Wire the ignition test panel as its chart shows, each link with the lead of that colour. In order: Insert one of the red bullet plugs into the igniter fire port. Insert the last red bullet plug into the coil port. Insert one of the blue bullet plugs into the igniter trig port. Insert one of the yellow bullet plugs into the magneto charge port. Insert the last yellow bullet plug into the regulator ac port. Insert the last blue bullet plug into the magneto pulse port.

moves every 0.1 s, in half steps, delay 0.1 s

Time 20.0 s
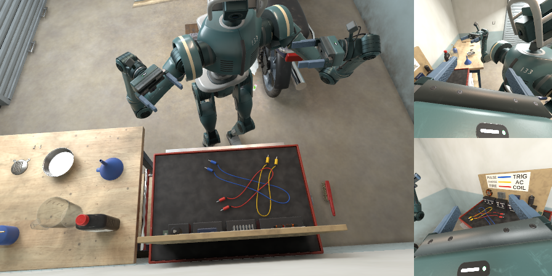C565 R462666365574507433433502426110e413737401 L566649395401513502505526596110e629710426

hold
B501498496
B502493487
B504486474
B506480462
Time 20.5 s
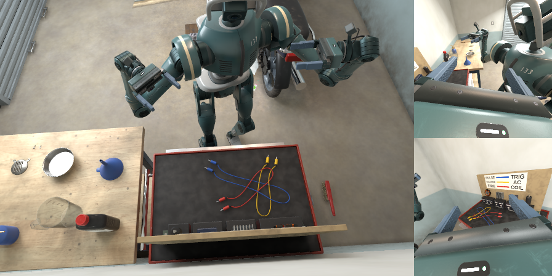C565 R458666365572507431431501427110e411737402 L563650392401512505508526596110e628710423

B508474452
B509470445
B510467440
B510466437
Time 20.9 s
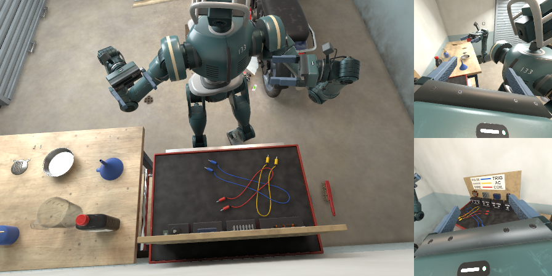C565 R434666367561507421421502439110e394737410 L542650378403512520522526594110e612710401

B510466437
B509468441
B508472447
B507476456
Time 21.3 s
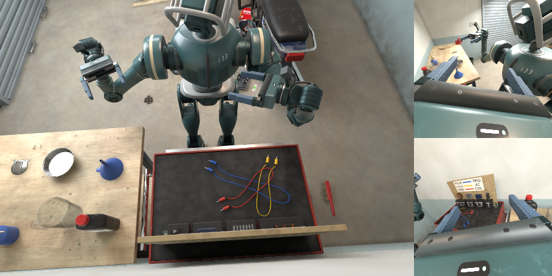C565 R405667375545507411411502455110e374737424 L513650365408513538540526588110e586710374

B506482466
B504489478
B501495490
hold
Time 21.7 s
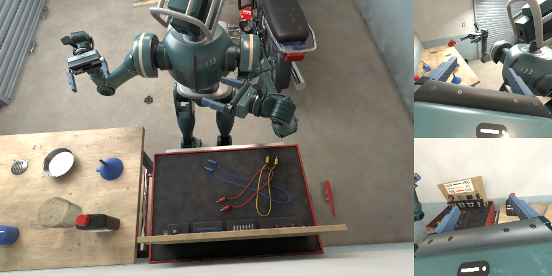C565 R391667381537507407407502463110e364737434 L498650361412513546548526584110e569710361

hold
hold
hold
hold
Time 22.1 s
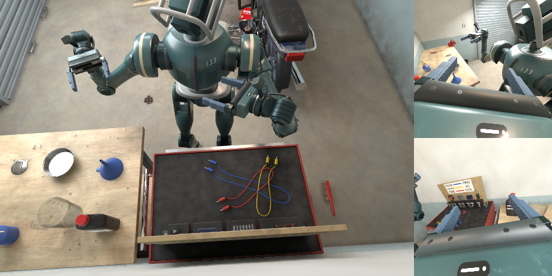C565 R392666381537507407407502463110e364737435 L498649361412513546547526584110e569710361

hold
L504520488502492496460
L509544474504482492460
L516560466505474489460
L518568459507470488460
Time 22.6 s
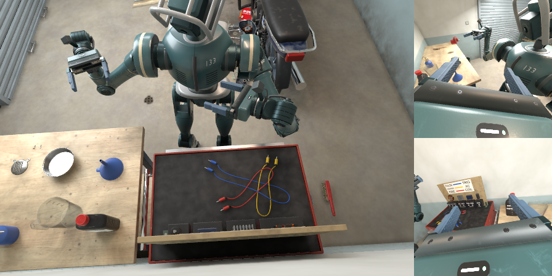C565 R391667381537507407407502463110e363737435 L499654358410514540543523587098e572713364

L519574456508468487460
L519574456507468486460
L519574456507468486460
L519574456507468486467
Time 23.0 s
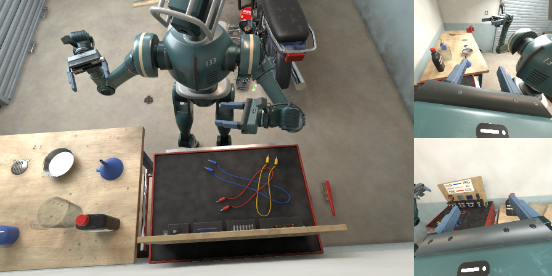C565 R391666381537507407407502463110e363737435 L503670349404522519522515596062e582720373

L519576456507468486500
L520574458507468486500
L522574457507468486500
L522574457507468486500
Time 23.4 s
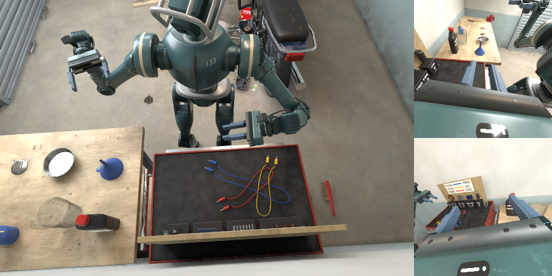C565 R391666381537507407407502463110e363737435 L508687339405532497499508600029e590724383

L522576457508468487500
L522576457508468487500
L524574457507468486500
L524574457507468486500
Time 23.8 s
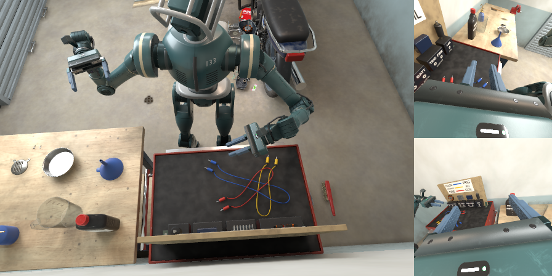C565 R391666381537507407407502463110e363737435 L512703329412542476476503597029e596726391

L524576457507468486500e506510520
L523576458508468487500
L517578457508468487500
L513580455508468487500
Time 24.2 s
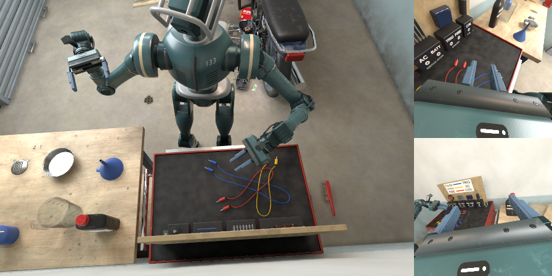C565 R391666381537507407407502463110e363737435 L518720320425552459453501588029e598728396

L502586456508468490500
L493586457509470492500
L485570467507478493500
L484548477505484497500
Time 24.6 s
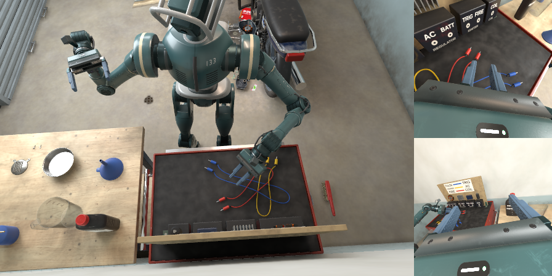C565 R391666381537507407407502463110e363737435 L518739310440561447434500575029e594733395

L491524489503492498500
hold
hold
hold
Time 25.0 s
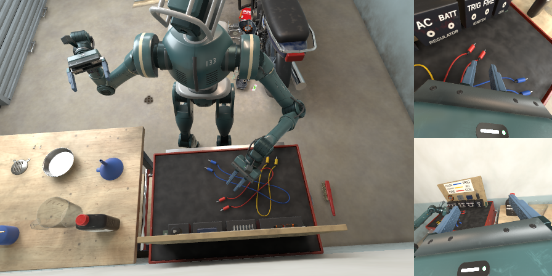C565 R391666381537507407407502463110e363737435 L516746307446564445429500570029e590735394

hold
L490512485
L477524470
L469534461
L467538457
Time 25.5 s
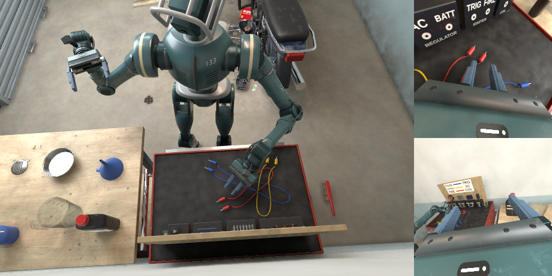C565 R391666381537507407407502463110e363737435 L513749303446564445429500570029e587737391

L473534467
L483530478
L488522486
L493514493
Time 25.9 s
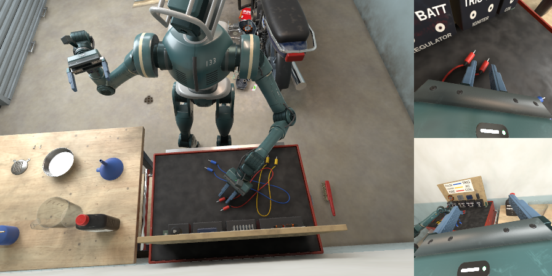C565 R391666381537507407407502463110e363737435 L508757296446564445429500570029e580740387

L498506497
L500504500
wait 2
L500502500
L500500500500500500471
hold
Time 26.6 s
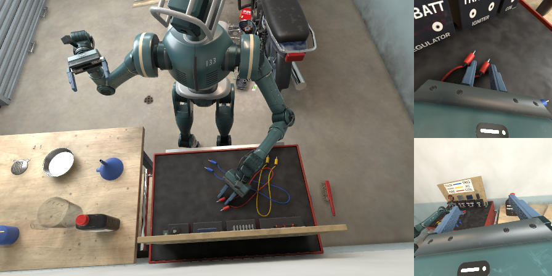C565 R391666381537507407407502463110e363737435 L507757296446563445429500570029e579740386

hold
hold
hold
hold
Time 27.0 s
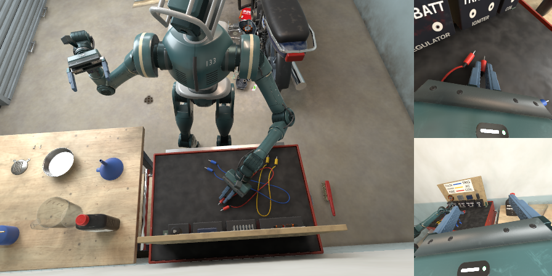C565 R391666381537507407407502463110e363737435 L507757296445563445429500570012e579740386

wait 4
L501480502500494500500
L501462502500488500500
L489458498500480500500
L476466492500470500500
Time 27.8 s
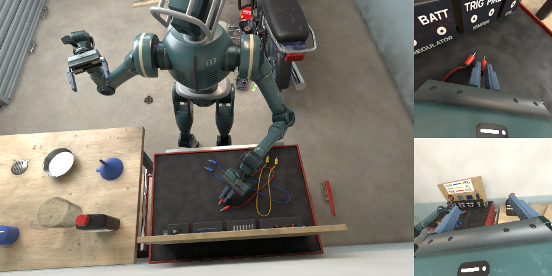C565 R391666381537507407407502463110e363737435 L507753296448563443426500567011e579740386

L465478487500466500500
L462486487500466500500
L462490487500466500500
L462492487500464500500
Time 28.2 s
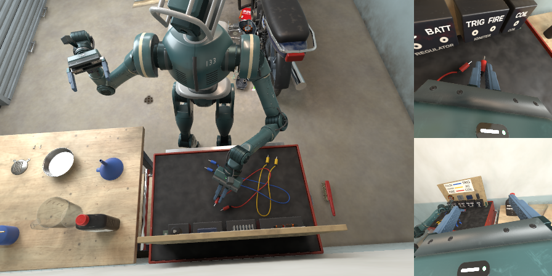C565 R391666381537507407407502463110e363737435 L501748294463564432412500548011e569742381

L459492489500466500500e456482462
L457492490500466500500e492436438
L463492488500466500500e497410427
L469496487501466502500e479416437
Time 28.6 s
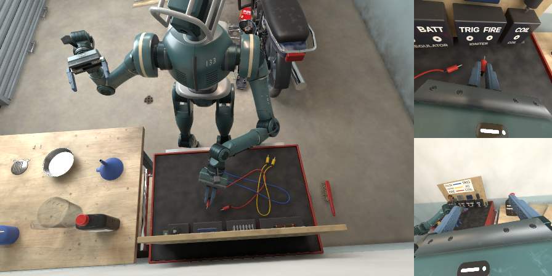C565 R391666381537507407407502463110e363737435 L491746291482563425403500523011e560737372

L471500481501466502500e457434450
L476502475500468500500e446452462
L486504476500478500500e458468477
L497506481500488500500e481480489
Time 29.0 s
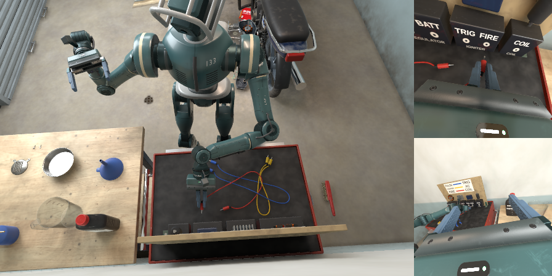C565 R391667381537507407407502463110e363737435 L485746287502563422400500498011e552722361

L502504489
hold
hold
L500500500
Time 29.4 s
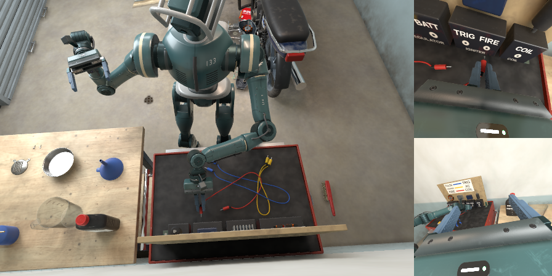C565 R391666381537507407407502463110e363737435 L485746284506563423400500492011e549719359

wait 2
L500500486e498486494
L498500472501502502500e495474489
L498500472e496474491
L499500481e497480492
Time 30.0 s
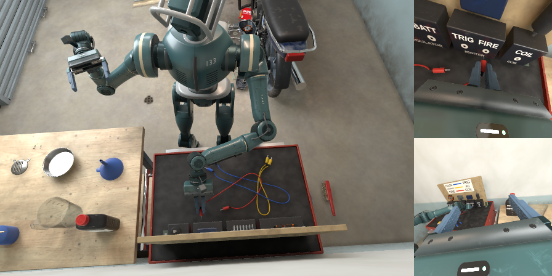C565 R391666381537507407407502463110e363737435 L485746281506563423400500493011e549717358

L500500486e496484493
L500500486e497486495
L501500490
hold
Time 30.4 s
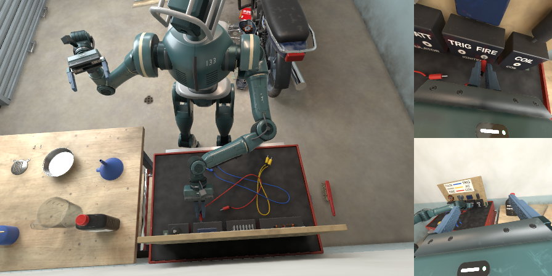C565 R391666381537507407407502463110e363737435 L485746277505564423400500493011e548713356

hold
L501500490
L501500483e495488496
L501500480e496478493
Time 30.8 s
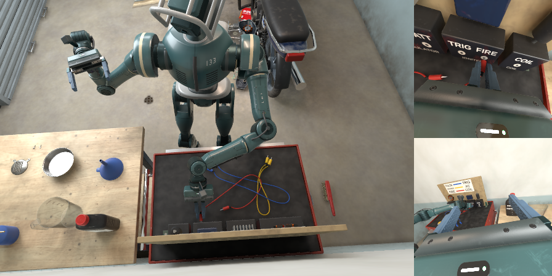C565 R391666381537507407407502463110e363737435 L485746277505564423400500493011e548712356

L500500478e494482494
L501502473e492486496
L501502473e492488496
Le493494497
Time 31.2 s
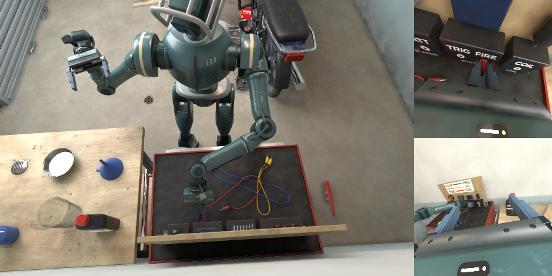C565 R392666381537507407407502463110e363737435 L485746275505565424400500493012e547708355

hold
hold
hold
L499500488
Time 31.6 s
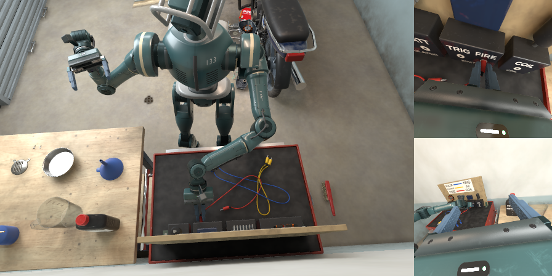C565 R392666382537507407407501463110e364737435 L485746275506565424400500493011e546707355

L500500500
L499500503
hold
L498500501
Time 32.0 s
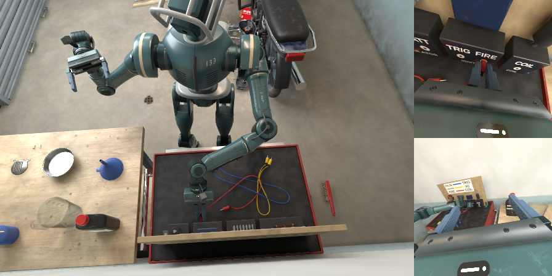C565 R391666381537507407407502463110e363737435 L485746275505564423400500493011e548708355

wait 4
L498500504
hold
hold
L498500504500500500514
hold
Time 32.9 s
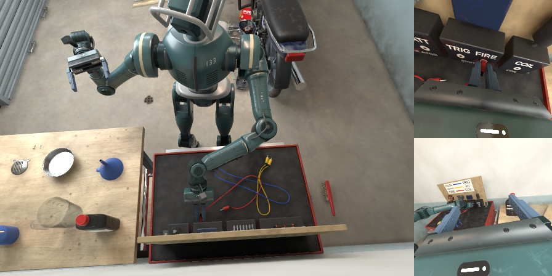C565 R391666381537507407407502463110e363737435 L485746275505563423400500493011e548708355

hold
hold
hold
hold
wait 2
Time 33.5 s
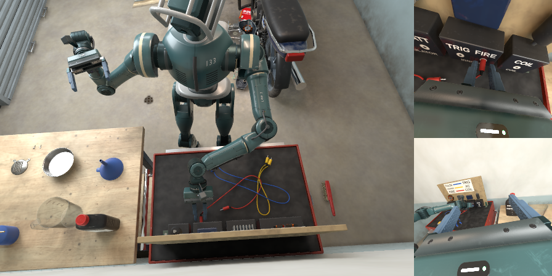C565 R391666381537507407407502463110e363737435 L485746275505563423400500493025e548708355

L502500499
L503500498
hold
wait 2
L498484518
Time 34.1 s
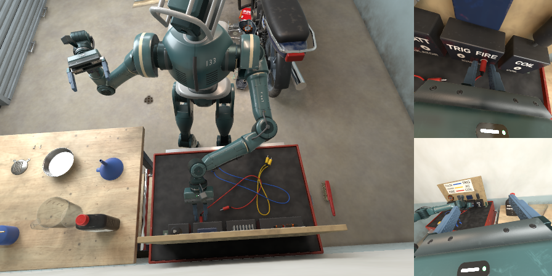C565 R391666381537507407407502463110e363737435 L486746275505563423400500493025e548708355

L500468536500502500500
L514462543500512500500
L531466542500524500500
L543478532500532500500
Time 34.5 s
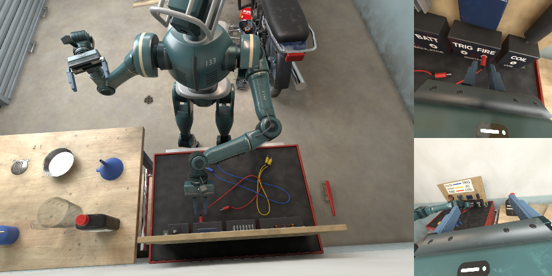C565 R391667381537507407407502463110e363737435 L486741282502563423400500497025e554706356

L546490522500536500500
L548496518500536500500
L550496517500538500500
L550498517498538501500e580482545
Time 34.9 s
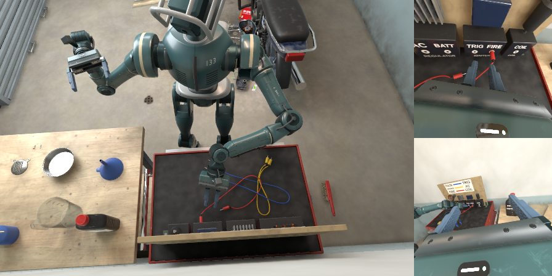C565 R391666381537507407407502463110e364737435 L496738287483563424403500522025e574704362

L550502517500538500500
L551508519500538500500
L552512520500538500500
L553524522501538502500
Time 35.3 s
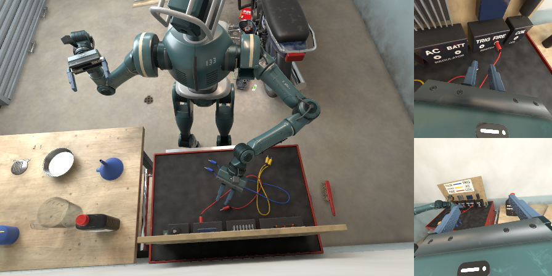C565 R391666381537507407407502463110e364737435 L507738291461563432413500549025e590701372

L554534519501536502500
L546538515500530500500
L532532512500522500500
L516520509500512500500
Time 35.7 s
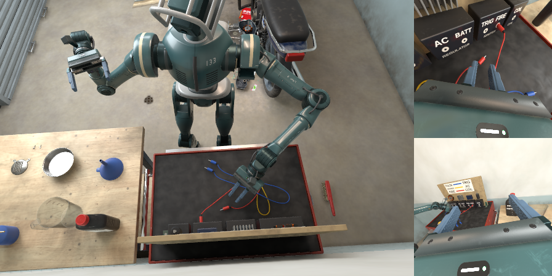C565 R392666381537507407407502463110e364737435 L519744295445562444429499570025e599699381

hold
hold
L500500500
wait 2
L487510487500504500500
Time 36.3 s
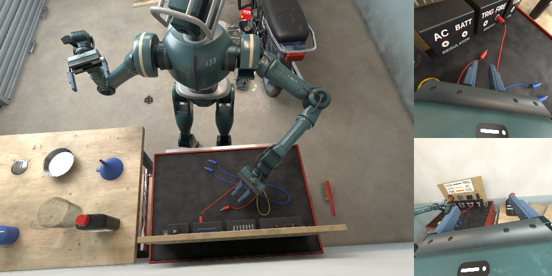C565 R391666381537507407407502463110e364737435 L521747296442562447432499574025e600700383

L473520475500508500500
L465530466500510500500
L464532464497510499500
L471532471497508499500
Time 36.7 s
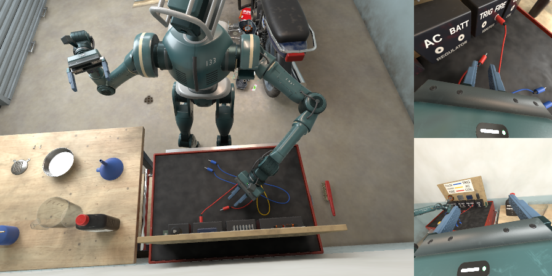C565 R391666381537507407407502463110e364737435 L516751292439562450436499577025e595703378

L481526482
L488520489
L493514493500500500500
hold
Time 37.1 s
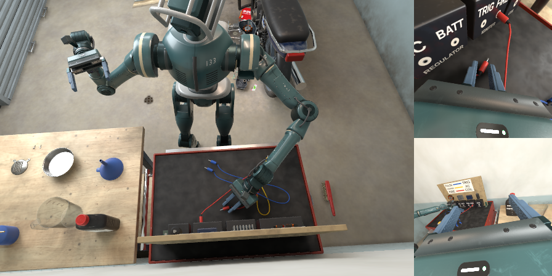C565 R391666381537507407407502463110e364737435 L511757287438562452439500579025e589708373

hold
hold
L500502500
L500502500500500500475
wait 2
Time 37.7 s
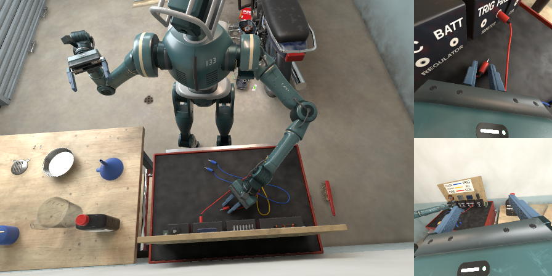C565 R391666381537507407407502463110e364737435 L511757287438562452439500579023e588708373

L500500500
hold
hold
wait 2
L501480502
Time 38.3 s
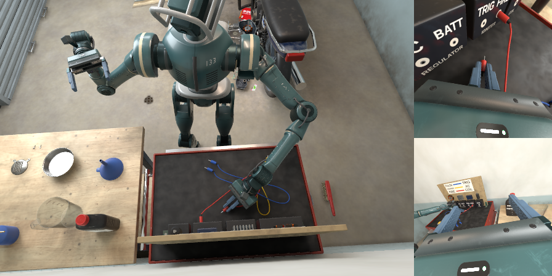C565 R391666381537507407407502463110e364737435 L511757287438562452439500579010e588708373

L501460504502498499500
L486448504502488499500e504458492
L464450507500476500500e499450488
L452462508500470500500e486474483
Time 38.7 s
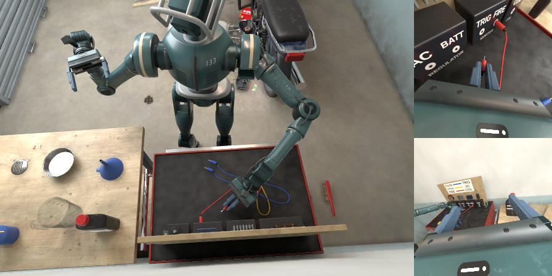C565 R392666381537507407407502463110e364737435 L510750287440562450436500577010e590703373

L445474508500466500500e474502479
L443480504500464500500
L442482503498464501500
L442484503498462501500
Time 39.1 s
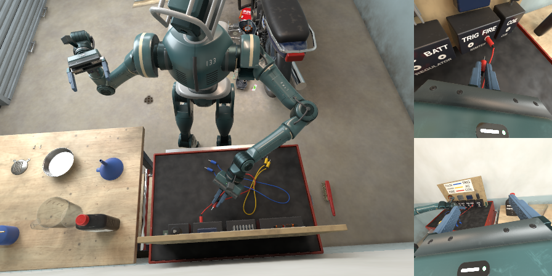C565 R392666381537507407407502463110e363737435 L498743289454563437419500559010e584701368

L442488503498462501500
L441492501500464500500
L440496499500464500500
L440502499500464500500e406510471
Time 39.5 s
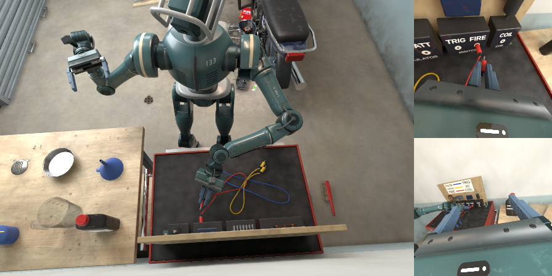C565 R391666381537507407407502463110e363737435 L485741290473562426406500535010e569706360

L440506499498464501500e400504476
L437510499498464501500e391500481
L437512496500464500500e387484486
L452516482500472500500e403476492
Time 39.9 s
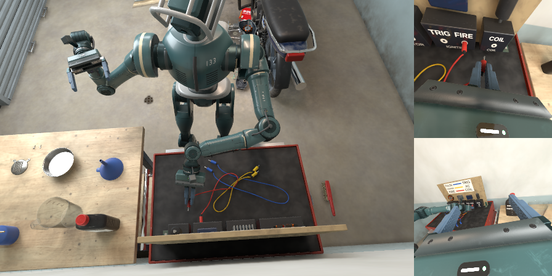C565 R392666381537507407407502463110e363737435 L472742290494561421400500508010e547707355

L469518468500482500500e427478498
L488518467500492500500e457484500
L498512475500498500500e481492501
L501506487e496498501
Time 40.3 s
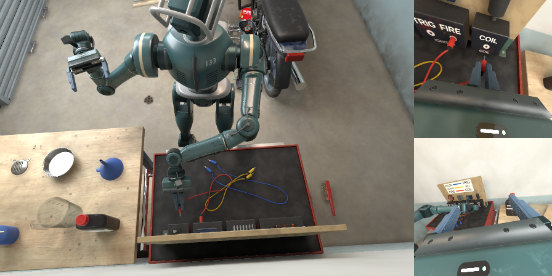C565 R391666381537507407407502463110e363737435 L464746284506561421400500492010e530702354

hold
hold
L500500500
hold
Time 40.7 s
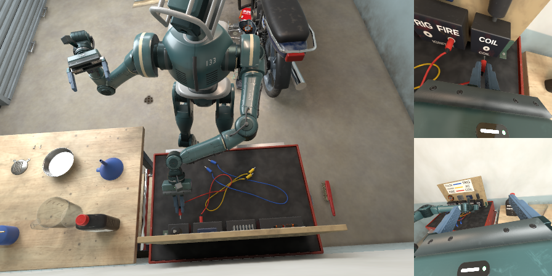C565 R391666381537507407407502463110e364737435 L464746282506561421400500492010e530702354

hold
hold
L500500486
L499500474
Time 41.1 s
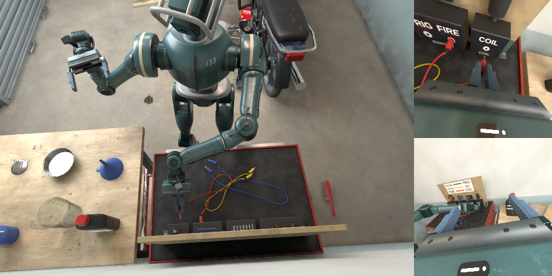C565 R391666381537507407407502463110e364737435 L464746282506561421400500492010e530702354

L501500476
L499498481
L501498483
L502500484
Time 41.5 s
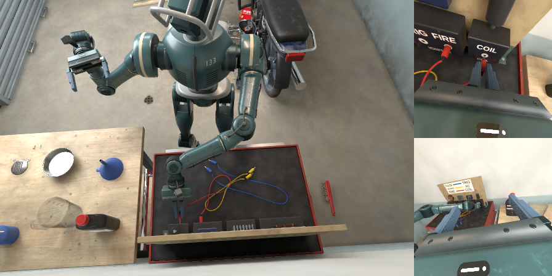C565 R391666381537507407407502463110e364737435 L464746277506562421400500492010e527702354

L501500490
L501500494
L501500497500500500500
hold
hold
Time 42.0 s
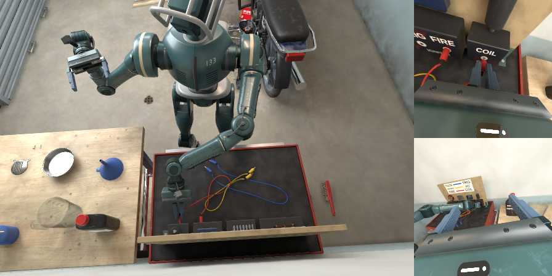C565 R391666381537507407407502463110e364737435 L464746276506562422400500492010e526702355

L501500490
L500500486
L501500483
L502500477
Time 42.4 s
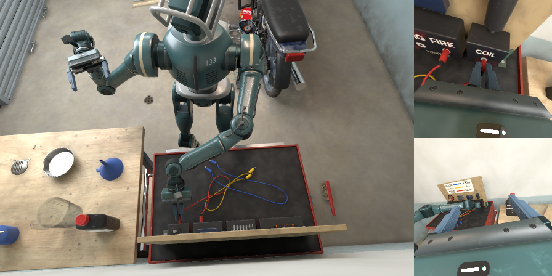C565 R392666381537507407407502463110e364737435 L464746275507562422400500492010e525702355

L501500476
L502500474
hold
hold
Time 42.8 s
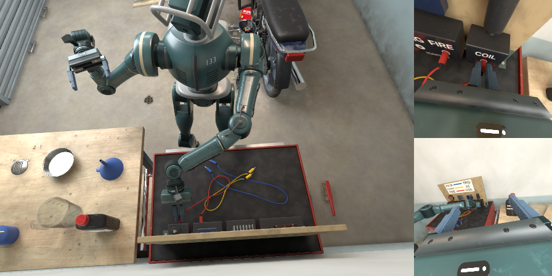C565 R392666382537506407407501463110e364737435 L464746274507563423400501492010e523702355

hold
hold
L501500487
L500500500
L499500503
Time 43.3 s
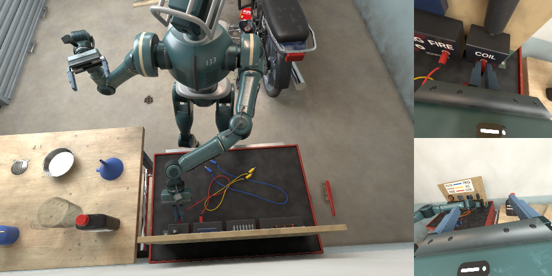C565 R391666381537507407407502463110e364737435 L464746274507563422400500492010e524702355

hold
hold
hold
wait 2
L499500503500500500519
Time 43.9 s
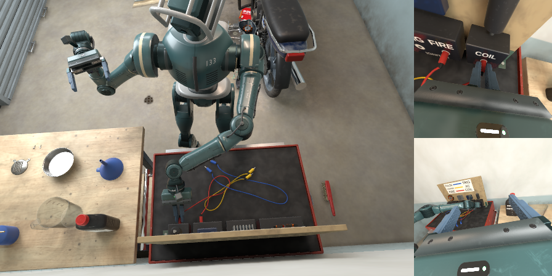C565 R391666381537507407407502463110e364737435 L464746274506562421400500492010e525702355

hold
hold
hold
hold
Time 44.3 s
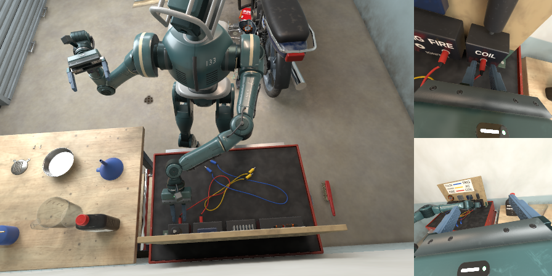C565 R391666381537507407407502463110e364737435 L464746274506562421400500492029e525702355

hold
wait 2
L498484516
L499470534500502500500
L506464544500512500500
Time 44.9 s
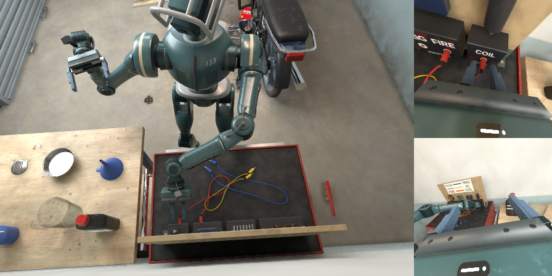C565 R391667381537507407407502463110e364737435 L464744276506562421400500493029e526701354

L514468546502522499500
L518478538502530499500
L520492530502536499500
L521498524502538499500
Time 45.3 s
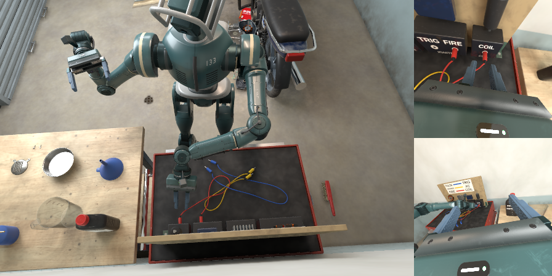C565 R391666381537507407407502463110e364737435 L467738286492562422401501511029e540698353

L522498522503536501500
L522498522503536501500
L523498523502536499500e568486515
L523498523502536499500
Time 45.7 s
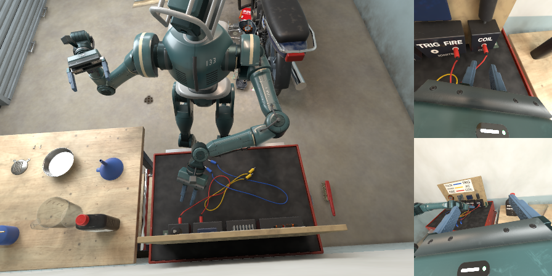C565 R391666381537507407407502463110e364737435 L472738291471563428407501538029e557697355

L521498524502536499500
L522502526502536499500
L524500525502536499500
L524498525502536499500
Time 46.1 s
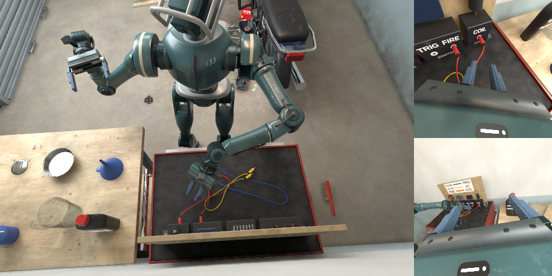C565 R391667381537507407407502463110e364737435 L477738296453564439421501562029e570694359

L522498526502536499500
L523500528502536499500
L525500527502536499500
L525502527502536499500
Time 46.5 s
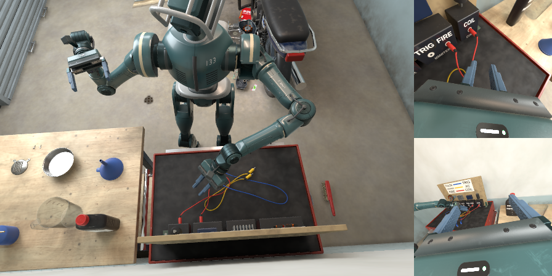C565 R391666381537507407407502463110e364737435 L482737302439565454441501581029e579691364

L525500527502538499500
L526502528502538499500
L526504528502538499500
L527506530501538497500
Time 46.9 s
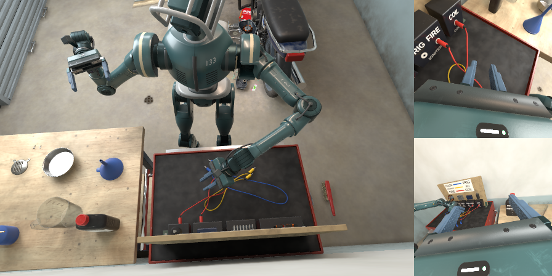C565 R391666381537507407407502463110e364737435 L488737308430566473465500594029e585692368

L527506530501536497500
L527508530500536500500
L530512530500538500500
L532516529502538499500
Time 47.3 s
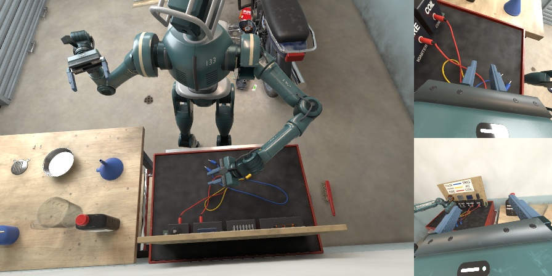C565 R391666381537507407407502463110e364737435 L494739314426567494492500600029e588697370

L532520529502536499500
L533524531499536498500
L534526530499536498500
L528522524500528500500
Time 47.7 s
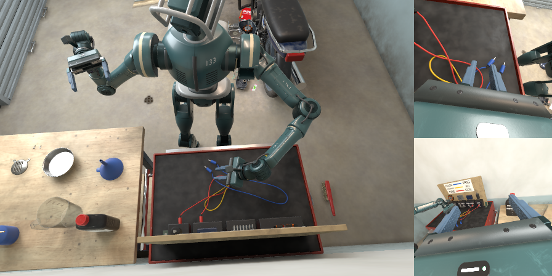C565 R391666381537507407407502463110e364737435 L502744321428567514520500598029e589701371

L519518518500520500500
L511510509
L504502502501504497500e497494495
L500500500e498494497
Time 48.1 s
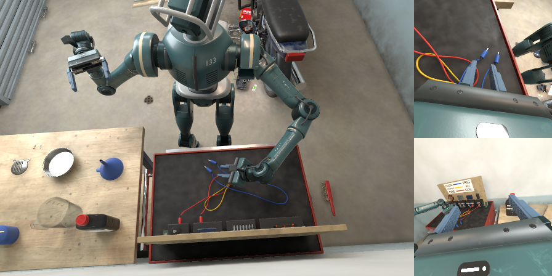C565 R391666381537507407407502463110e364737435 L505747324430567524532500595029e589703372

L499500498500500500500e498498497
Le499500498
L500500500
hold
hold
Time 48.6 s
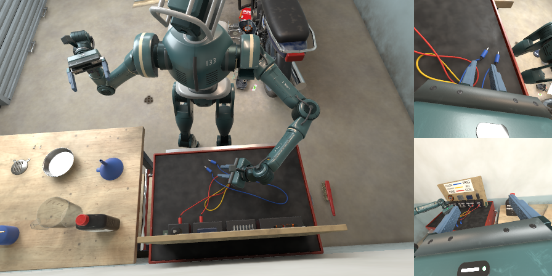C565 R391666381537507407407502463110e363737435 L505747324430568524532500595029e588702371

L484510506
L466522511
L453530517
L451532516
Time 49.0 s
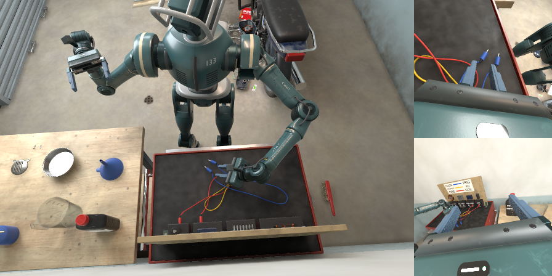C565 R391666381537507407407502463110e364737435 L502749325430568524532500595029e587703370

L461532514
L474528508
L484520506
L492514503
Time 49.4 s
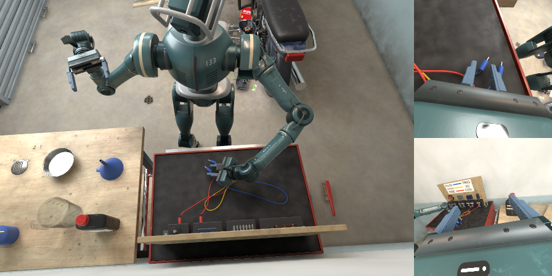C565 R391666381537507407407502463110e364737435 L493756328431568524532500595029e583707369

L497508502
hold
hold
hold
L500502500500500500471
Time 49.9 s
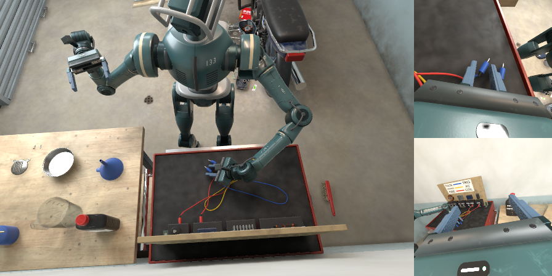C565 R392666381537507407407502463110e364737435 L492757329430568524532500595029e583708368

hold
hold
hold
hold
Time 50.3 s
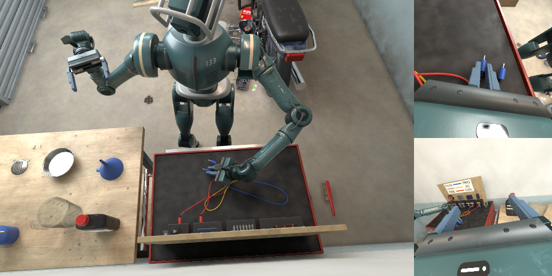C565 R391666381537507407407502463110e364737435 L492757329430568523532500595011e583708368

hold
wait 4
L501482497502490499500
L504466492502480499500
L503462483498472501500e524474511
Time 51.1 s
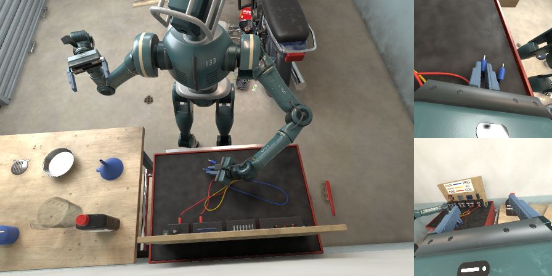C565 R391667381537507407407502463110e364737435 L492756329430568522529499596010e584707369

L502470477498468501500e526472514
L499480474500464500500
L500486471500464500500
L502492470500464500500
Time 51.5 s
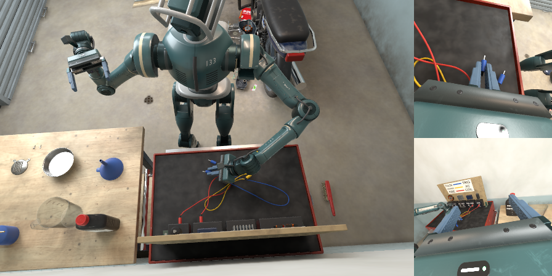C565 R391666381537507407407502463110e363737435 L493750324427568504506500600010e588702371

L502496470500464500500
L499496469500462500500
L499498469500462500500
L502496470500464500500
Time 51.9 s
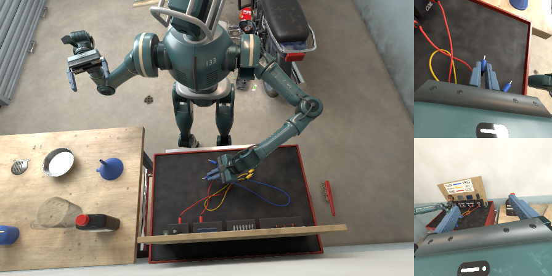C565 R391666381537507407407502463110e363737435 L493748317428568484478500597010e590698372

L503496469500464500500
L502498470500464500500
L503498472502464499500
L503496472502462499500e488482489
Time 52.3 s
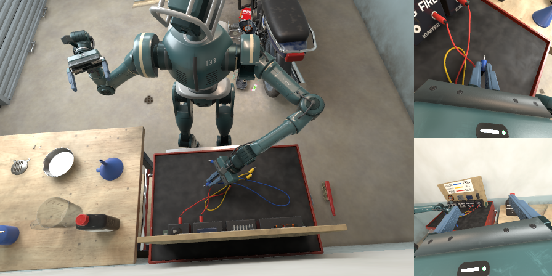C565 R391666381537507407407502463110e363737435 L493748311435567465452500588010e589693371

L504496471500462500500
L504496471500462500500
L504496471500462500500
L504496471500462500500
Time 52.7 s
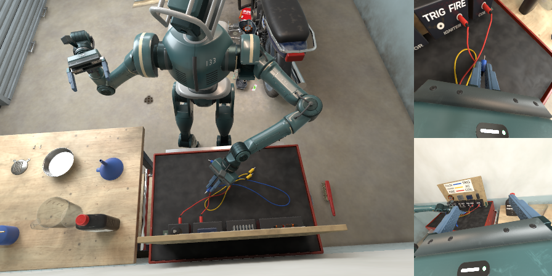C565 R391666381537507407407502463110e363737435 L494747305447568449430500571010e587693369

L504496471500464500500
L506496472498464501500
L506496472498462501500e471506481
L506496472500462500500
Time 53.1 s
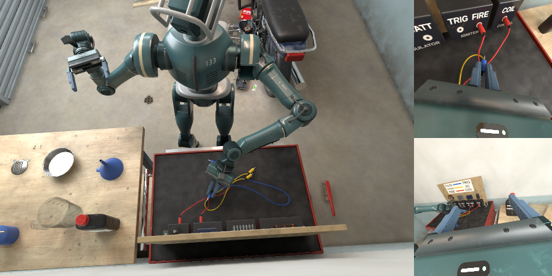C565 R391666381537507407407502463110e363737435 L495746298463568436413500549010e582697366

L506496472500464500500
L507498474500464500500
L507498474500464500500
L507502471500464500500
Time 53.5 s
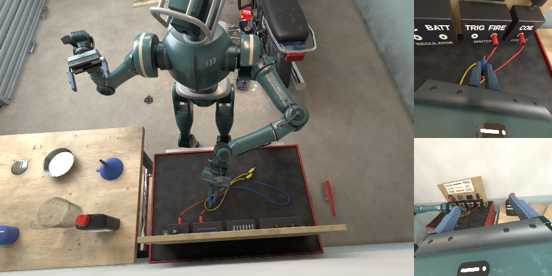C565 R391666381537507407407502463110e363737435 L496745292483568428403499523010e574698361

L506506469500464500500
L506506472499472498500
L504506478499480498500
L504504488500490500500
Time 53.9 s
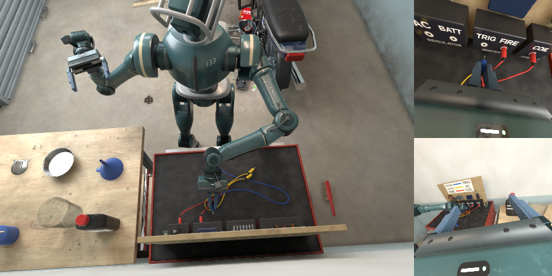C565 R391666381537507407407502463110e363737435 L498746286501568426400500498010e565700357

hold
hold
hold
hold
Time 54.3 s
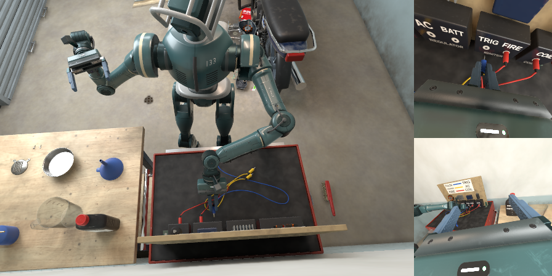C565 R391666381537507407407502463110e363737435 L498746284505568426400500493010e563700357

L501500487
L502500474
L501500476
L499500481
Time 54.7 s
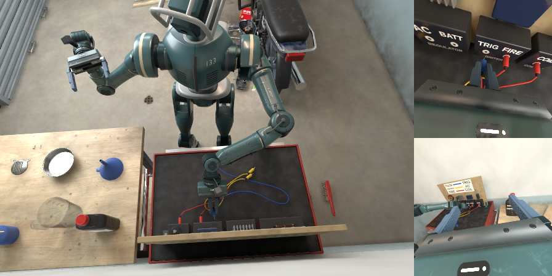C565 R391666381537507407407502463110e363737435 L498746281505568426400500493010e562700357

L502500484
L502500484
hold
hold
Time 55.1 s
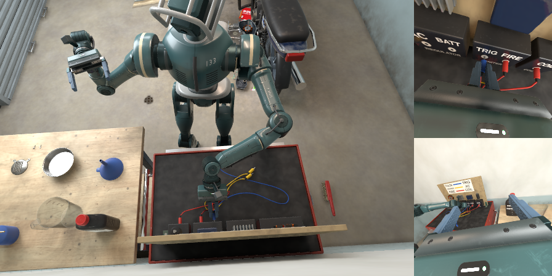C565 R391666381537507407407502463110e363737435 L498746278504568427400500494010e560700356

hold
L502500489
L502500482
L501502480
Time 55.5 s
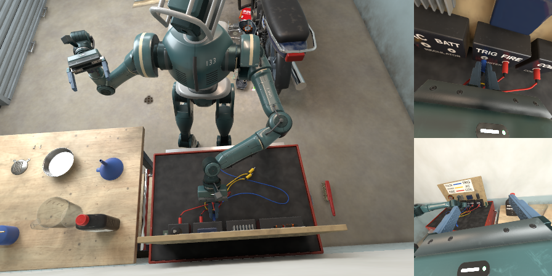C565 R391666381537507407407502463110e363737435 L498746277504568427400500494010e560700356

L502502477
L503502472
L503502469
L502502474
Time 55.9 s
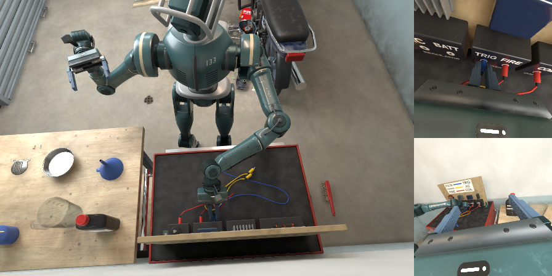C565 R392666382537507407407502463110e363737435 L498746276505569428400500493011e558700356

hold
L502502474496500501500
hold
L503502476e496494498
L501502487
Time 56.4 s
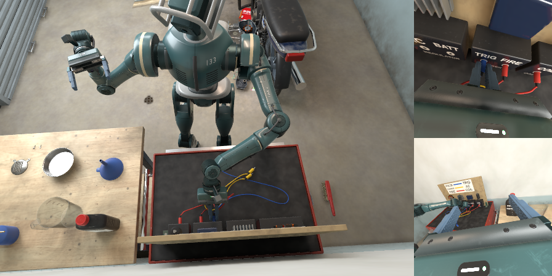C565 R392666382537506407407502463110e363737435 L498746276505569428400500493011e558700355

L502502499
L501502502
hold
hold
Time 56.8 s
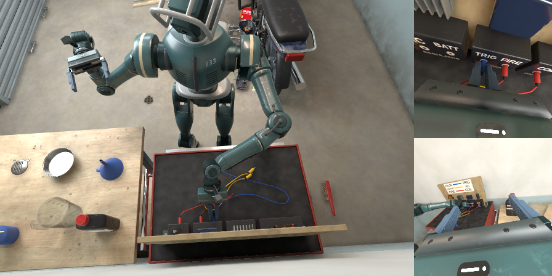C565 R391666381537507407407502463110e363737435 L498746276505568427400500493011e559699355

hold
L500502500500500500517
hold
hold
hold
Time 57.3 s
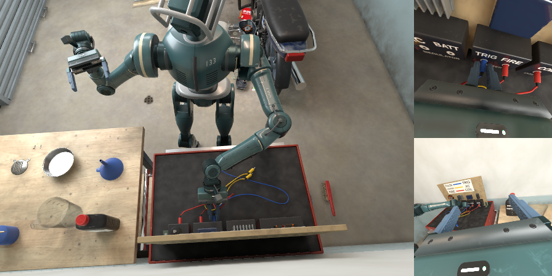C565 R391666381537507407407502463110e363737435 L499747276505568427400500493021e559699356

hold
hold
L499482517
L500466536
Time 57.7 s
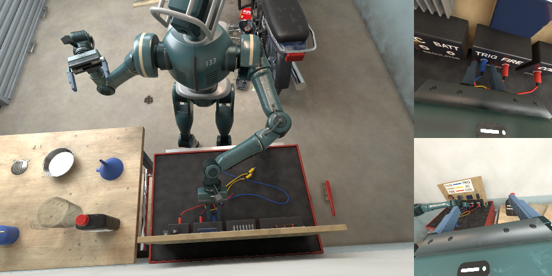C565 R391666381537507407407502463110e363737435 L499746276505568427400500493028e559699356

L513452552500504500500
L528448560500508500500
L549446563499512498500
L564450560499514498500
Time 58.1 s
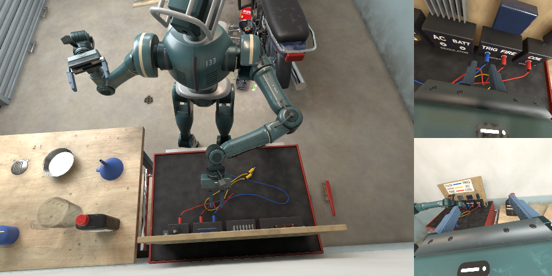C565 R391666381537507407407502463110e363737435 L502736288501568426400499498028e568695358

L570452559498516501500
L572452560498518501500e595474567
L572452560500518500500e590470577
L572452560500518500500
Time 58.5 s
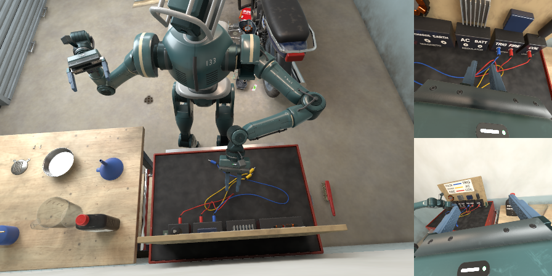C565 R391666381537507407407502463110e364737435 L518725302492566426401499510028e589690370

L570452559499518498500
L570452559499518498500
L572452560498518501500
L572452560498518501500
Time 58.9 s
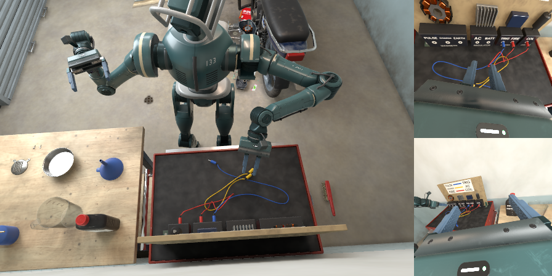C565 R391666381537507407407502463110e364737435 L533715315482566427403500524028e606686390

L572452560500518500500
L568454558500518500500
L553462547500514500500
L538472532500510500500
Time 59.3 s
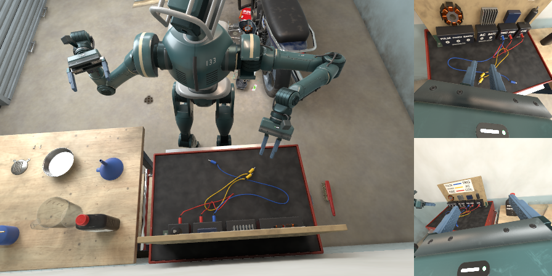C565 R391666381537507407407502463110e364737435 L548704328472565429407500536028e615687415

L520486516
hold
hold
hold
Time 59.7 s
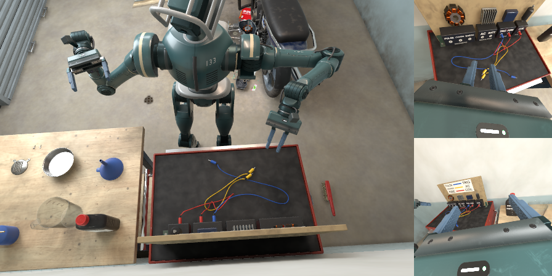C565 R391666381537507407407502463110e364737435 L552702331470565430408500539028e617688423

B500500501
B500502508
B501504521
B502507536
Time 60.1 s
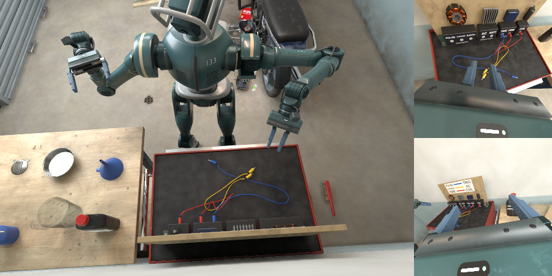C565 R393667379539507408408502461110e364737434 L554701332471565430407500537028e617688424

B502509549
B503511560
L501500502 B503512567
B503513570
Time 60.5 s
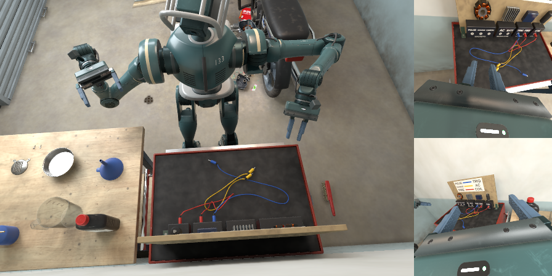C565 R409666364553507415415502447110e371737416 L576701344483565426402500522028e622688442

B503513570
B503513567
B503511560
L500500500499500498500 B502509551
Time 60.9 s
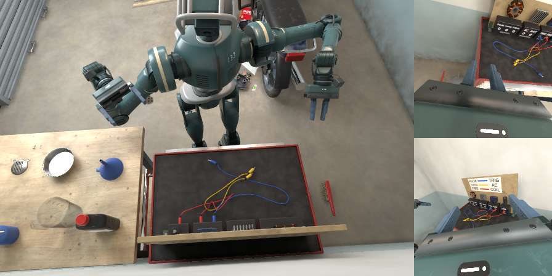C565 R434666349569507428428502431110e385737392 L601702364499565424400500501028e626688471

B501507539
B501505525
hold
hold
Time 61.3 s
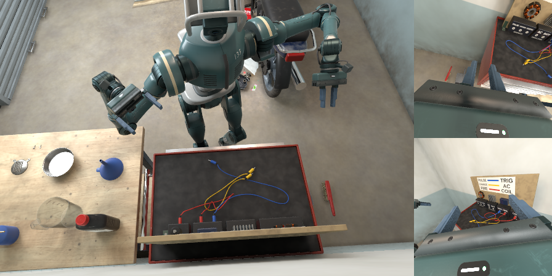C565 R447666344576507436436502423110e396737379 L612702377507564424400500491028e625688488

hold
hold
hold
hold
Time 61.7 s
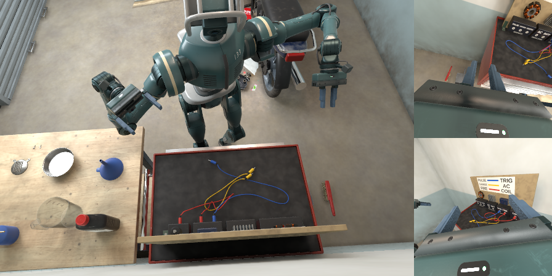C565 R446666344576507436435502424110e396737379 L611702376507565424400500491028e625688488

hold
R521516491501492504460
R545536482499482510460
R563550475500474514460
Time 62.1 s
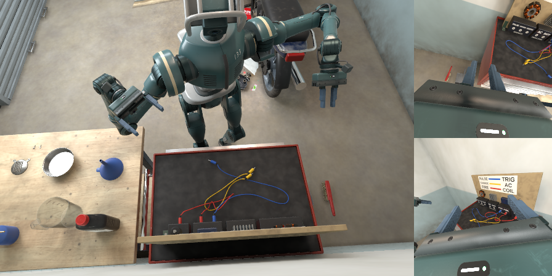C565 R449669343579509439439500421101e396738379 L611702376507565424400500491028e625688488

R572558474501470516460
R576562473502468518460
R576562473502466518460
R575562472502468518460
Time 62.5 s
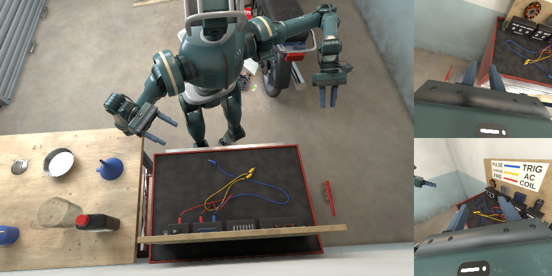C565 R465681337589519459459495409065e399741380 L611702376507565424400500491028e625688488

R574564470499468517461
R572562471499468517500
R572562471502468518500
R570562472501468519500e512472449
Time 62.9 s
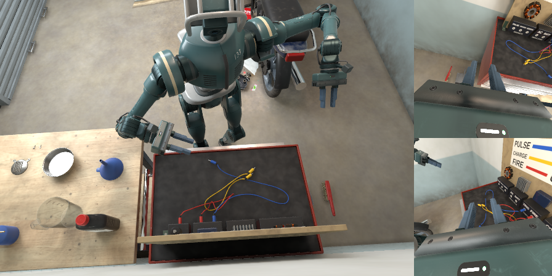C565 R482695331593531482484491402029e399738376 L611702376507565424400500491028e625688488

R569562471499468517500e526478442
R569562471501468516500e538482438
R569562471502470518500e554488437
R567562470501470519500e569494437
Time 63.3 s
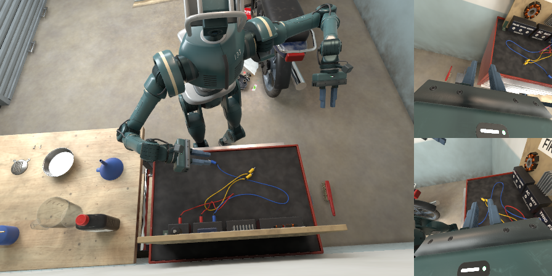C565 R497708325590543506510492401022e404733363 L611702376507565424400500491028e625688488

R567560470499468517500
R567560470499468517500
R568560472501468519500
R567564477501468519500
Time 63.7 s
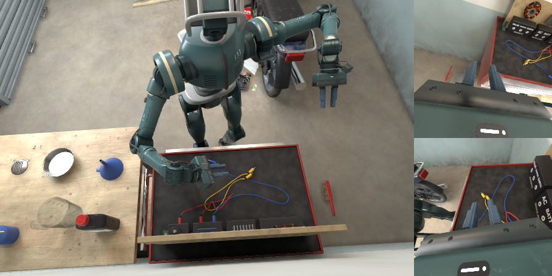C565 R513722319580554527535495407022e420731350 L611702376507565424400500491028e625688488

R563568482499468517500
R557576496497470514500
R550580510494472513500
R537570516495478511500
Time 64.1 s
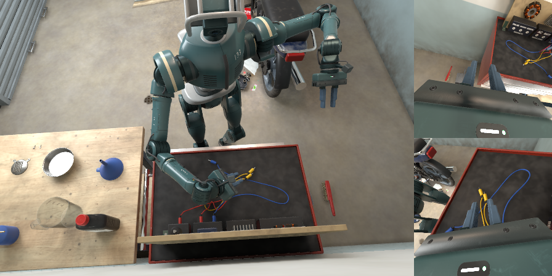C565 R526738317564563544558500418022e440729343 L611702376507565424400500491028e625688488

R523550516496486508500
R509526511497494502500
R502508503498498501500
hold
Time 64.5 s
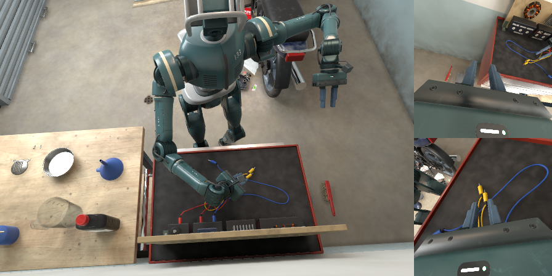C565 R531747320556567548565500424022e446730343 L611702376507565424400500491028e625688488

hold
hold
R513504513
R526508528500498500500
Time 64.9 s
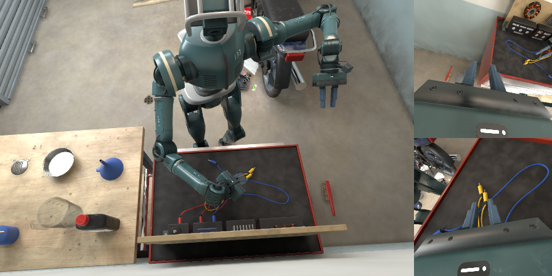C565 R531747320556567548565500424022e447729342 L611702376507565424400500491028e625688488

R538512542502494499500
R544514545502494499500
R543516543500496500500e529518514
R538518539499496498500
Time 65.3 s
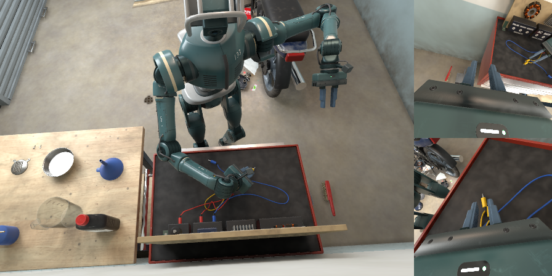C565 R540750329554567551568501427022e450732344 L611702376507565424400500491028e625688488

R526522528
R514526514500498500500
R507522507
R503516505
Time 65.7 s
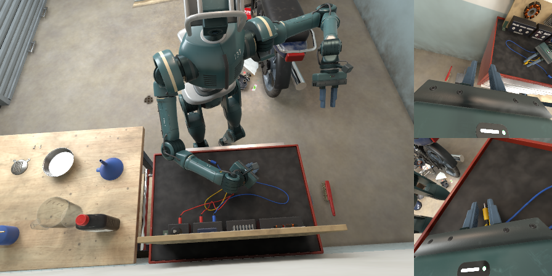C565 R545755334554567552569500428022e454735347 L611702376507565424400500491028e625688488

hold
hold
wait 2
R497498495
R491498489
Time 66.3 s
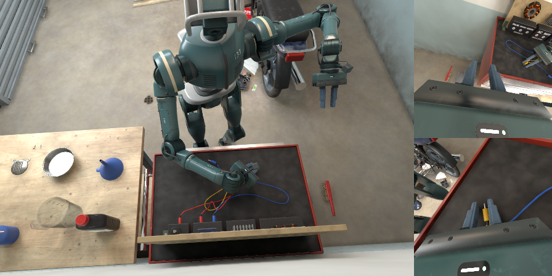C565 R545756335554567552569500428022e454736347 L611702376507565424400500491028e625688488

R486498486
R483500482
R481500479
R479500480
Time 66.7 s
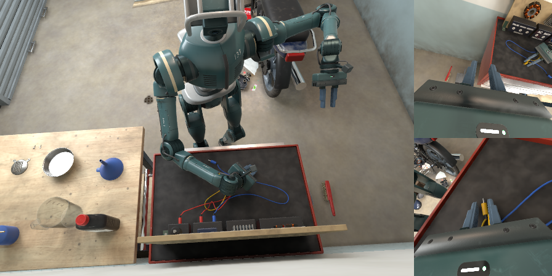C565 R542756332554567552569500428022e453735347 L611702376507565424400500491028e625688488

R479500480
R484500484
R502504499
R518508517
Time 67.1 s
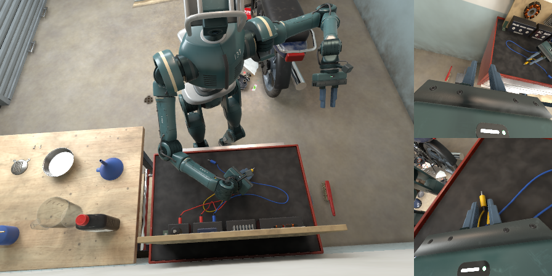C565 R538756327554567552569500428022e451734346 L611702376507565424400500491028e625688488

R518506517
hold
hold
hold
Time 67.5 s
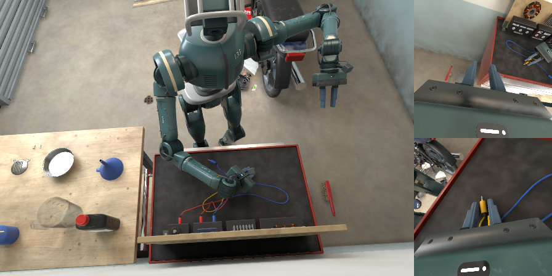C565 R541757330554567552569500428022e452735346 L611702376507565424400500491028e625688488

hold
R495502496
R493502493
R496504493
R498504497
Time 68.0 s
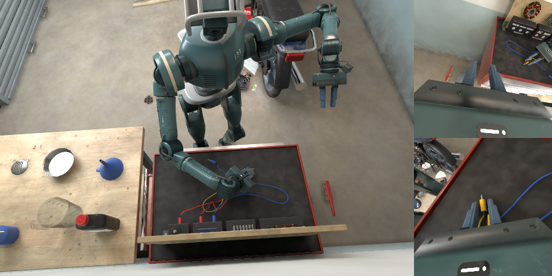C565 R540757329554566552569500428022e452735346 L611702376507564424400500491028e625688488

hold
R499504498501500502478
hold
hold
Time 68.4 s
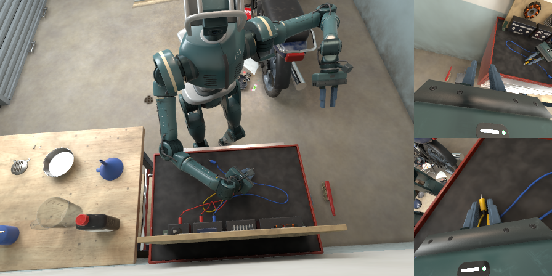C565 R540757329554566552569500428017e452734346 L611702376507564424400500491028e625688488

hold
R498504501498500501500
hold
hold
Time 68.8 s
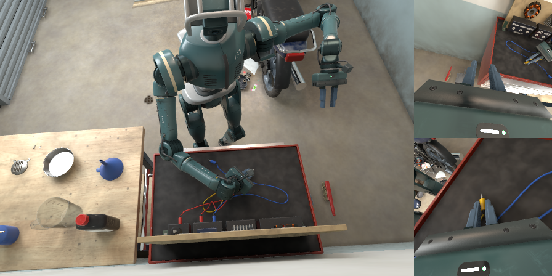C565 R540757328554566551569499428012e452734346 L611702376507565424400500491028e625688488

hold
R499486498501510502500
R500470493501522502500
R506464487499530498500
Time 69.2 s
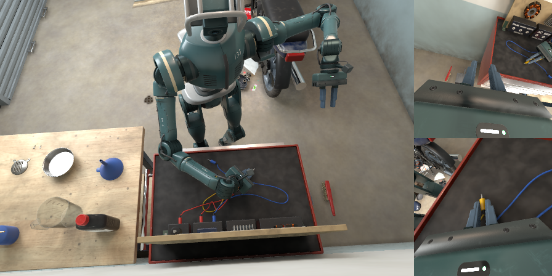C565 R540755328556567549565500424012e451734346 L611702376507565424400500491028e625688488

R511472483499534498500
R516480480500536500500
R517486479500536500500e491512508
R516492477499538498500
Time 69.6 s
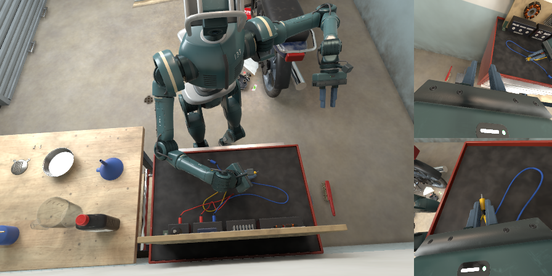C565 R543749324567567533544500410012e447735347 L611702376507565424400500491028e625688488

R519496478499538498500
R518496476499536498500
R516496477499536498500
R516496477500536500500
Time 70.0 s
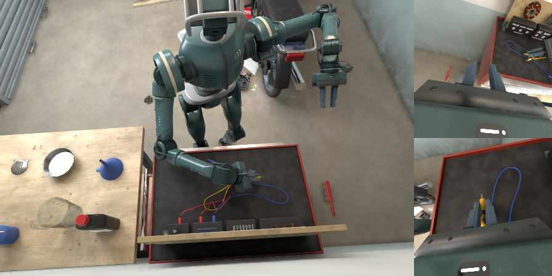C565 R546748319574566512517500401012e445738348 L611702376507565424400500491028e625688488

R516498477500536500500
R516498477500538500500
R516496477499538498500
R516496477499536498500
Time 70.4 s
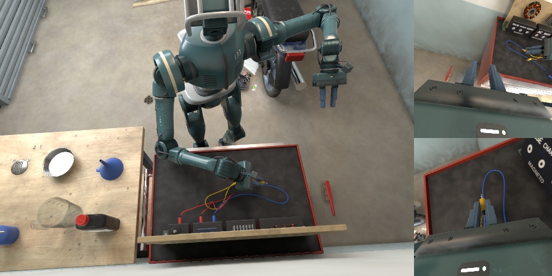C565 R550747314574566491488500401012e446739350 L611702376507565424400500491028e625688488

R514496478500536500500e527512511
R514496478500536500500
R513496477498538501500
R512496478498538501500
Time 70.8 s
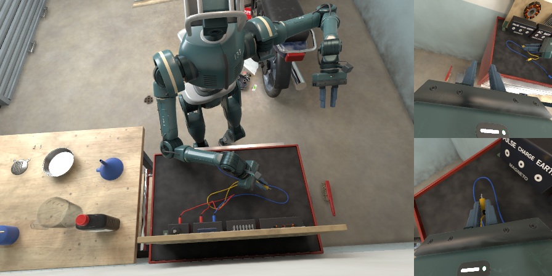C565 R553747309569566471461500408012e451741352 L611702376507565424400500491028e625688488

R512496478499538498500
R512496478499536498500
R512496478500536500500e527484489
R512496478500538500500e521470477
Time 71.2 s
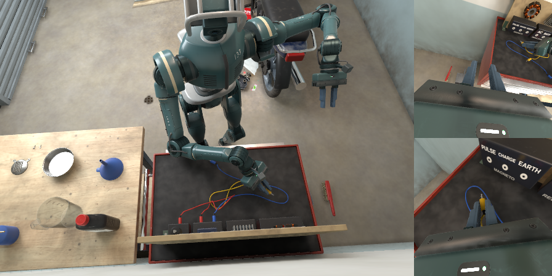C565 R556746304558566453437500422012e459742353 L611702376507565424400500491028e625688488

R509496477500538500500e522466476
R511496481499536498500e521452467
R511496481499536498500e519438461
R507496478500536500500e527436465
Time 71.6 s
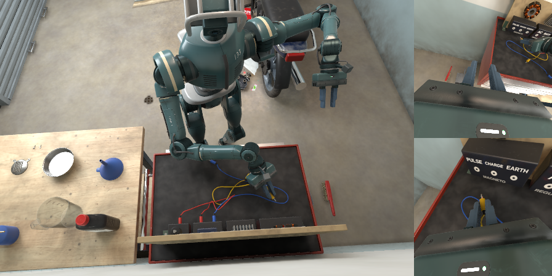C565 R558745300543566438418500443012e464734347 L611702376507565424400500491028e625688488

R507496478500538500500e536444478
R507496478499538498500e545452489
R507496478499536498500e548458497
R503500476502536499500e552462502
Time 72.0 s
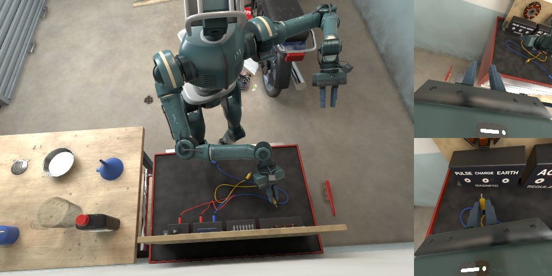C565 R560745295524566429405500468012e472722342 L611702376507565424400500491028e625688488

R502504474502536499500e551460504
R501506476499528498500e541464504
R498506479500520500500e529472504
R498504489500510500500e516484502
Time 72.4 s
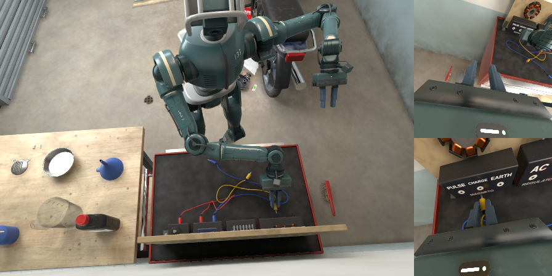C565 R561746289506566425400500492012e482713343 L611702376507565424400500491028e625688488

hold
R498500501500500500500
hold
hold
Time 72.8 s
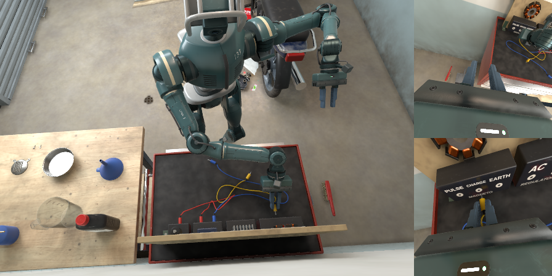C565 R560746288504566425400500495012e484711343 L611702376507565424400500491028e625688488

hold
R506506494
R508508487503498501500e508490502
R506506484e504486499
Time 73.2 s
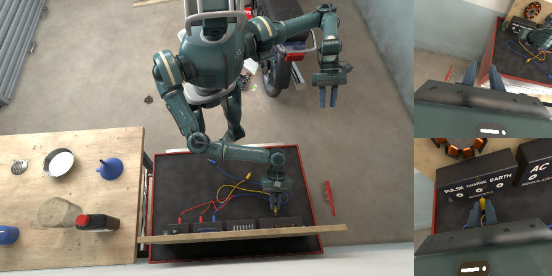C565 R561747288504566425400500495012e484711343 L611702376507565424400500491028e625688488

R502500484e503486498
R502500484e502486499
R502498484e504486499
hold
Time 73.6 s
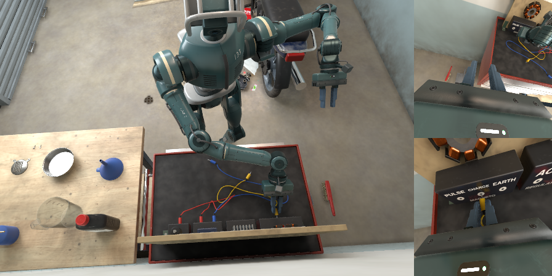C565 R562747285505567426400500494012e486708343 L611702376507564424400500491028e625688488

R498502494
hold
hold
R499500488
R501500483e506488501
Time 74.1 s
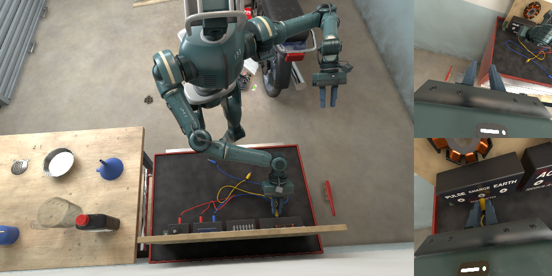C565 R562747284505567426400500494012e486707343 L611702376507564424400500491028e625688488

R501500480e507484500
R502500477e504488502
R501500473e504490502
R501500468e504490502
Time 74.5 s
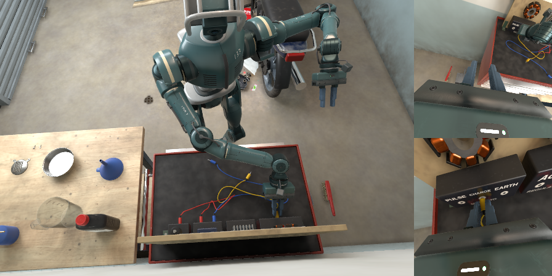C565 R562747282504568427400500494012e488705343 L611701377507564424400500491028e625688488

Re501494502
hold
hold
R499500488493500497500e494492494
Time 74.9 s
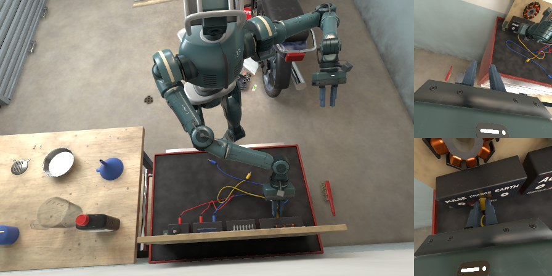C565 R562747282504569428400499494012e488703343 L611701377507564424400501491028e625688488

R500500500e487488492
R499500503e494490494
hold
hold
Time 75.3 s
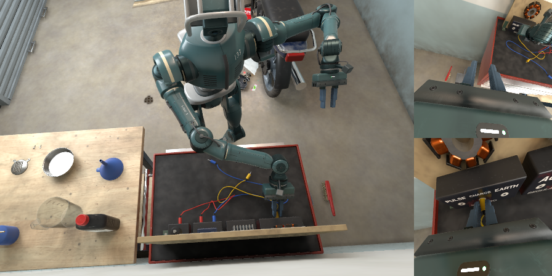C565 R562747282505567426400500494012e487701342 L611702376507565424400500491028e625688488

hold
R499500503500500500518
hold
hold
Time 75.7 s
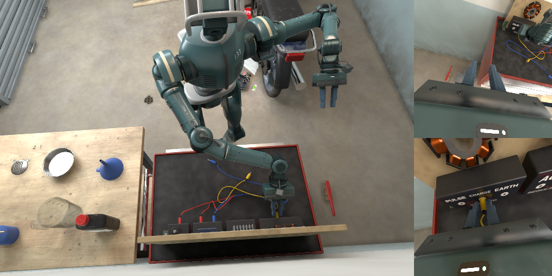C565 R562747282505567426400500494021e487701342 L611702376507565424400500491028e625688488

hold
hold
hold
R499484517
R498470533500498500500
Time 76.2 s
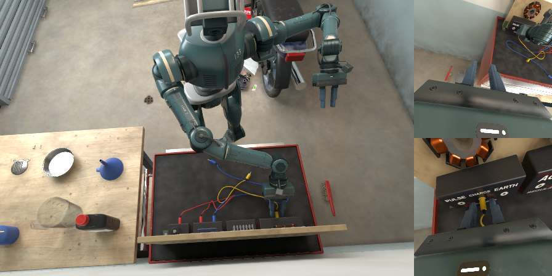C565 R562747283505567426400500494030e487701342 L611702376507565424400500491028e625688488

R494464538500488500500
R488470537500476500500
R483480528500468500500
R483492518500464500500
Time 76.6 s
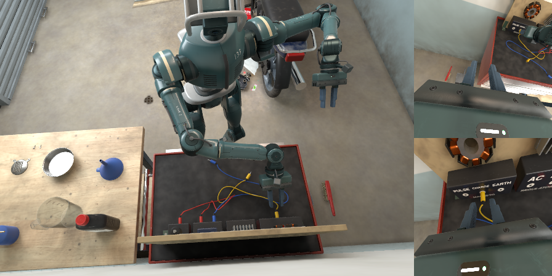C565 R560740291514567427402500481030e479698338 L611702376507564424400500491028e625688488

R484498513501464502500
R484500513501464502500
R484498513500464500500
R483498511500464500500
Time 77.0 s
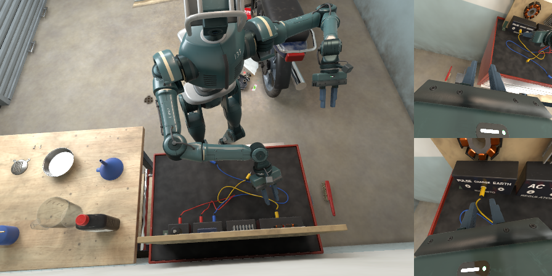C565 R556739294534567433411500455030e464698333 L611702376507565424400500491028e625688488

R483500511501464502500
R484500513501464502500
R483500514500464500500
R482500512502464499500
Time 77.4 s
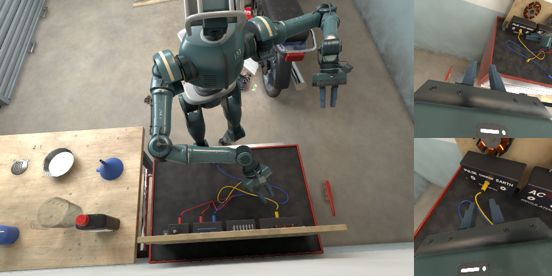C565 R553739297550567445426500432030e451697332 L611702376507565424400500491028e625688488

R482500512503464501500
R483498514500464500500
R481500515500464500500
R481500515501464502500
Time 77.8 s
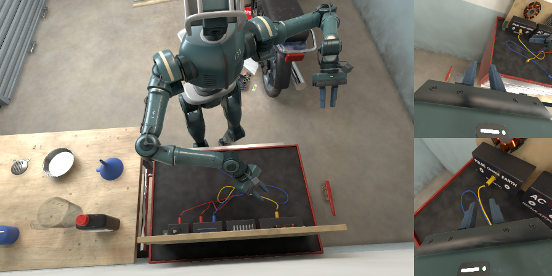C565 R549738300564567461448500415030e440696332 L611702376507565424400500491028e625688488

R481500515500464500500e469482504
R478502514500464500500e472486504
R478502514500464500500e473502506
R479504516501464502500
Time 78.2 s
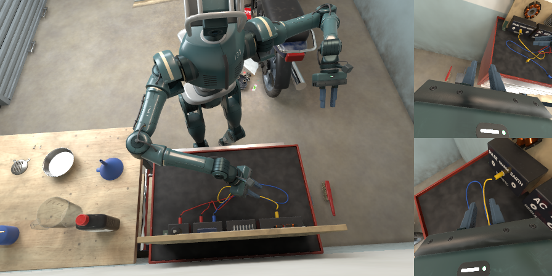C565 R544738303572566480472500404030e432693333 L611702376507565424400500491028e625688488

R478506517501462502500
R478504517500462500500
R478508517500464500500
R477508516500464500500
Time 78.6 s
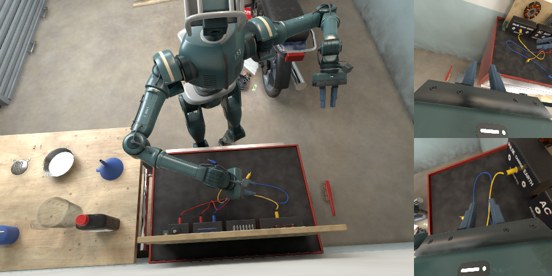C565 R539739306575566500500501400030e428697335 L611702376507565424400500491028e625688488

R475508517498462501500
R475512517498462501500
R473516518500464500500
R473518518501464502500
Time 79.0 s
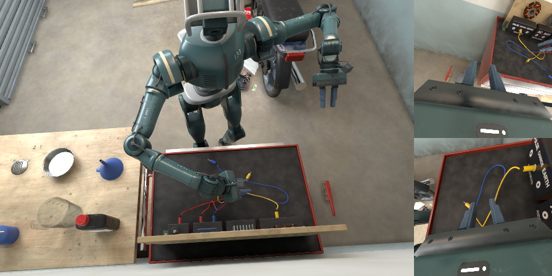C565 R534741310572567520528500404030e428701335 L611702376507565424400500491028e625688488

R473522518500464500500
R473526518500464500500
R476522514501470502500
R482516509500480500500
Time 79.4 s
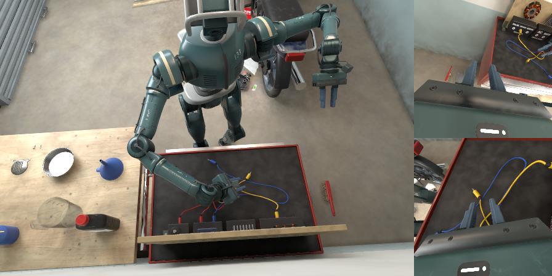C565 R528746314564566539552500415030e430705335 L611702376507565424400500491028e625688488

R492508506500490500500
R498502501
hold
hold
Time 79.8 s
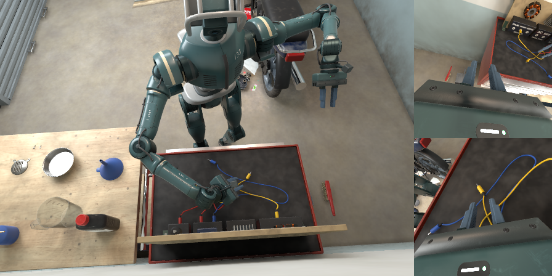C565 R526748314561566543558500418030e431706335 L611702376507565424400500491028e625688488

hold
R515508512500494500496
R531518525500488500500
R541526535500484500500
R544528538500484500500
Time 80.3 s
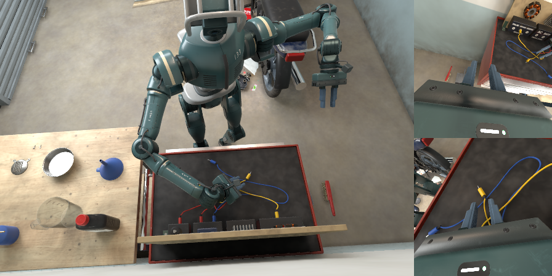C565 R529749317559566546561500421026e435707335 L611702376507565424400500491028e625688488

R536528532500488500500
R524528522500494500500
R513522513
R507514507
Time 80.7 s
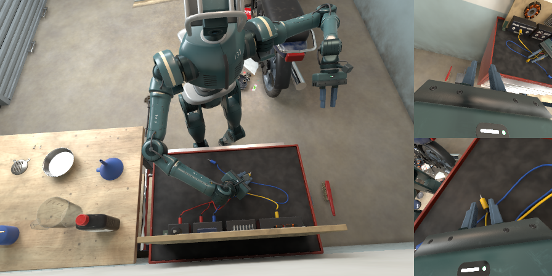C565 R537755324555566551568500427026e442710335 L611702376507565424400500491028e625688488

R504506502
hold
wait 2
R503502501500500500474
hold
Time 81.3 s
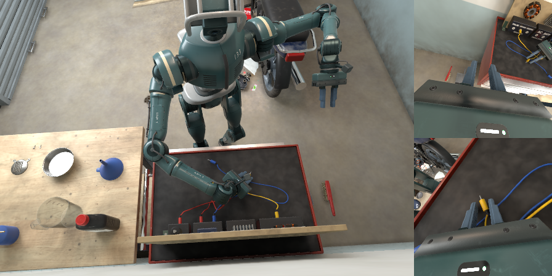C565 R538757325555566551568500427026e443711335 L611702376507565424400500491028e625688488

hold
R501502502
hold
hold
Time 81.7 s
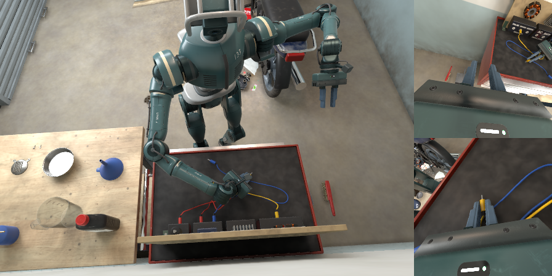C565 R538757325555566551568500427012e443711335 L611702376507565424400500491028e625688488

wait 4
R501484497500510500500
R500468493500520500500
R498464487500530500500e463478498
R498474482500534500500e458478502
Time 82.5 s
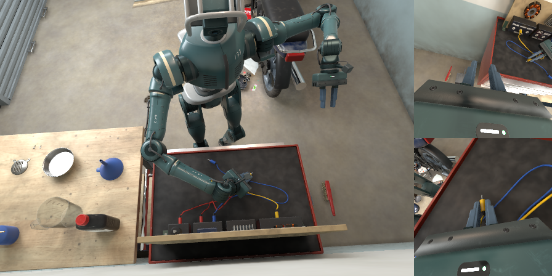C565 R538754324558566547563500422012e440710335 L611702376507565424400500491028e625688488

R498482479499536498500
R501488480501536497500
R500490478500536500500
R498494479500536500500
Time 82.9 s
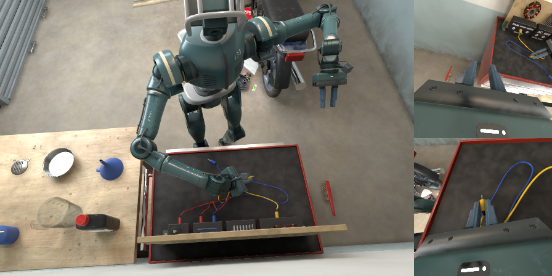C565 R538749320569566530540500408012e431706335 L611702376507565424400500491028e625688488

R498496479500538500500
R498496479500538500500
R497496478500536500500
R497496478500536500500
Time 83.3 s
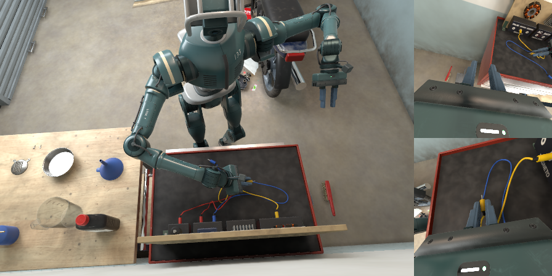C565 R538748315574566509512500401012e426702336 L611702376507565424400500491028e625688488

R497496478500536500500e492470498
R498496479499536498500
R497498481500536500500
R496498479500538500500
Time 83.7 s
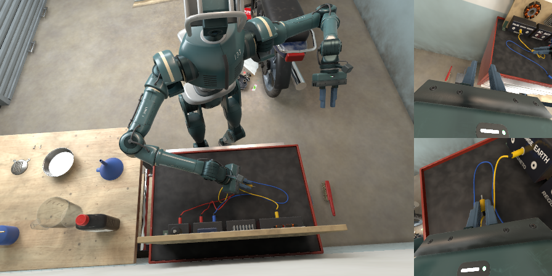C565 R537748311574566489485500401012e424697336 L611702376507565424400500491028e625688488

R496496479500538500500
R496496479500538500500
R494498477500538500500
R493498478499536498500
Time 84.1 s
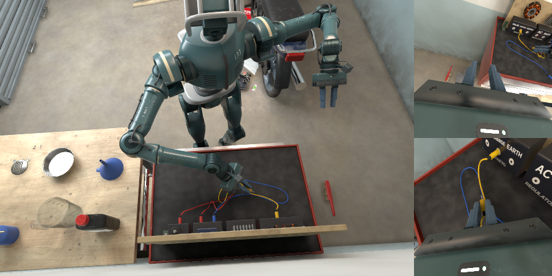C565 R536747306568567469458500409012e425698336 L611702376507565424400500491028e625688488

R494496480499536498500e515512497
R493496478500538500500e523506494
R492498481500538500500
R492496481499538498500
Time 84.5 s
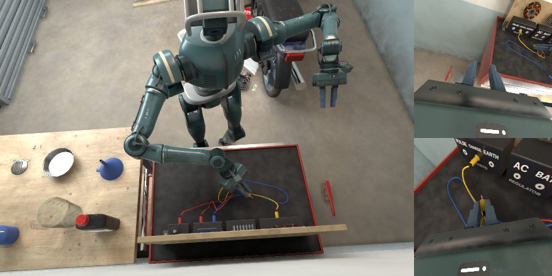C565 R535746301557566451435500424012e429701335 L611702376507565424400500491028e625688488

R492496481499536498500
R492498481500536500500
R492498481500536500500
R492498481500536500500
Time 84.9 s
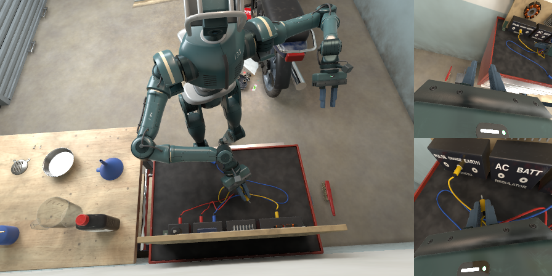C565 R533746297541566437416500445012e435703334 L611702376507565424400500491028e625688488

R491500479500536500500e540500495
R491500479500538500500
R492500477500536500500
R492504477500534500500
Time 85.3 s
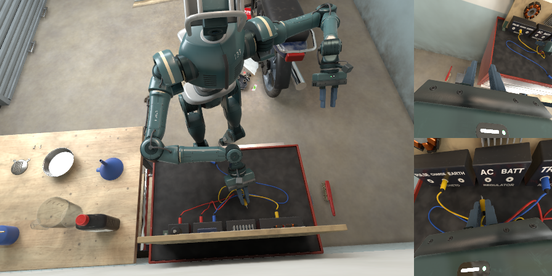C565 R531746293522566428404500471012e443704333 L611702376507565424400500491028e625688488

R494506477500528500500
R497506481500520500500
R498504489500512500500
hold
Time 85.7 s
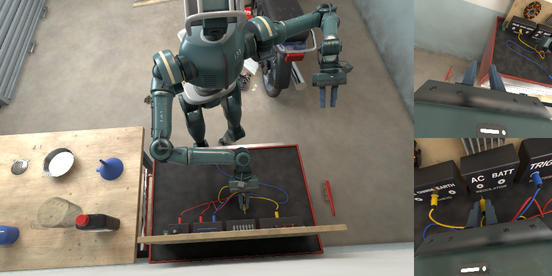C565 R530747288506567426400500492012e451706333 L611702376507565424400500491028e625688488

hold
hold
hold
R504500488500498500500
R506500477
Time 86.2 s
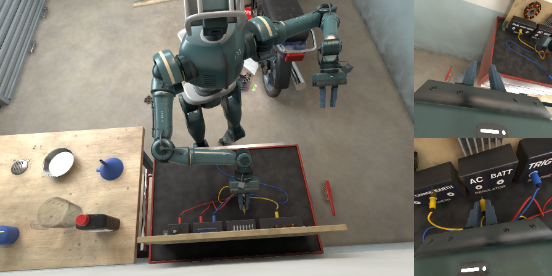C565 R530747288505567425400500494012e452706333 L611702376507565424400500491028e625688488

R506500477
R502500482
R501500483497500499500
R502498484
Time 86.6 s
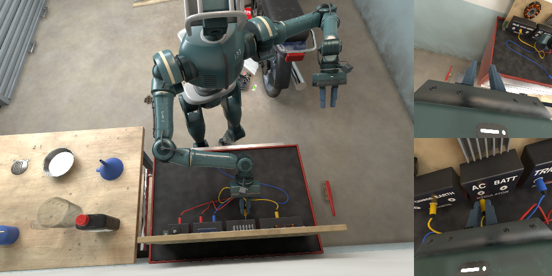C565 R531747283505567426400500493012e453706333 L611702376507565424400500491028e625688488

R501500490
hold
hold
R499500488
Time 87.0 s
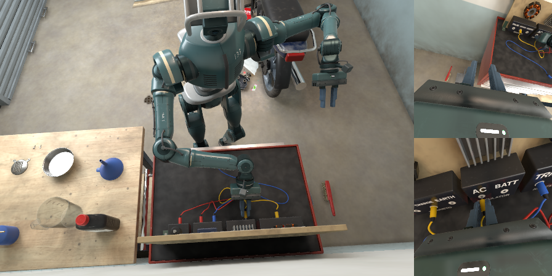C565 R531747281505566425400500493012e453705333 L611702376507564424400500491028e625688488

R501500483
R502500477500500500500
R502500477
R501500473
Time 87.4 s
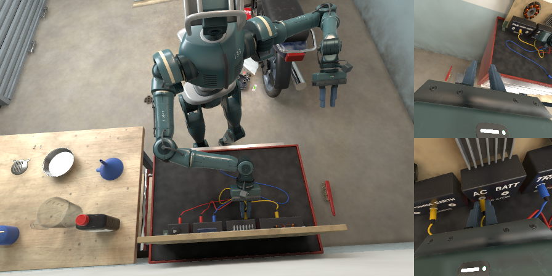C565 R531747280505567426400500493012e454705333 L611701377507564424400500491028e625688488

R501502468
R502502470
hold
hold
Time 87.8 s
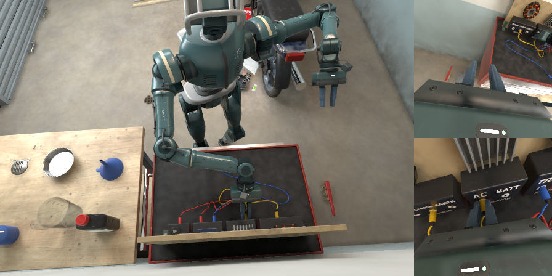C565 R531747279505567426400500493012e455705333 L611701377507564424400500491028e625688488

hold
R499500488
R499500498
R498500501
hold
R500500500
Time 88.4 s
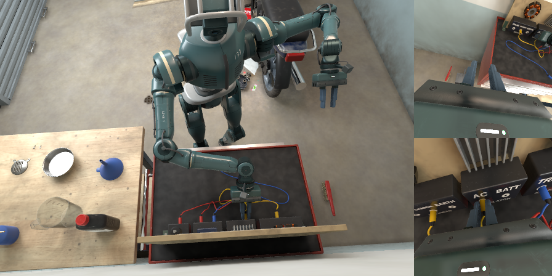C565 R531747279505566425400500493012e454705333 L611702376507565424400500491028e625688488

hold
R501500502500500500518
hold
hold
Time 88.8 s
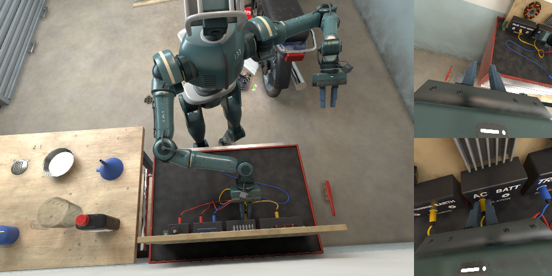C565 R531747279506566425400500493017e454705333 L611702376507565424400500491028e625688488

hold
R500500500
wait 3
L498502497502502499500
L493504493502504496500
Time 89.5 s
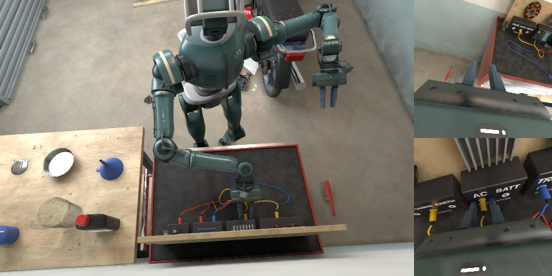C565 R531747279506566425400500493030e454705333 L611702376507565424400501491028e625688488

L488506489502504496500
L484510487504506495500
L478512481503510493500
Re498500501 L473514477503512493500e511506466
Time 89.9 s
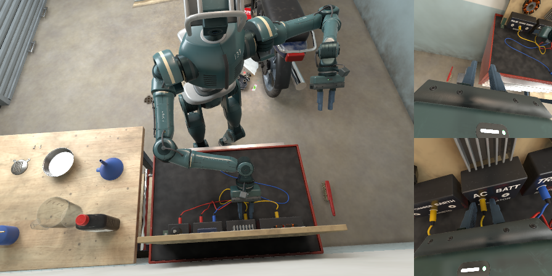C565 R531747279505566425400500493030e454705333 L608703373506566425400504496028e626687484

L467518476504514495500e514512459
Re500500500 L464520476504514495500e513518458
Re500496500 L462518475501514497500e510524457
L460522476500514500500e507530460
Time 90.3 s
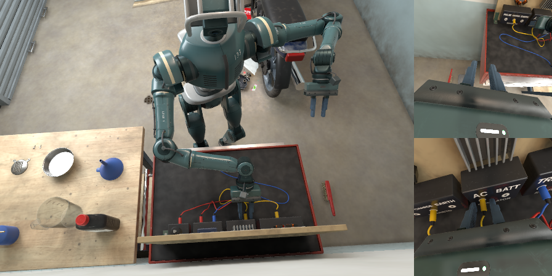C565 R531747279506566425400500493030e454706333 L601707368501568426401509506028e629689476

L460522476498512501500e505536461
L462520480498510504500e502542463
L467520483499508506500e500546471
L474520486497506507500e495546474
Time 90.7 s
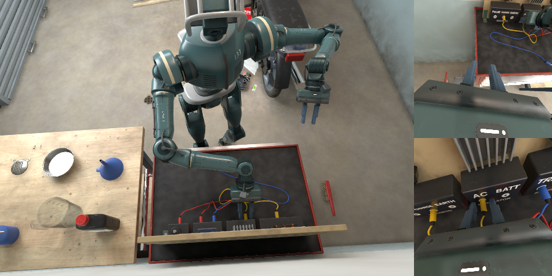C565 R531747279505566425400500493030e454705333 L592712363494567426401507515028e630697467

L478518488497504507500e494544480
L483516492497502507500e492542488
L488512493497502507500e492536491
L491510497e494528494
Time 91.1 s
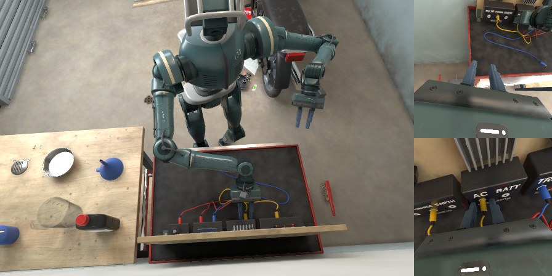C565 R531747279506566425400500493030e454705333 L588716361488565425402502517028e629707463

L496506498499500503500e495520496
L497504499e497510499
hold
hold
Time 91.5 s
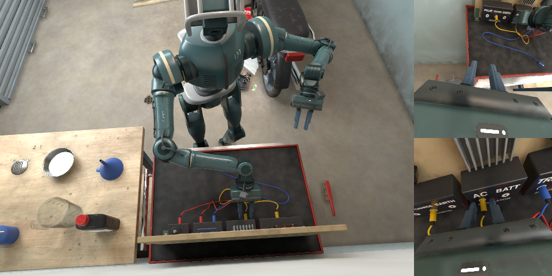C565 R531747279506566425400500493030e454705333 L587717360487565425402500518028e627712462

hold
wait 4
R498486516 L481504493500510500500
R496470534 L462512487500520500500
R486456543500496500500 L448516484500528500500
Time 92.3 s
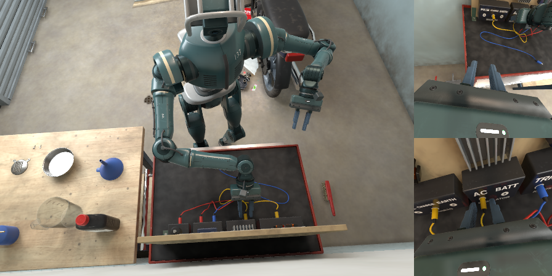C565 R531745281506566425400500493030e453705333 L584718359483565426403500523028e627712461

R471450546500490500500 L443520483500532500500
R450448543500482500500 L437520482500536500500
R432450536500476500500 L437520482500536500500
R426452533500474500500e389470517 L437520482502536499500
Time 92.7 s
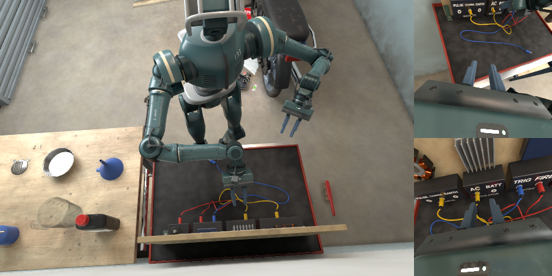C565 R523734291513566426402501483030e442701332 L571722355465565432411500546028e625718453

R427452532500474500500e390468526 L440520482502536499500
R427452532500474500500 L440520482500534500500
R425450531500472500500 L438520483500534500500
R424452534500472500500 L440520485500536500500
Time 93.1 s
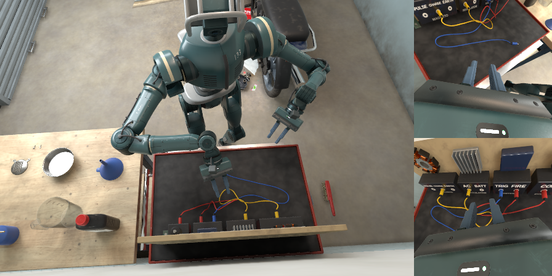C565 R506723298528565430407501463030e418695338 L558727351448565444427500568028e621723441

R426452533498474501500 L441520484500536500500
R427452532498474501500 L441520484502534499500
R426452533500472500500 L441520484502534499500
R424452534500472500500 L441522484500536500500
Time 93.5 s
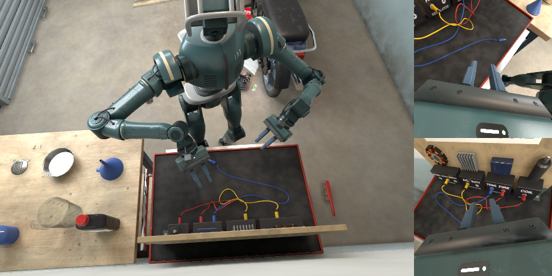C565 R490712305542564436417500445030e396690353 L544731348436566461448500586028e616726429

R428452533500474500500 L441524484500536500500
R443462526500480500500 L442524486500534500500
R460474519500484500500 L441524484500534500500
R479486509 L440528482500534500500
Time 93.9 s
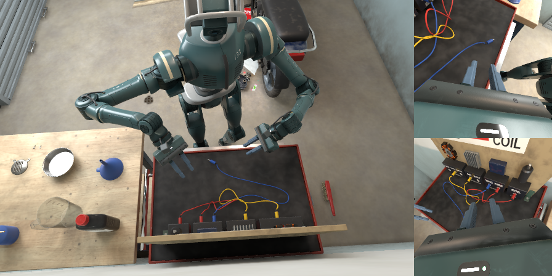C565 R476703312553564444427500431030e381688372 L531736344428566480473500596028e607728417

L438532483502536499500
L437534482501536497500
L437534482499534498500
L450528486500526500500
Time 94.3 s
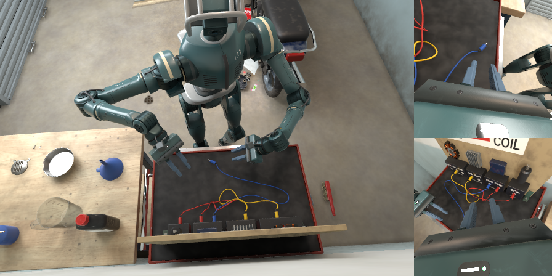C565 R474702312554564445429500429030e379688375 L517744340426567501501500600028e595728405

L464520490500518500500
L482510495500510500500
hold
hold
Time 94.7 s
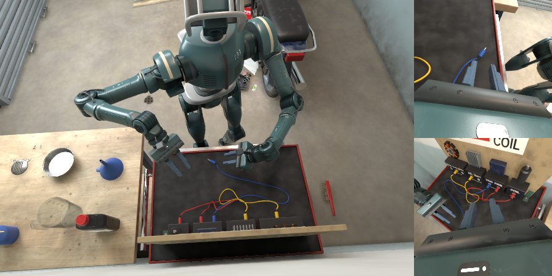C565 R474702312554564445429500430030e379688375 L510747339426567510513499599028e586727398

hold
hold
L484510498
L466522499
L451528499499500498500
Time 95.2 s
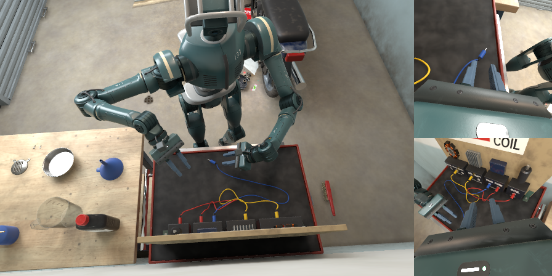C565 R474702312554564445429500430030e379688375 L508749338426567510513499599028e585727398

L447530499497500499500
L460532501
L474528501
L484520501
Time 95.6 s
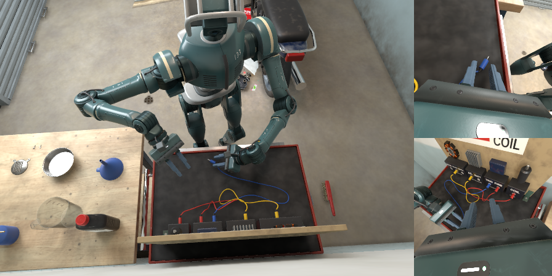C565 R474702312554564445429500430030e379688375 L499756338426567509513500599028e579730396

L491514501
L496506501
hold
hold
hold
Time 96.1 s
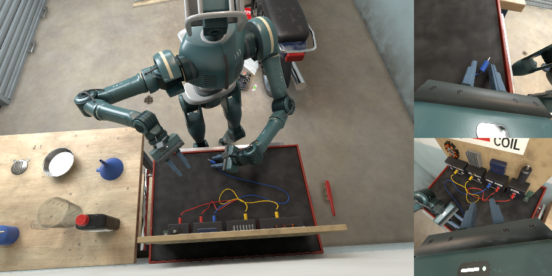C565 R474702312554564445429500430030e379688375 L497758338426567509513500599028e577731396

L498502501500500500472
hold
hold
hold
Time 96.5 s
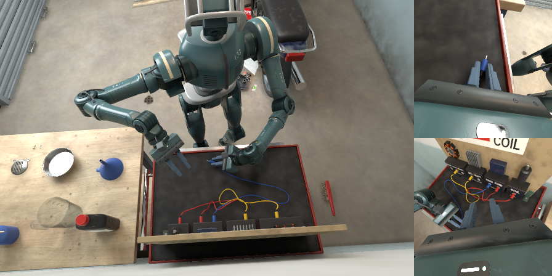C565 R474702313554564445429500430030e379688375 L497758339426567510513500599012e577731396

L499502498
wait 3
L503482498500492500500
L510462493500482500500
L523456484500472500500
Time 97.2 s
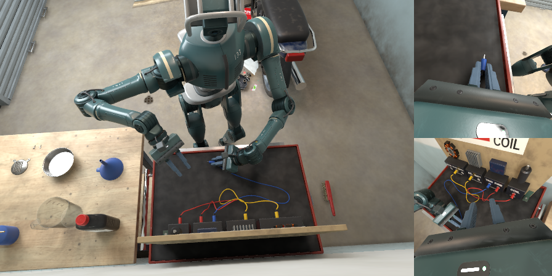C565 R474702312554564445429500430030e379688375 L497756338426567508511500599011e578731397

L536466478500468500500
L546476472500466500500e532502519
L551484468500464500500
L553490467500464500500
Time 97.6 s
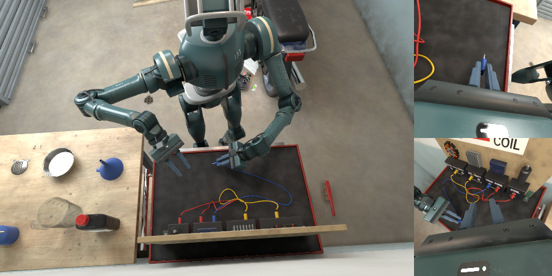C565 R474702312554564445429500429030e379688375 L504748334427567490487500599011e586730400

L553492467500464500500
L553492467500464500500
L554490469500464500500
L555490468500466500500
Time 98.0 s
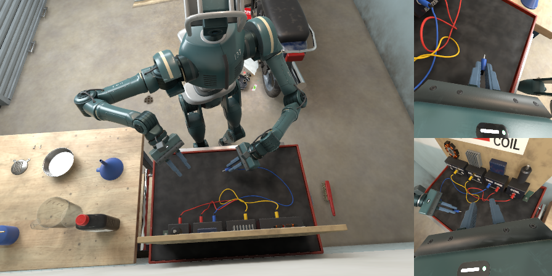C565 R474702312554564445429500430030e379688375 L516746327432567471461500592011e592730404

L555492468500466500500
L555494468500464500500
L558496468500464500500
L560496467500464500500
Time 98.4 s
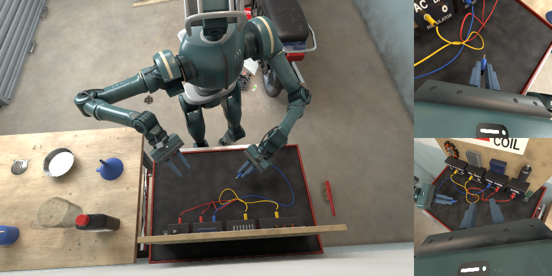C565 R474702312554564445429500430030e379687375 L528744320442567454437500578011e597729407

L560496467500464500500
L560498467499464498500
L564500467499464498500
L565502468500464500500
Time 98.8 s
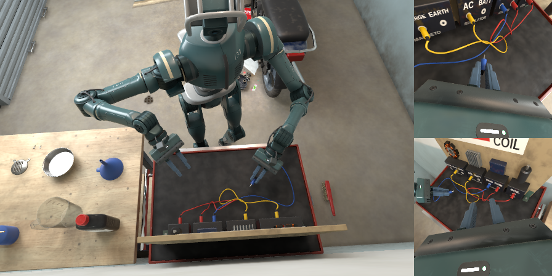C565 R474702312554564445429500430030e379687375 L542744312457567440419500558011e600729409

L565502468500464500500
L564504467500464500500
L564504467500466500500
L565504468499466498500
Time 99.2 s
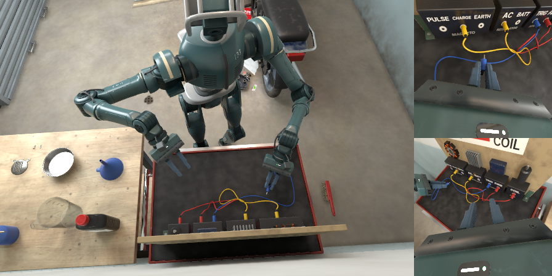C565 R474702312554564445429500430030e379687375 L556744305475567430406500534011e600728409

L565504468499464498500
L556506465500464500500
L543510464500466500500
L525510469500472500500
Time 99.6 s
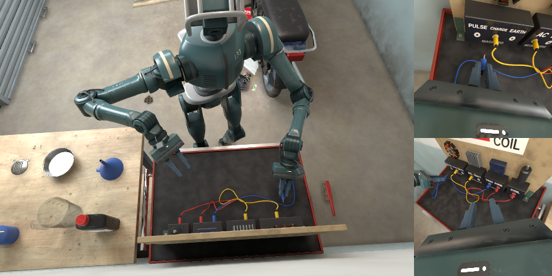C565 R474702312554564445429500430030e379687375 L570745298494567426400500508011e598728407

L511508476500480500500
hold
hold
L500500500
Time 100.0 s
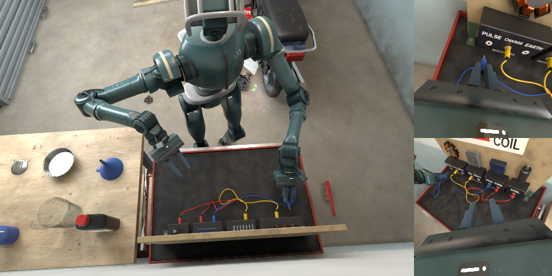C565 R474702312554564445429500430030e379687375 L574747293506567426400500493011e594727403

hold
hold
hold
L497498478
L493496457500502500500
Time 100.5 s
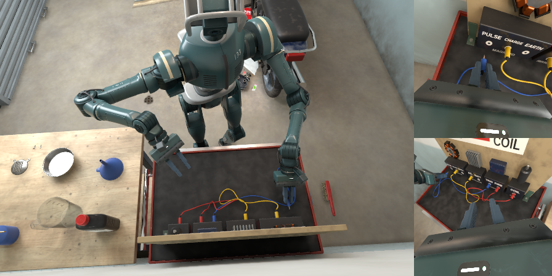C565 R474702312554564445429500430030e379687375 L574747293505567426400500493011e594727403

L493498461
L499500477
L502498484
L502498484
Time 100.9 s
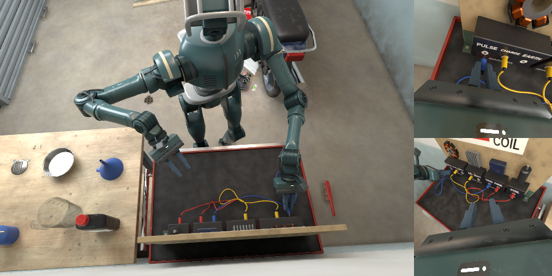C565 R474702312554564445429500430030e379688375 L573747285505567426400500494011e589723398

hold
hold
hold
L501500490
L501500483
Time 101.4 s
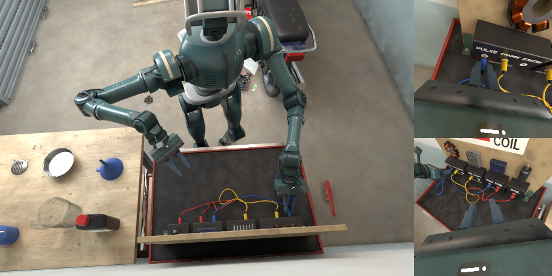C565 R474702313554564445429500430030e379688375 L573747284505567426400500494011e588722396

L501500480
L500500478
L501500473
L501500473
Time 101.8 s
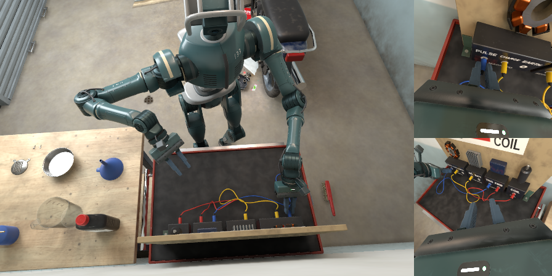C565 R474702313554564445429500430030e379687375 L573747282505568427400500493011e586720394

L501500476
hold
hold
L499500488
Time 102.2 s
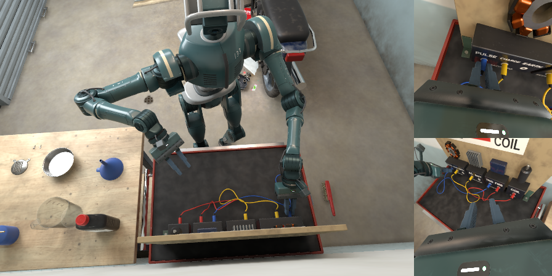C565 R474702313554564445429500429030e379687375 L573747281505569428400500493011e585719393

L498500501
L498500501
L498500501
hold
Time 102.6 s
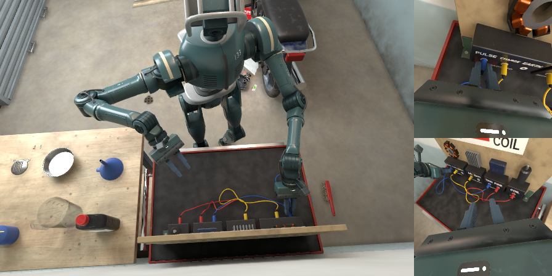C565 R474702312554564445429500430030e379688375 L573747281505568426400500493011e587721395

hold
L498500501500500500519
hold
hold
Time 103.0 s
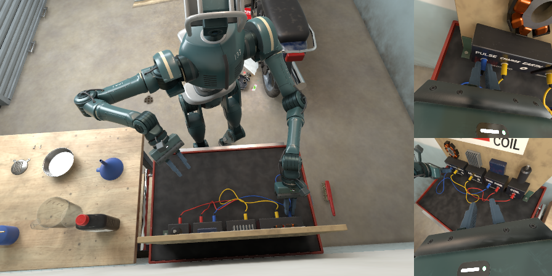C565 R474702312554564445429500430030e379687375 L573747281505567426400500493016e587721395

hold
hold
hold
L498484518
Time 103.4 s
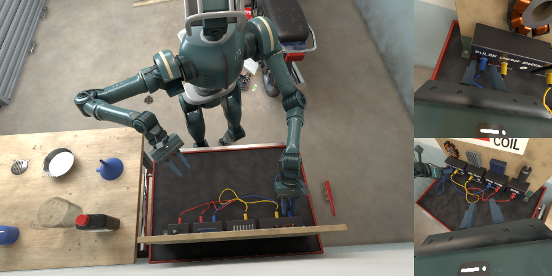C565 R474702312554564445429500430030e379687375 L573747282505567426400500493030e587721395

L498466537
L499450553
L496440563500500500540
L496430570500500500540e540502531
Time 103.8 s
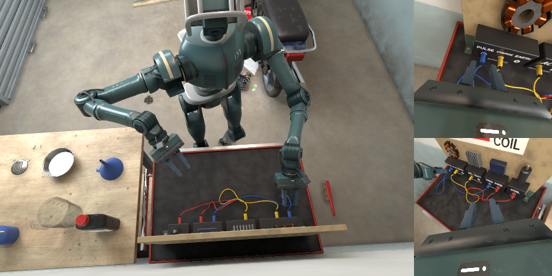C565 R474702312554564445429500429030e379687375 L572738290505567426400500493030e592722399

L496424573500500500540e535498527
L495424575500500500540
L496426573
L497440557
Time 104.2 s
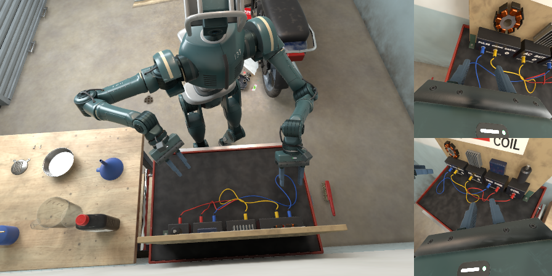C565 R474702312554564445429500429030e379687375 L571722307505567426400500493062e600721405

L498456540
L499476520
hold
L500500500
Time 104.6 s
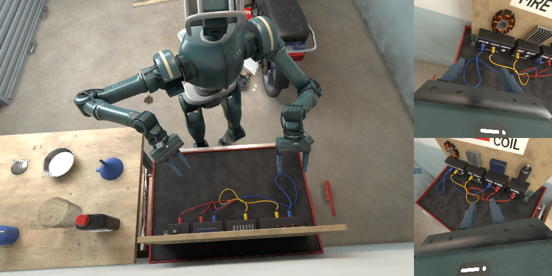C565 R474702312554564445429500430030e379687375 L571714314505567426400500493079e604719407

hold
hold
hold
hold
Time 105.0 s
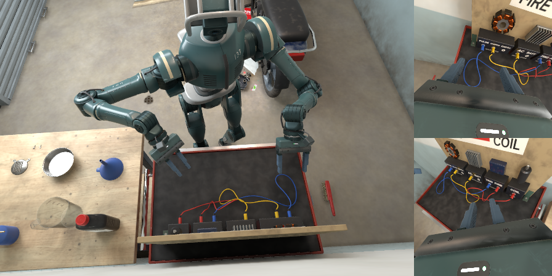C565 R474702312554564445429500430030e379687375 L571714314505567426400500493079e604719407

hold
hold
hold
hold
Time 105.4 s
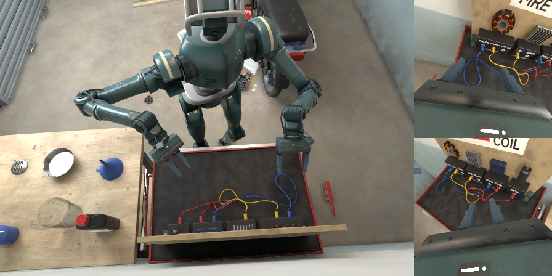C565 R474702312554564445429500430030e379687375 L571714314505567426400500493079e604719407

done
